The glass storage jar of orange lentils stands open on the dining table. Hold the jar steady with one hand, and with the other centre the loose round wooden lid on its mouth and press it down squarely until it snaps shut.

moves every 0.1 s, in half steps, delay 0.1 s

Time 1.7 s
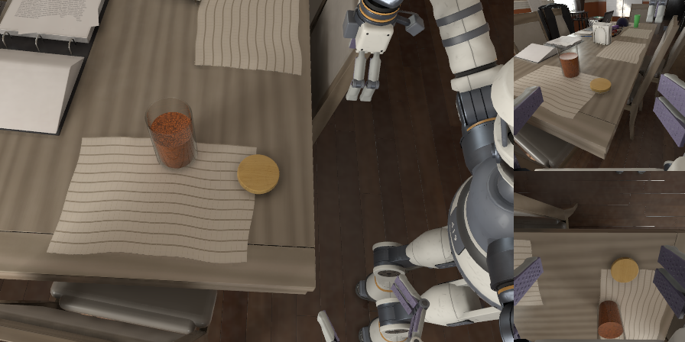C561 R554667396500600500496500400120e595639441 L545671289462519591592501538120e621684205

hold
R492506496501488502500e489508500 L492498507503500501500
R481514490504470505500e476516498 L481492519505500502500
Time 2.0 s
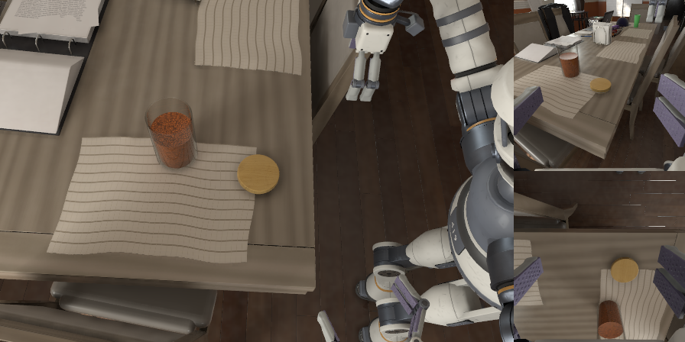C561 R553667396500600500499500400120e594639441 L544670289462518591592501538120e621684205

R466526480508446510500e468516494 L467490533509500501500
R455534474511428513500e467514490 L455488546513498500500
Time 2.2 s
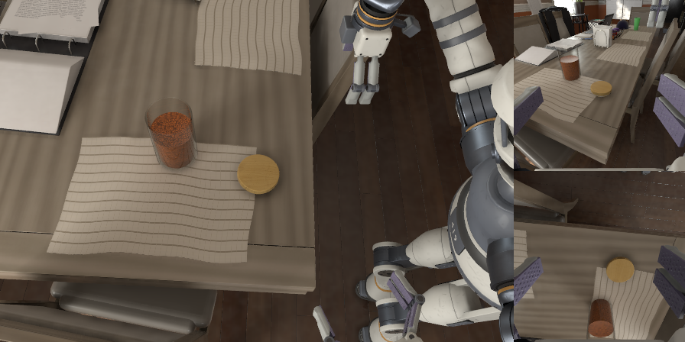C561 R550669394497600502516503401120e591641440 L541669292462515591592501538120e617682205

R449540469514416514500e466514487 L448492552515496501500
R446544468516412516500e465514485 L445498553513494502500
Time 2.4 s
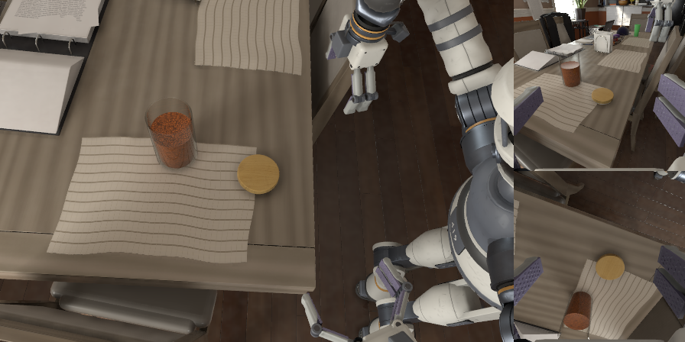C561 R545673391491599505543508410120e587642439 L536668298462511592592499539120e611679206

R444544469520412514500e469510485 L446502551511492500500
R447544470522412514500 L446508551510490499500
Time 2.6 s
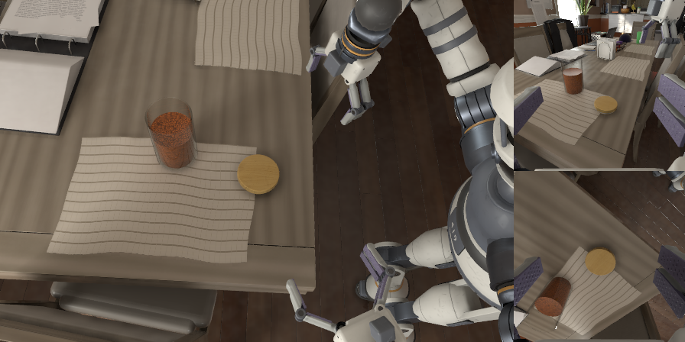C561 R540678388484598508567516428120e584643437 L531668303460507591591498541120e604676207

R447546470526414512500 L448516550508488497500
R448546472527414510500 L448522550505488496500
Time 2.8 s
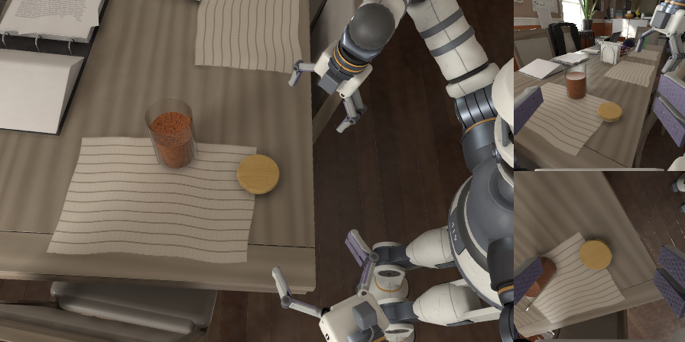C561 R535682385478597510585524453120e580644435 L525670308457505590590496544120e598674209

R448546472531416508500 L449528548503486497500
R448548474534416507500e467518480 L449534548501484497500
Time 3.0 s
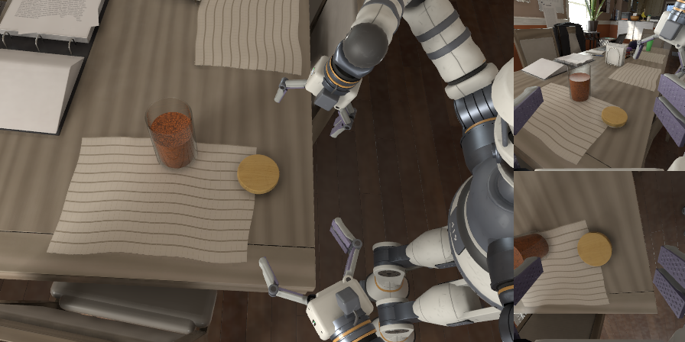C561 R529687382472595513594530483120e577645433 L520672313453505588588494547120e591672211

R450550473537416508500e467520480 L452540544499484496500
R453552474539418508500e469520479 L454546544495482498500
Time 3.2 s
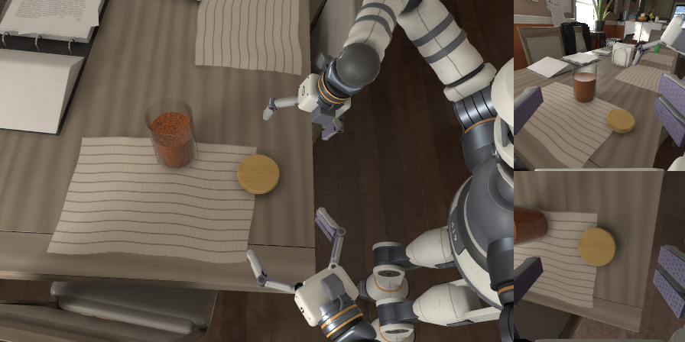C561 R524692379466593516594532515120e574647430 L515676318449506586585493552120e585670214

R455554475540420505500e471518478 L457550541493482498500
R457558479544420504500e473518478 L460556537490482497500
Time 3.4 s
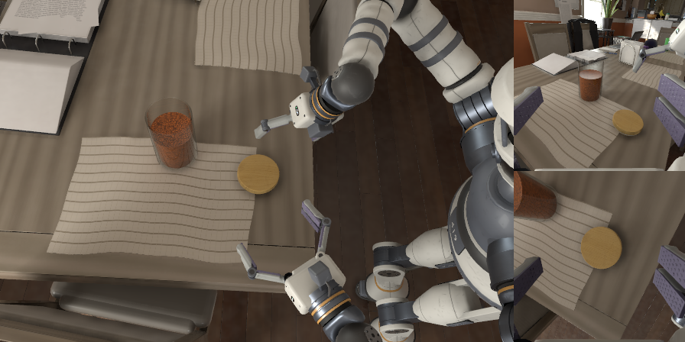C561 R520698377459590518585529544120e571649428 L511681322444508582582494557120e579666219

R461558484546424503500e476518479 L463558534489482498500
R468560486547428500500e476520481 L468560530487482498500
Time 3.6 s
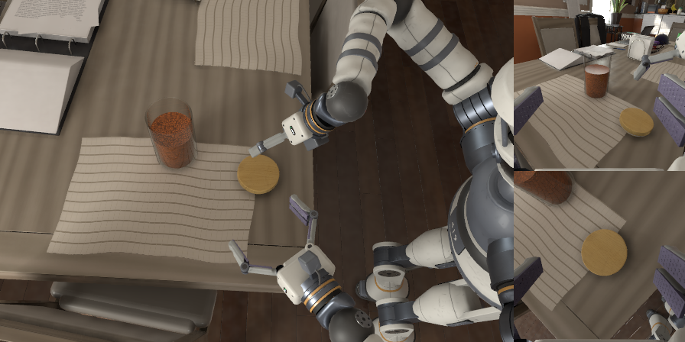C561 R516703375454586520569521569120e568651426 L507687326439511579579495562120e574663223

R476554492542440500500 L475554526487484498500
R484544497534452501500 L483544517487486500500
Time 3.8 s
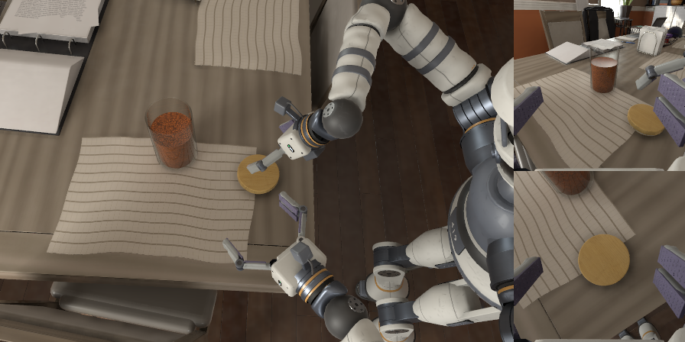C561 R513709374449583523552509585120e566653423 L504692329435514574575497566120e570661228

R492528501522470501500 L489528510491490499500
R498514501509486501500 L495514504
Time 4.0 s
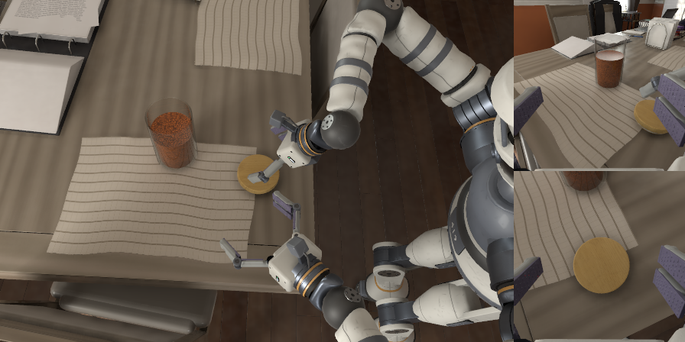C561 R512712374446581523541501591120e565653423 L503696330432517571572500569120e567659232

R500504500
R500500500500500500500
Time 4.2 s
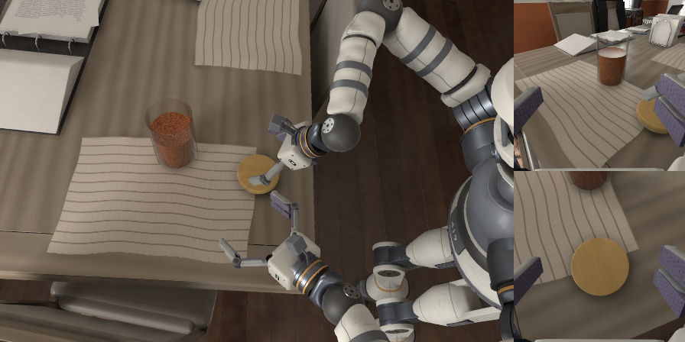C561 R512713374445580523539500592120e565653423 L503696330432517571572500569120e567659232

hold
R498504501
R492520503
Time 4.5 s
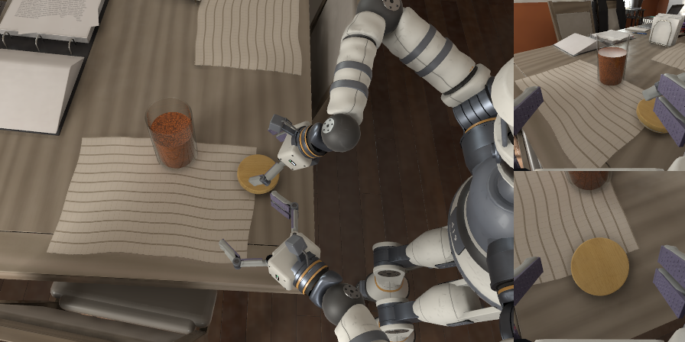C561 R512713374445581523539500592120e565653423 L503696330432518571572500569120e567659232

R489540506
R489562506e485536501
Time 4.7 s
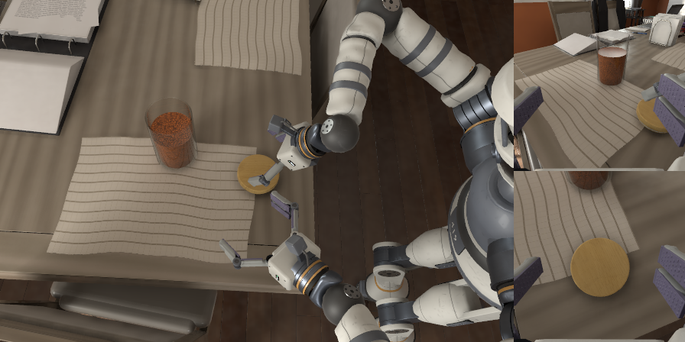C561 R511716374446581523539500592120e564655423 L503696330432518571572500569120e567659232

R491572505e483544500
R494566502
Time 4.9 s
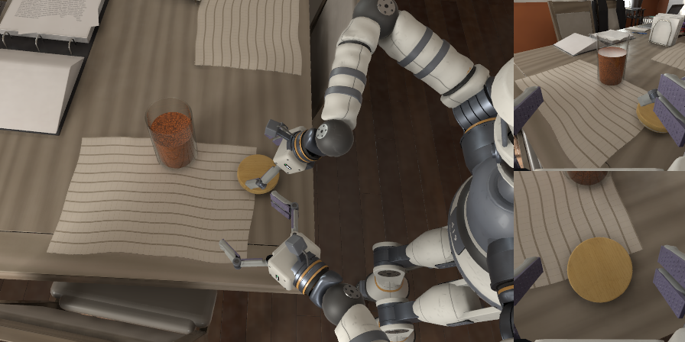C561 R510722375446581524539500592120e562660423 L503696330432518571572500569120e567659232

R498554501500500500460 L500500500
R500534500500500500460
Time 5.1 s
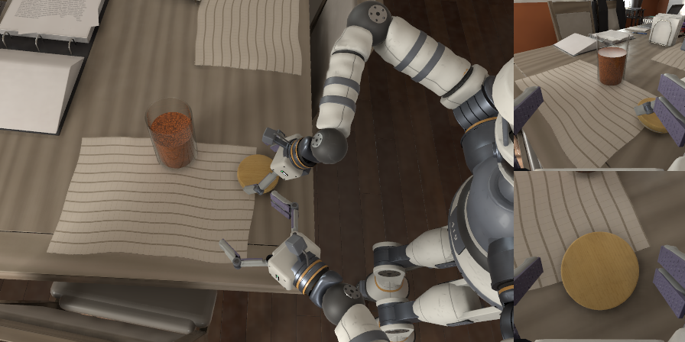C561 R509729375446581524540500592120e561662422 L503696330432518571572500569120e567659232

R500518500500500500460
R500506500
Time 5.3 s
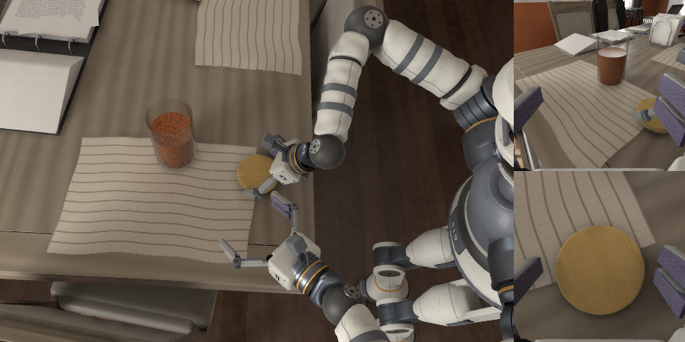C561 R509732375446581524540500592120e561663422 L503696330432518571572500569120e567659232

hold
R500500500500500500460
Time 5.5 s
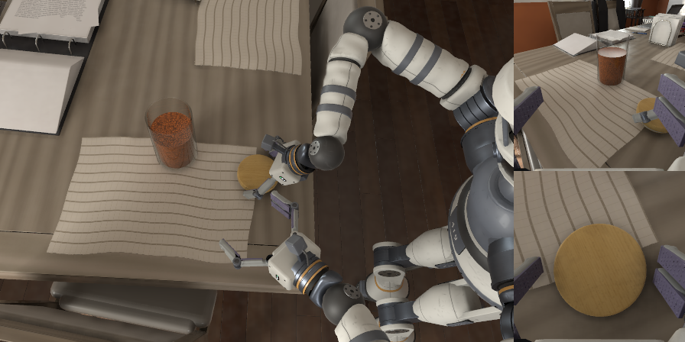C561 R509732375446581524540500592107e561663422 L503696330432518571572500569120e567659232

R500500500500500500460
R500502500500500500490
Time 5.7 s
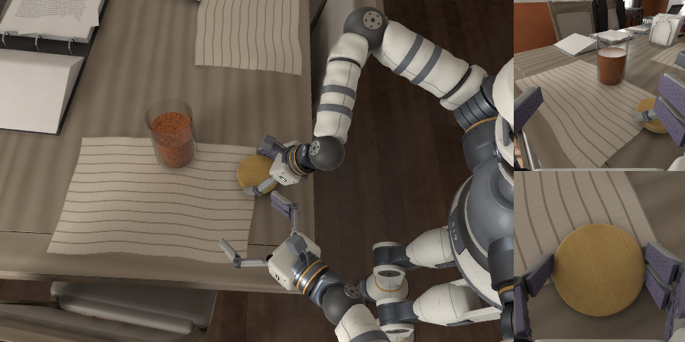C561 R509732375446580524540500592099e561663422 L503696330432518571572500569120e567659232

R500502500500500500490
R500500500500500500490
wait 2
R500498500
R500486500
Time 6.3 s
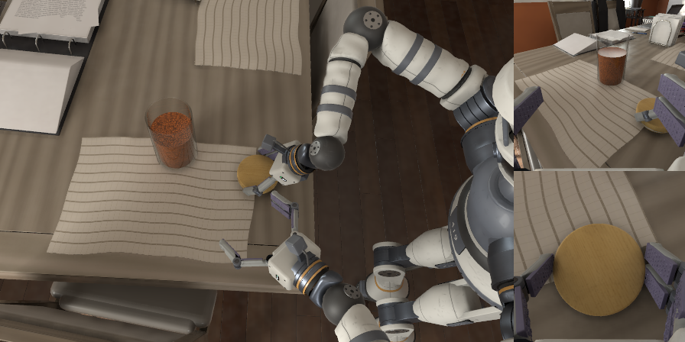C561 R509732375446580524540500592099e561663422 L503696330432518571572500569120e567659232

R498466501
R494440502500494500500e516476516
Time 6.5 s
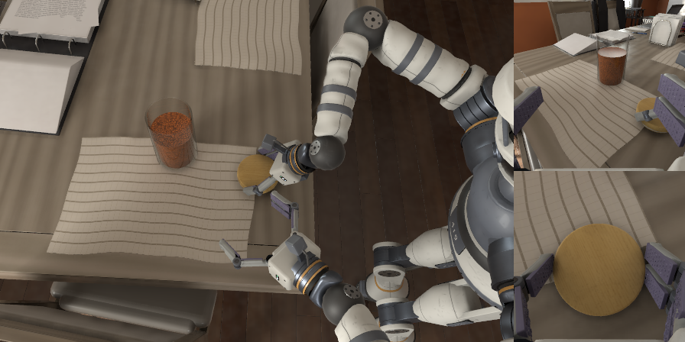C561 R509730375446581524540500592099e561662422 L503696330432518571572500569120e567659232

R491422505500488500500
R484410510500482500500
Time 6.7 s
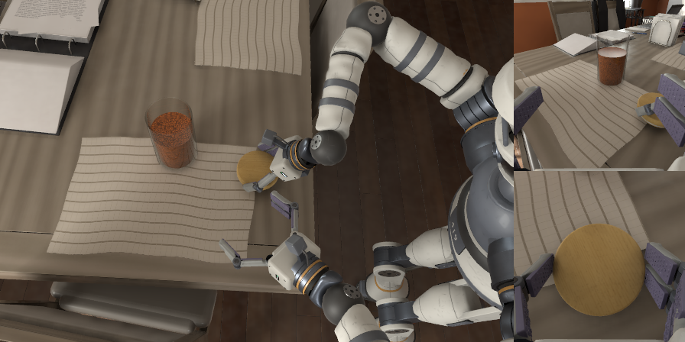C561 R509724375445581522537500593099e564659424 L503696330432518571572500569120e567659232

R475402513500480500500 L499500503
R466402518500478500500e532470525 L490508520
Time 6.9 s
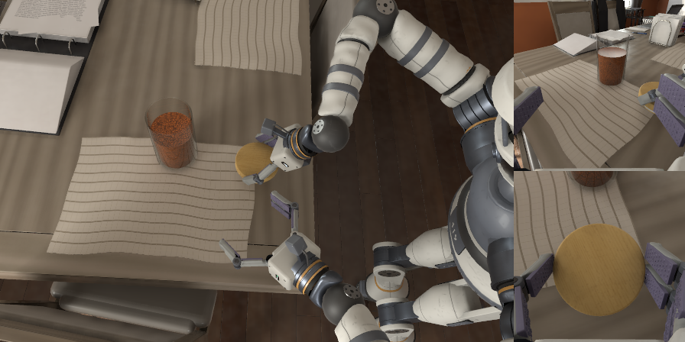C561 R507714376444581518531500595099e567654427 L503696330432518571572500569120e567659232

R457408523500478500500e525484523 L478516540
R449416531500478500500 L465524563
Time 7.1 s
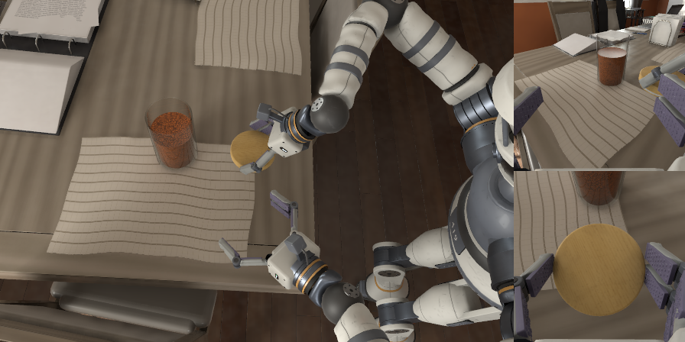C561 R503705378443581514523500597099e570652429 L502697332432518571572500569120e564659236

R442420535500478500500 L457528577501500502500
R439432536501480502500 L454534586
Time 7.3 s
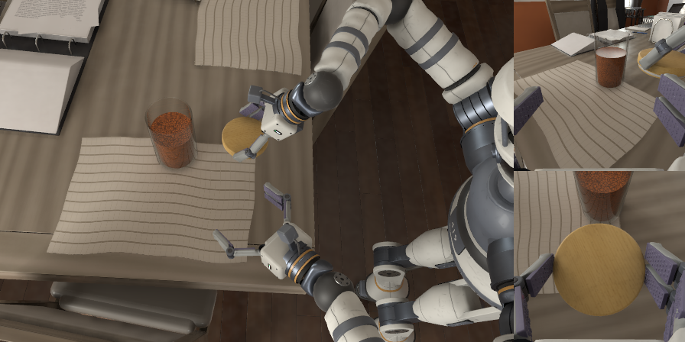C561 R498696381442581509516500599099e571651430 L498699339432518571572500569120e558661243

R435442538501480502500 L452534587
R444456533501484502500 L450532587e459526595
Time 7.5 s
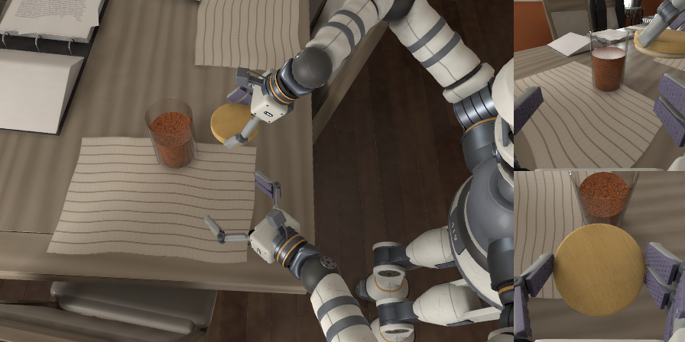C561 R492689385442581505509500600099e572650430 L493703348432517571572500569120e553665252

R456470526501488502500 L450530586
R476484515501494504500 L451528583
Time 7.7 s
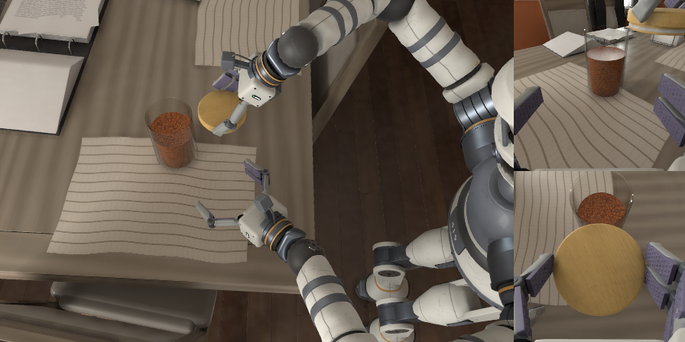C561 R486685388442581501503500600099e571650429 L487706357432517571572500569120e549667262

L453526576
L460520561
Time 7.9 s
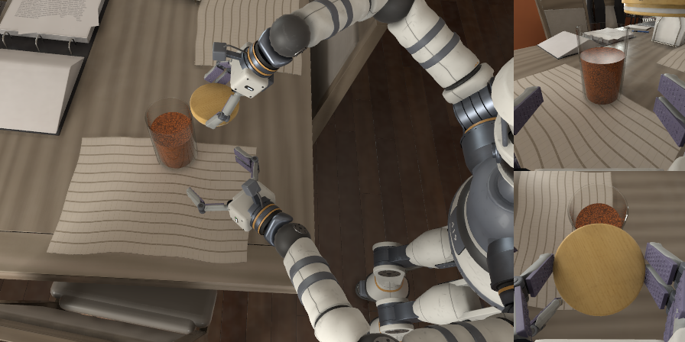C561 R484684389441581501501500600099e571650429 L482709365432517571572500569120e547671270

L467514545
L481508524
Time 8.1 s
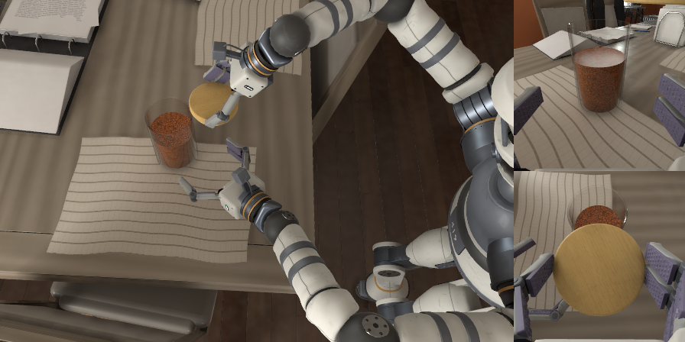C561 R484684389441581501501500600099e571650429 L478711371432517571572500569120e546674276

L493502509
hold
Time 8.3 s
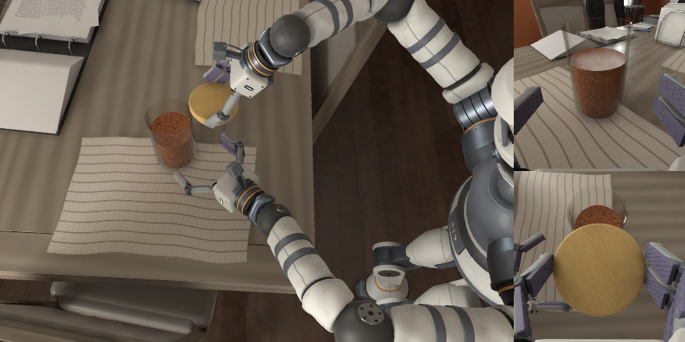C561 R484684389441581501501500600099e571650429 L477711373432517571572500569120e546675277

hold
hold
R500496500e498508501 L500506500e499512496
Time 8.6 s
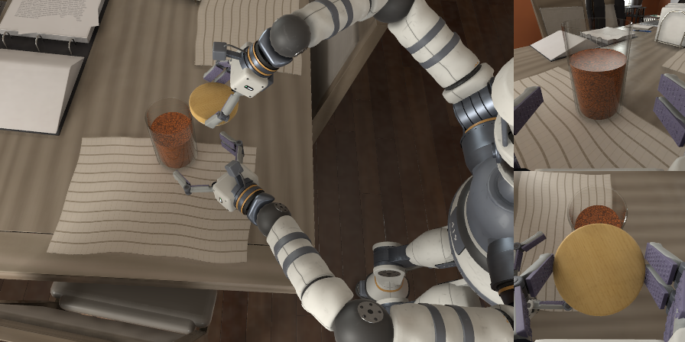C561 R484684389441581501501500600099e571650429 L477711373432517571572500569120e546675278

Re496514499 L500518500e495540487
R500498500e496518499 L499530498499500498500e493564479
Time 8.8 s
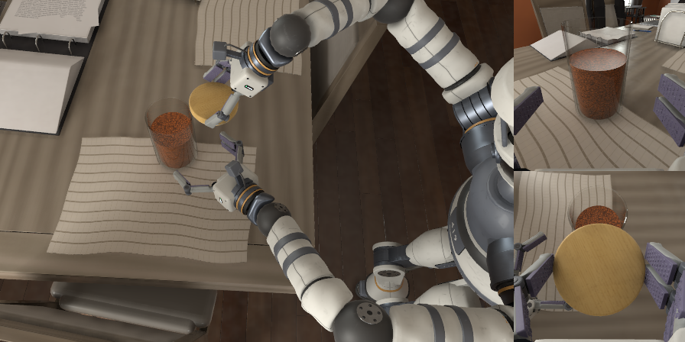C561 R484684389441581501501500600099e570652429 L477713373432517571572500569120e546678277

Re497520497 L499530498e492574477
R499498498e497520497 L500526500e493572481
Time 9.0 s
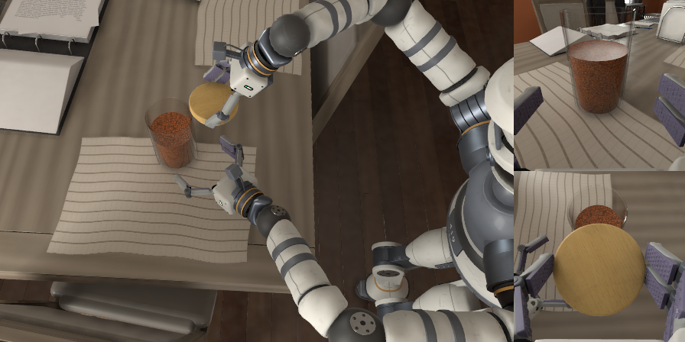C561 R484684389441581501501500600099e570654429 L477716373432518571572499569120e545686275

R500502500e497520497 L500522500e495564485
R500500500e497514499 L498508501501500504500e499550490
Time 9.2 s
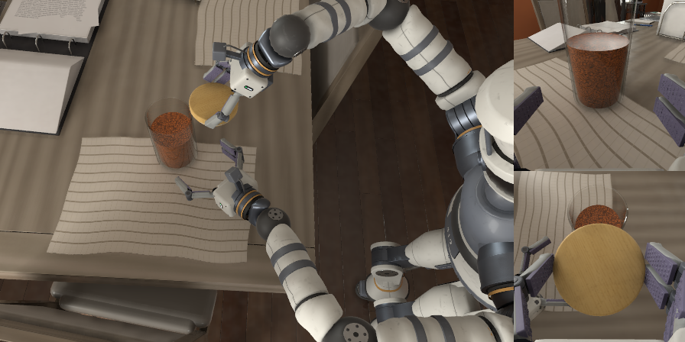C561 R484684389441581501501500600099e570656428 L477719373432518571572500569120e545692273

L500502500e501534491
R500498500 L500494500e502516495
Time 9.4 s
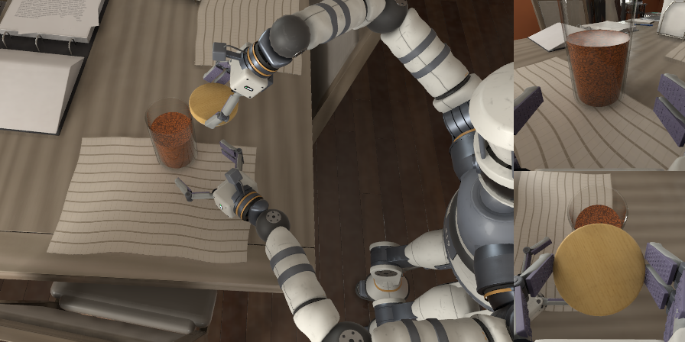C561 R484684389441581501501500600099e569657428 L476719373432517571572500569120e545696272

Le501508497
hold
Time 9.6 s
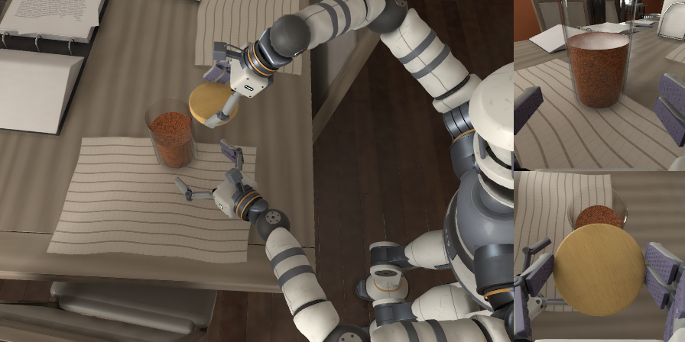C561 R484684389441580501501500600099e569657428 L477718373432517571572500569120e545696272

hold
L484504516
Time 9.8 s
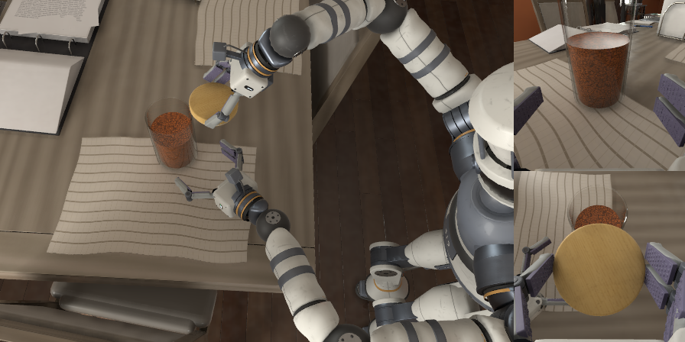C561 R484684389441581501501500600099e569657428 L476719373432517571572500569120e545697272

L465510533
L446516553
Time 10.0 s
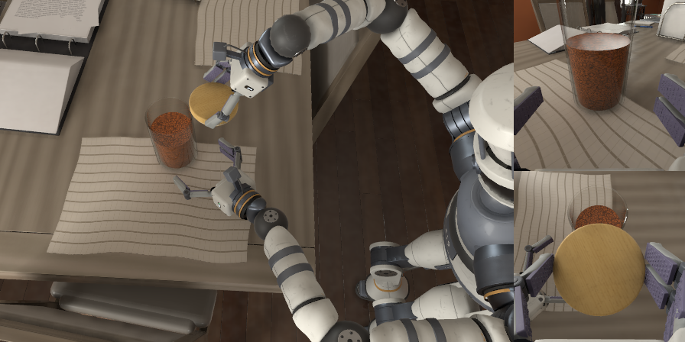C561 R484684389441581501501500600099e569657428 L473719376432517571572500569120e545697277

L439516562
L445514560
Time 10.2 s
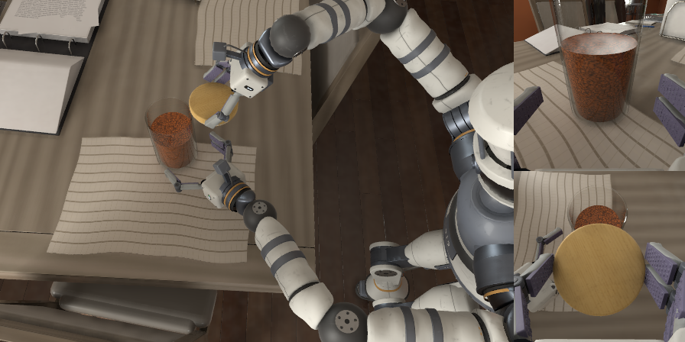C561 R484684389441581501501500600099e569657428 L467721382432517571572500569120e545699287

L457512547498500501460
L472510529497500499460
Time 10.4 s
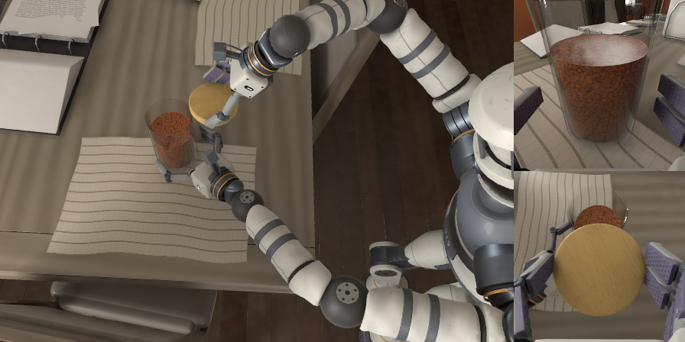C561 R484684389441581501501500600099e569657428 L462722387432517572573500569120e548701298

L483504517500498500460
hold
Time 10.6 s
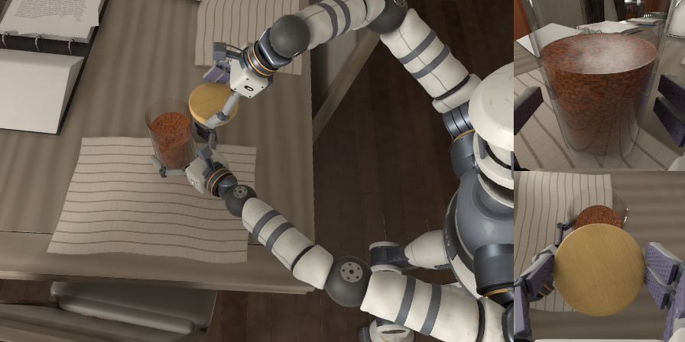C561 R484684389441581501501500600099e569657428 L460723389432518572573500569120e550701305

L499502503
L500502500500500500460
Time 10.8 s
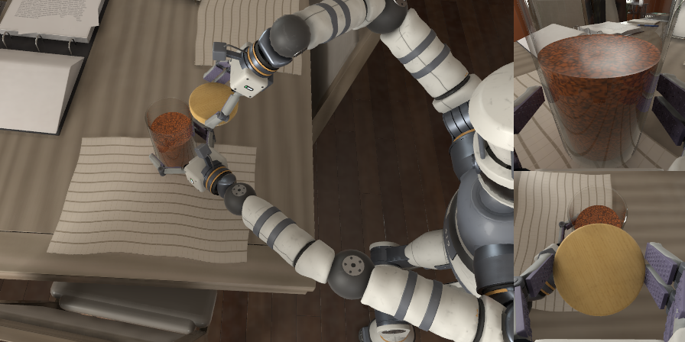C561 R484684389441581501501500600099e569657428 L460723389432517571572500569100e551701306

L500500500500500500460
L500500500500500500490
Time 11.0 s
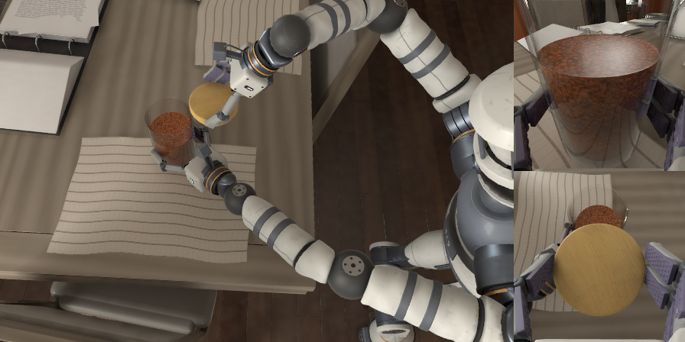C561 R484684389441581501501500600099e569657428 L460723389432517571572500569099e551701306

L500500500500500500490
L500502500500500500490
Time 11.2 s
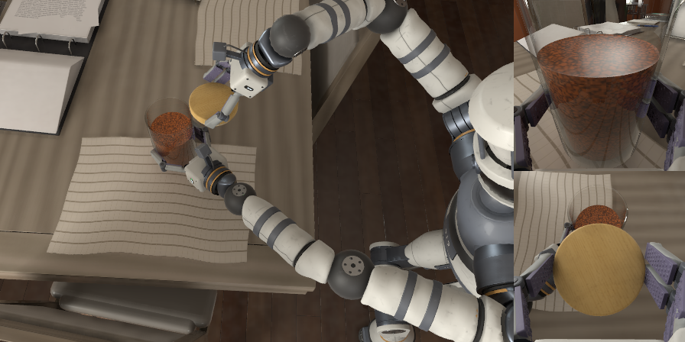C561 R484684389441581501501500600099e569657428 L460723389432517571572500569099e551701306

hold
hold
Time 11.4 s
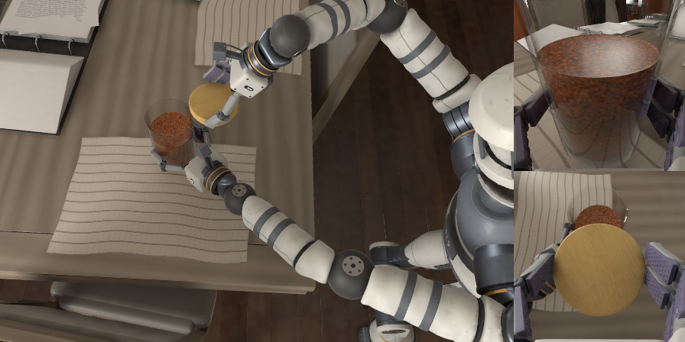C561 R484684389441581501501500600099e569657428 L460723389432517571572500569099e551702306

R477498500
R451496498
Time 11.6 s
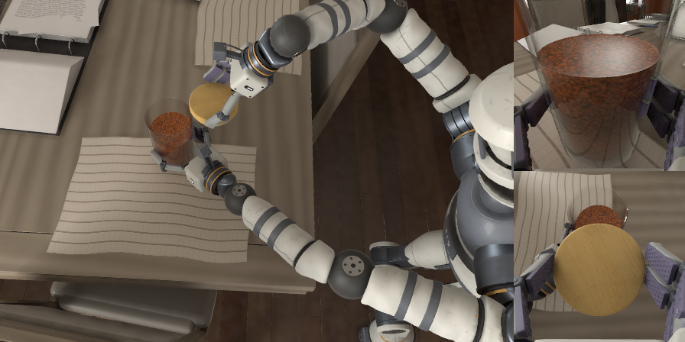C561 R483684389441581501501500600099e569657427 L460723389432517571572500569099e551702306

R423496497
R408498498
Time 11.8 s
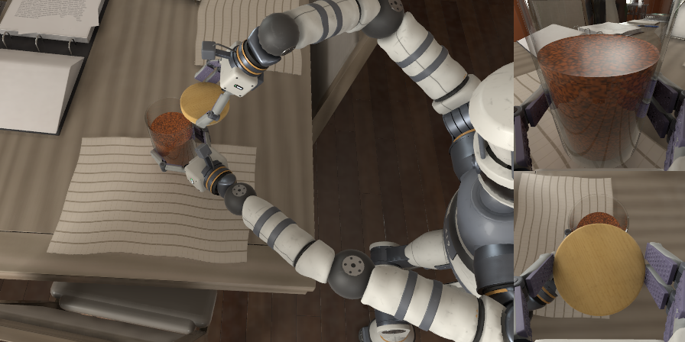C561 R476683389442581501501500600099e565657421 L460723389432517571572500569099e551702306

R411510500501500502500
R425518499
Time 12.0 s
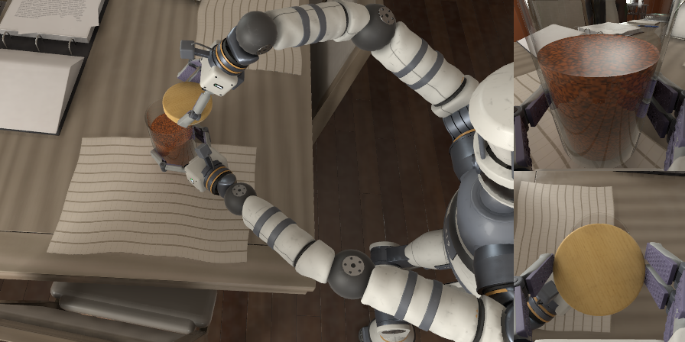C561 R466684389442582500501500600099e559658412 L460723389432517571572500569099e551702306

R451526500
R472526499
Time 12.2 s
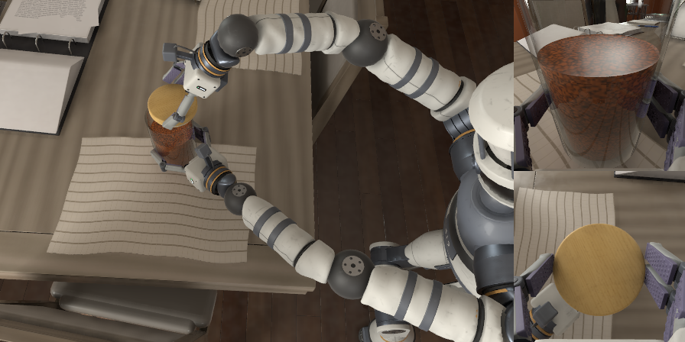C561 R461687389442581500501500600099e556661406 L460723389432517571572500569099e551702306

R489518500
hold
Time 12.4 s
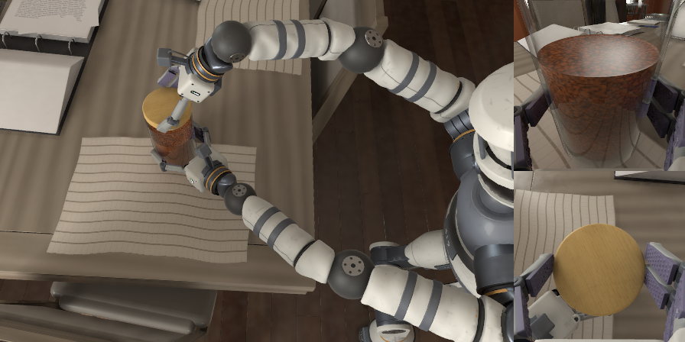C561 R460689389441581501501500600099e556662406 L460723389432517571572500569099e551702306

hold
hold
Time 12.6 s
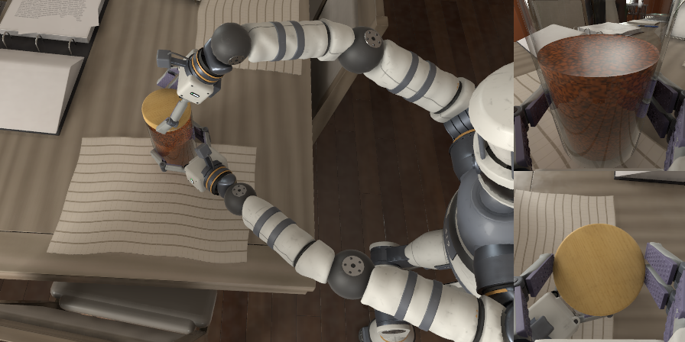C561 R460689389441581501501500600099e556662406 L460723389432517571572500569099e551702306

R501504502
R501510502
R499514503
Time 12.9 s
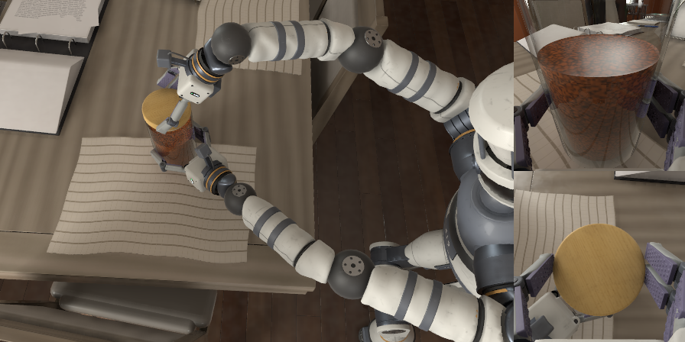C561 R460690389441581501501500600099e556662407 L460723389432517571572500569099e551702306

R500516500
R500518500
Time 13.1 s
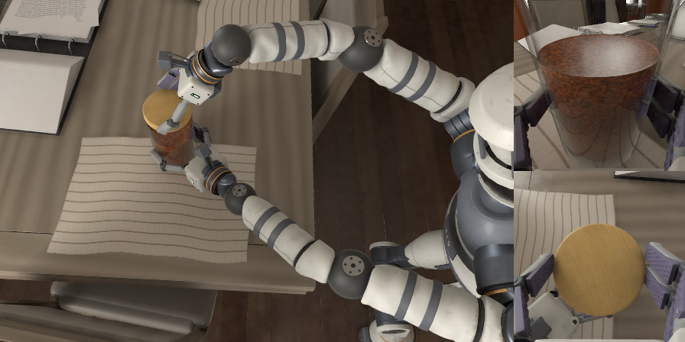C561 R460691389441581501501500600099e556662407 L460723389432517571572500569099e551702306

R500516500
hold
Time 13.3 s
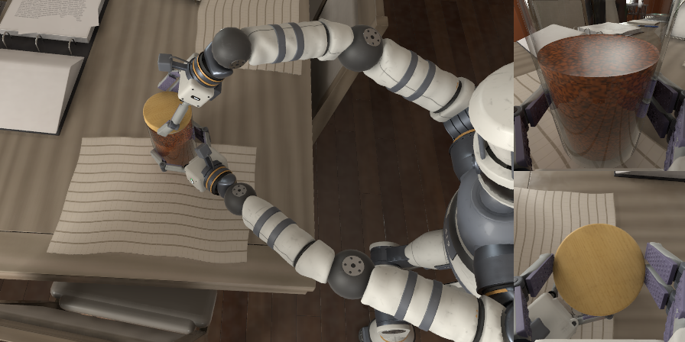C561 R460693389441581501501500600099e556663408 L460723389432517571572500569099e551702306

R500504500
hold
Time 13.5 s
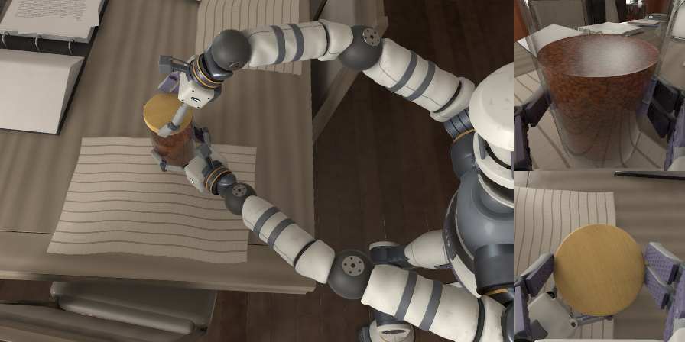C561 R460693389441581501501500600099e556663408 L460723389432517571572500569099e551702306

hold
R498504501498500501513 L500500500499500498500
hold
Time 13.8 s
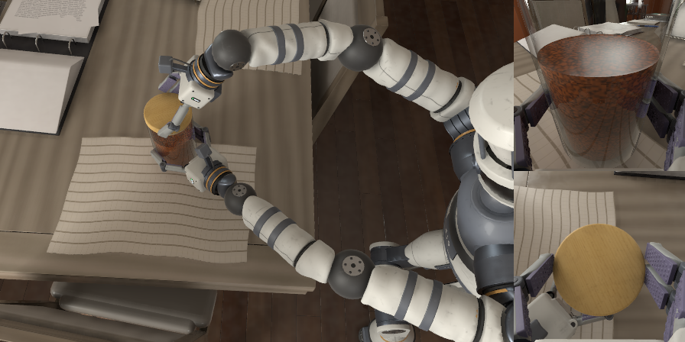C561 R460693389441581501501500600099e556663409 L460723389432517571572500569099e551701306

hold
hold
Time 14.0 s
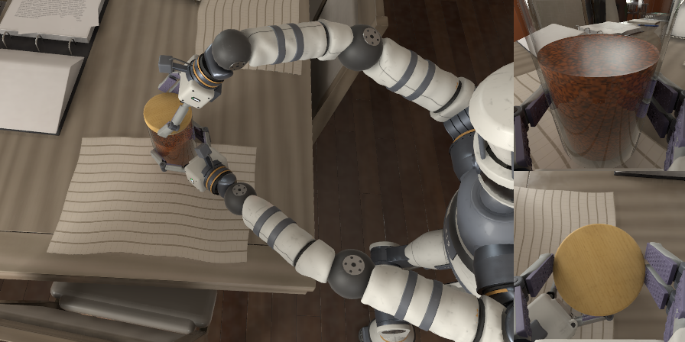C561 R460694389441581500501500600102e556663409 L460723389432517571572500569099e551701306

R500498500500500500500
hold
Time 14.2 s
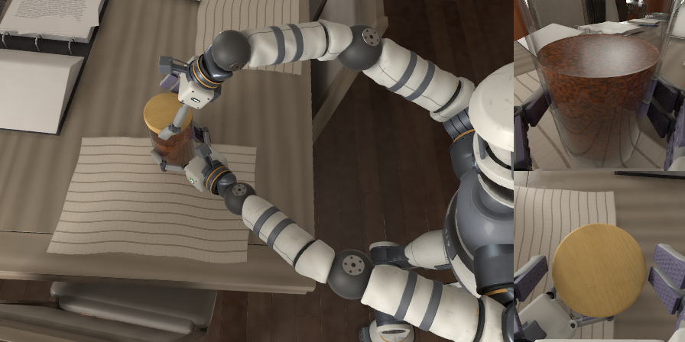C561 R460694389441581500501500600112e556663409 L460723389432517571572500569099e551701306

R500494500
R500476500
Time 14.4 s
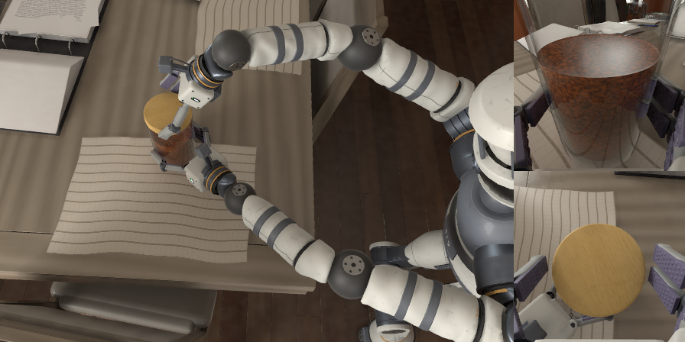C561 R460694389441581500501500600112e556663409 L460723389432517571572500569099e551701306

R499454498500500500460
R497454492500500500460
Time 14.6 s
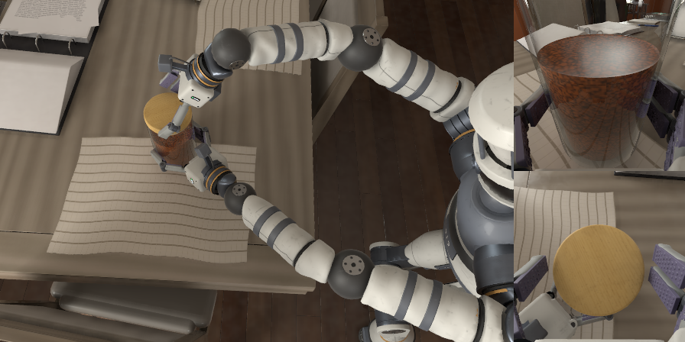C561 R460691389441581500501500600112e556662406 L460723389432517571572500569099e551701306

R493466487500500500460
R495484491500500500460
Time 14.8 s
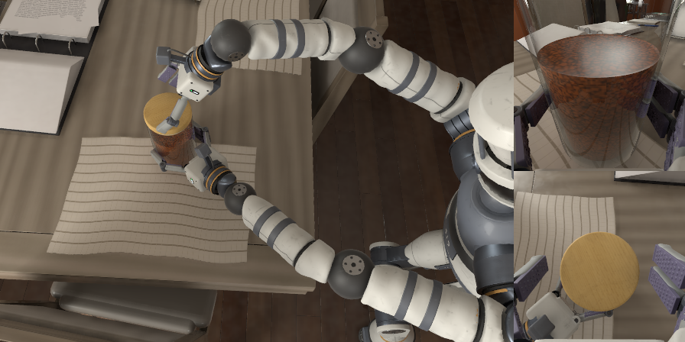C561 R459686388441581500501500600104e555660402 L460723389432517571572500569099e551701306

R496494495500500500460
R498500501500500500460
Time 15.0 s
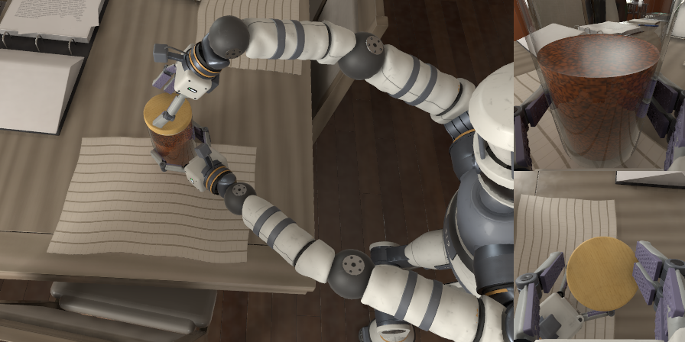C561 R459685387441581500501500600072e555660400 L460723389432517571572500569099e551701306

R500500500500500500460
R500500500501500502460
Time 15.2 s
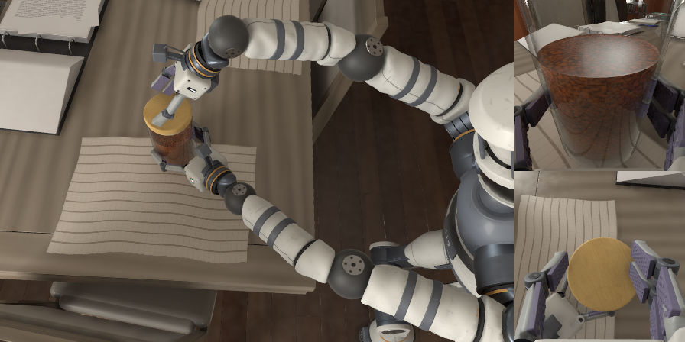C561 R459685387441581500501500600064e555660399 L460723389432517571572500569099e551701306

R500500500501500502460
R500500500500500500468
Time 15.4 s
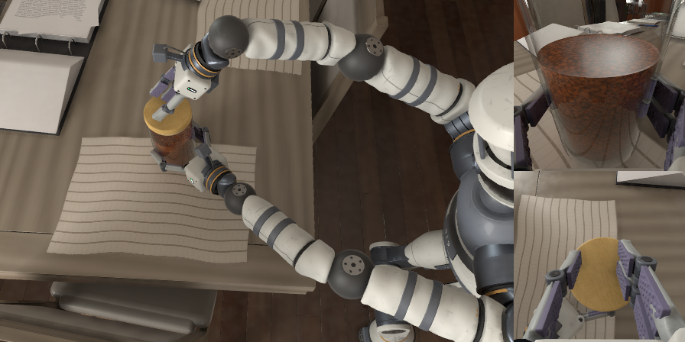C561 R459685387441581500501500600032e555660400 L460723389432517571572500569099e551701306

R500500500
hold
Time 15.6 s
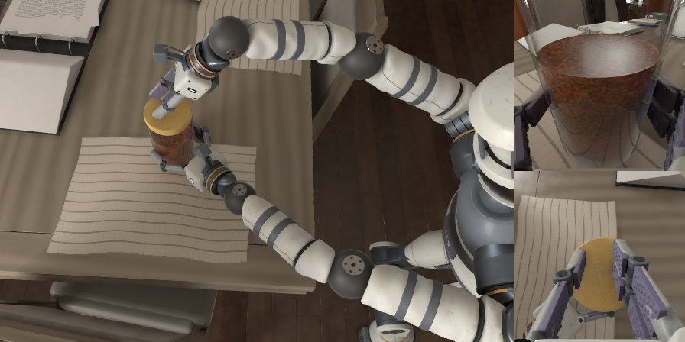C561 R459684387441581500501500600029e555660400 L460723389432517571572500569099e551701306

hold
hold
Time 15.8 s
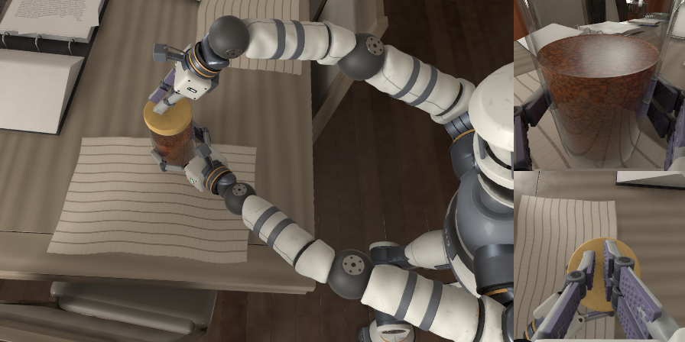C561 R459685387441581500501500600000e555660400 L460723389432517571572500569099e551701306

R500502500
R500508500
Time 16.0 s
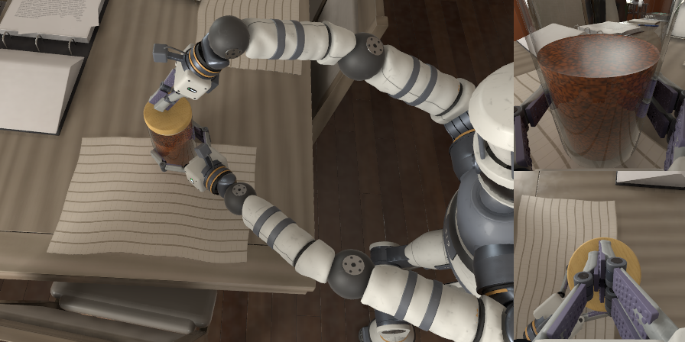C561 R459685387441581500501500600000e555660400 L460723389432517571572500569099e551701306

R500516500
R500520500
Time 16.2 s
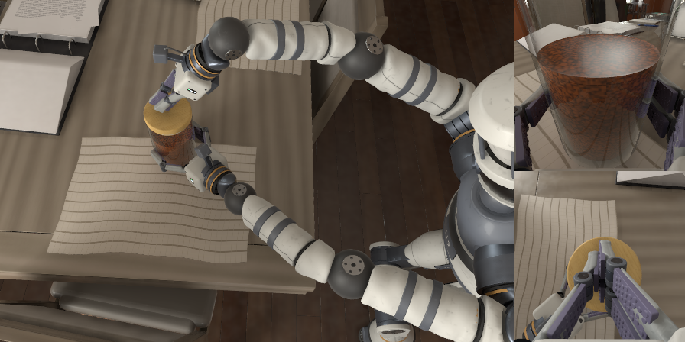C561 R459686387441581500501500600000e555661401 L460723389432517571572500569099e551701306

R501522502e497514520
R500522500
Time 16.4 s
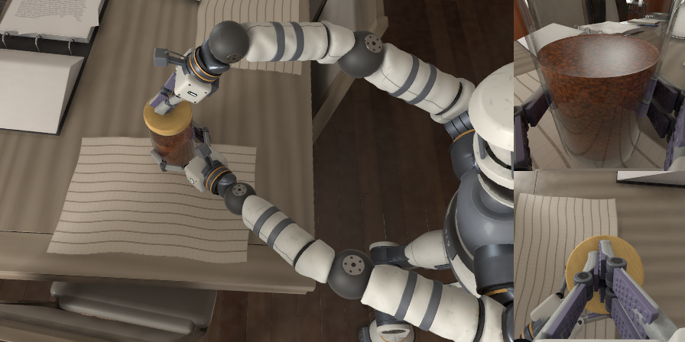C561 R459687387440580500501500600000e555661403 L460723389432517571572500569099e551701306

R498528501
R498528501
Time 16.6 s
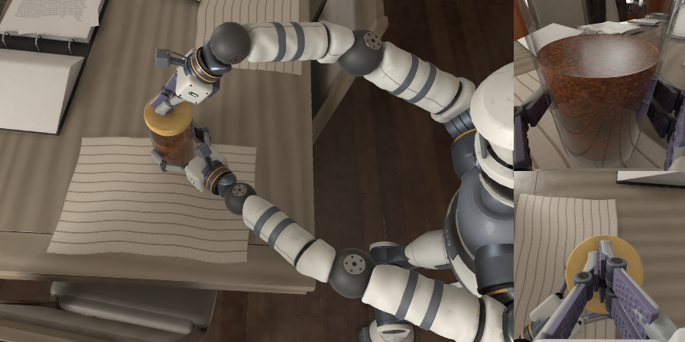C561 R459687387440580500501500600000e555662404 L460723389432517571572500569099e551701307

hold
hold
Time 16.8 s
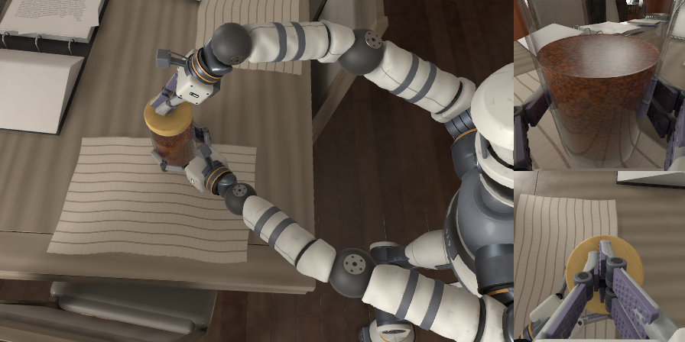C561 R459687387440580500500500600000e556662405 L460723389432517571572500569099e551702307

R496506501
R497486503501500496540 L498500501498500501521
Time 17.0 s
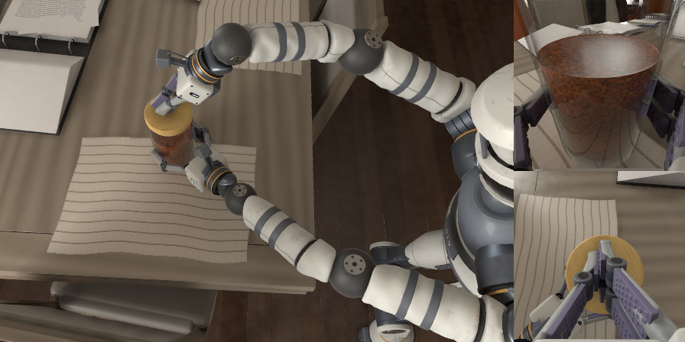C561 R459687387440580500501500600000e555662404 L460723389432517571572500569099e551701307

R500476500499500498540
R506466500500500500540
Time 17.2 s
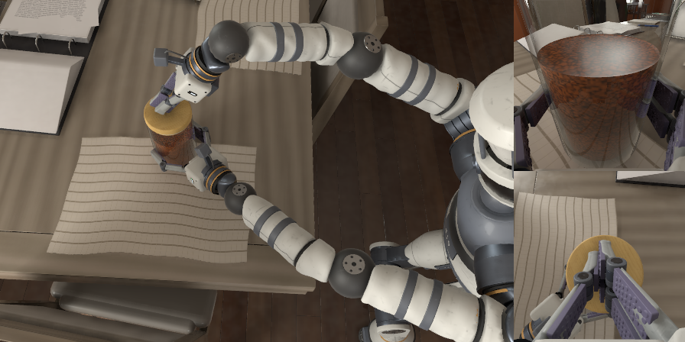C561 R459685387441581500500500600000e555661401 L460723389432517571572500569099e551701306

R511464500500502500540 L500500500500500500500
R515458501500502500540 L500500500
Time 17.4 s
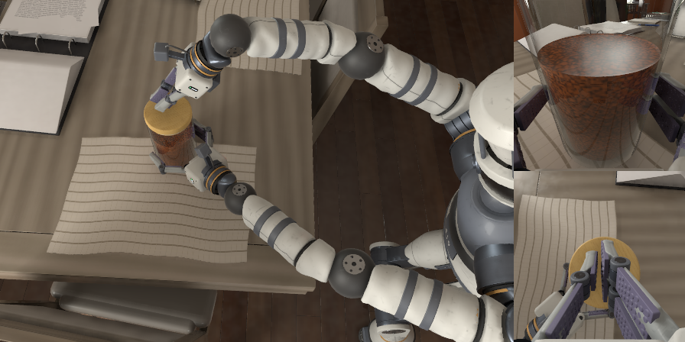C561 R460682387441581500501500600025e556659400 L460723389432517571572501569120e551701307

R521458499500500500540
R525458500500500500540 L501500497
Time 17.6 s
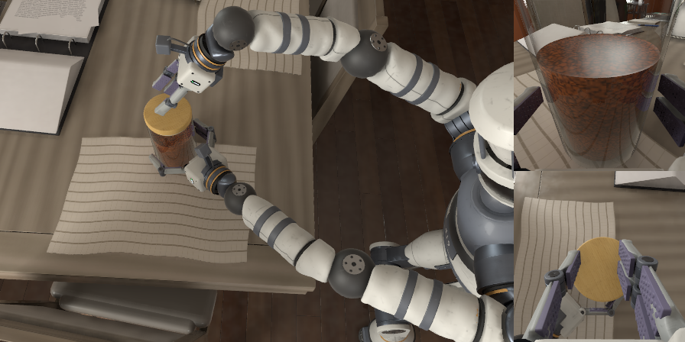C561 R462677387441581501501500600055e557657400 L460723389432517571572500569120e551701307

R530462500500500500540 L516496484
R532464499500500500540 L532490465
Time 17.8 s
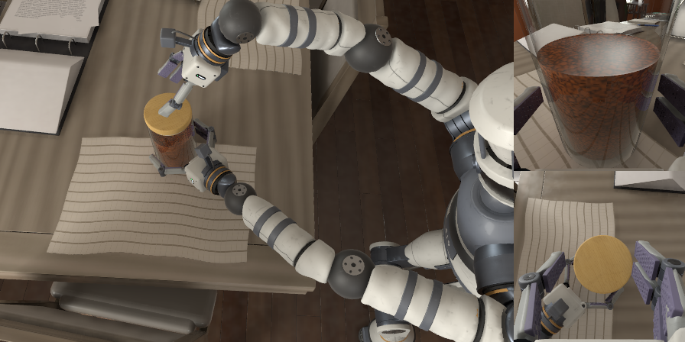C561 R465673387441581501501500600095e559654402 L461723388432517571572501569120e549701303

R534466499500500500525 L554484443
R534468499 L567478430
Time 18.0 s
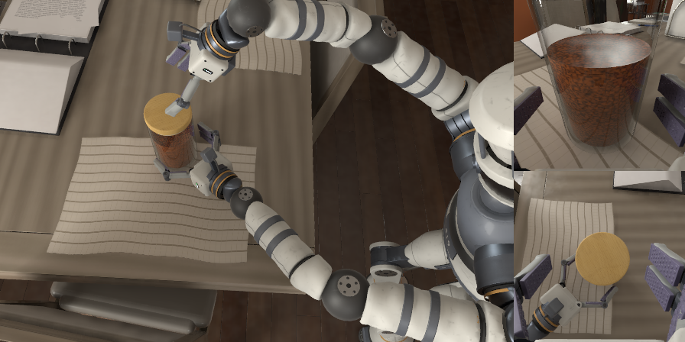C561 R468670387441580501501500600120e561652405 L466721383431517571572500570120e546699290

R534468501 L571476424
R534472499 L567474430
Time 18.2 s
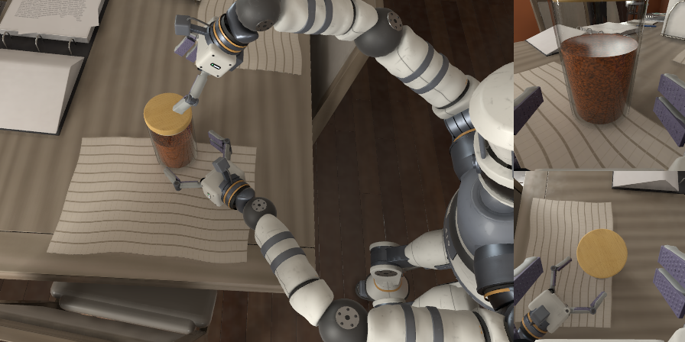C561 R471666387440580501501500600120e563650408 L473719375431517570572501570120e545696276

R530478500e510494518 L554478443
R523486498e507498513 L540480458
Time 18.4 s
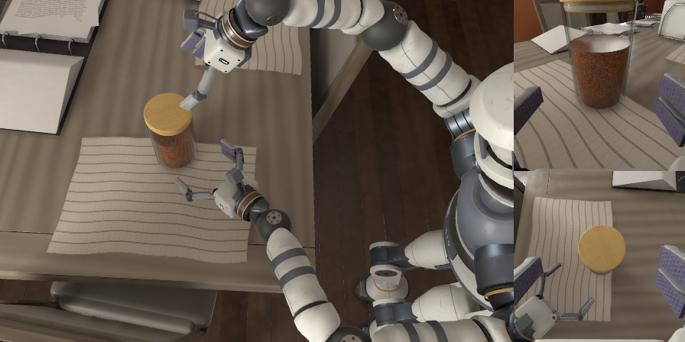C561 R475664387440580501501500600120e564649410 L479716369431517571572500570120e545694267

R511494500e505498507 L522490477
hold
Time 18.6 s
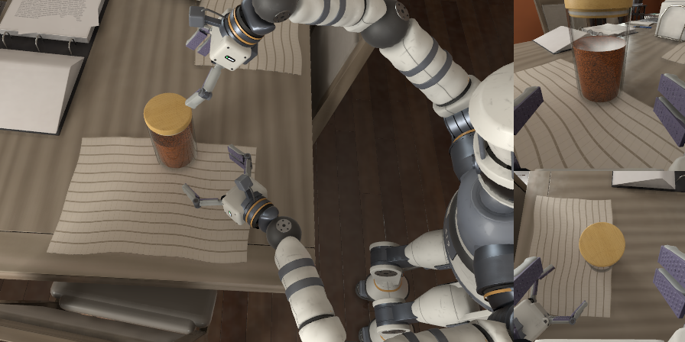C561 R476663387441580501501500600120e565649411 L482715366432517571572500569120e546693264

hold
L500502500
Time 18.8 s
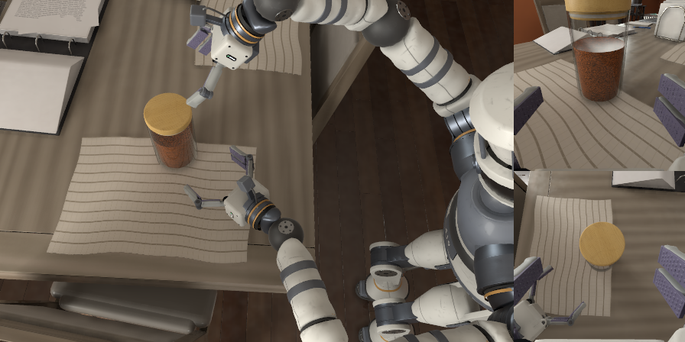C561 R476663387441580501501500600120e565648411 L482715366432517571572500569120e546693264

hold
hold
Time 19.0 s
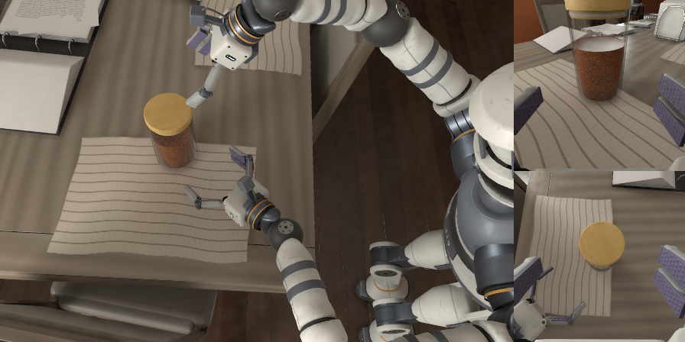C561 R476663387441581501501500600120e565648411 L482715366432517571572500569120e546693263

hold
hold
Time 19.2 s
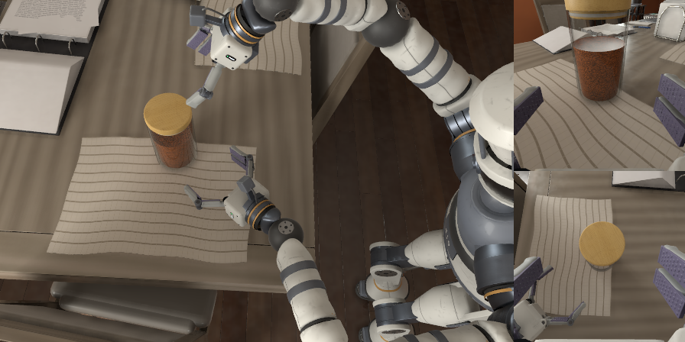C561 R476663387441581501501500600120e565648411 L482715366432517571572500569120e546693263

hold
hold
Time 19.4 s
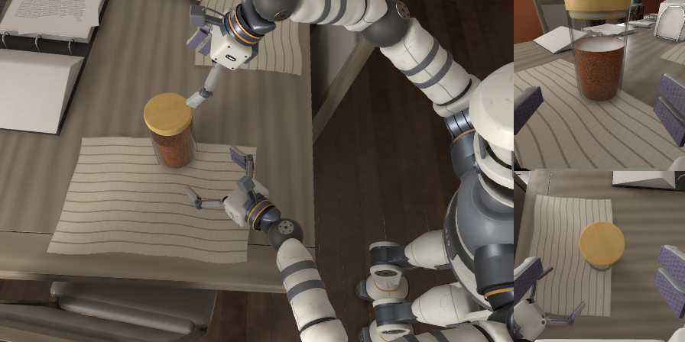C561 R476663387441581501501500600120e565649411 L482715366432517571572500569120e546693263

hold
hold
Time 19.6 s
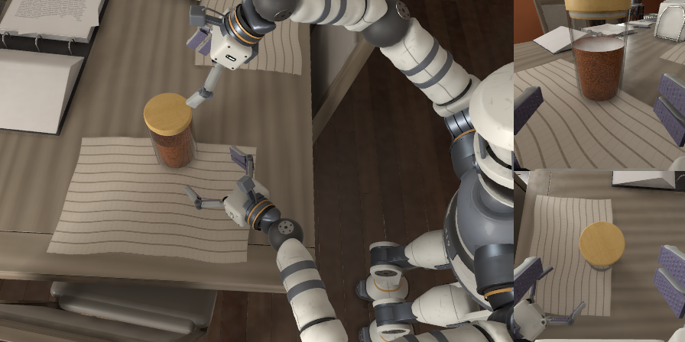C561 R476663387441581501501500600120e565649411 L482715366432517571572500569120e546693263

done
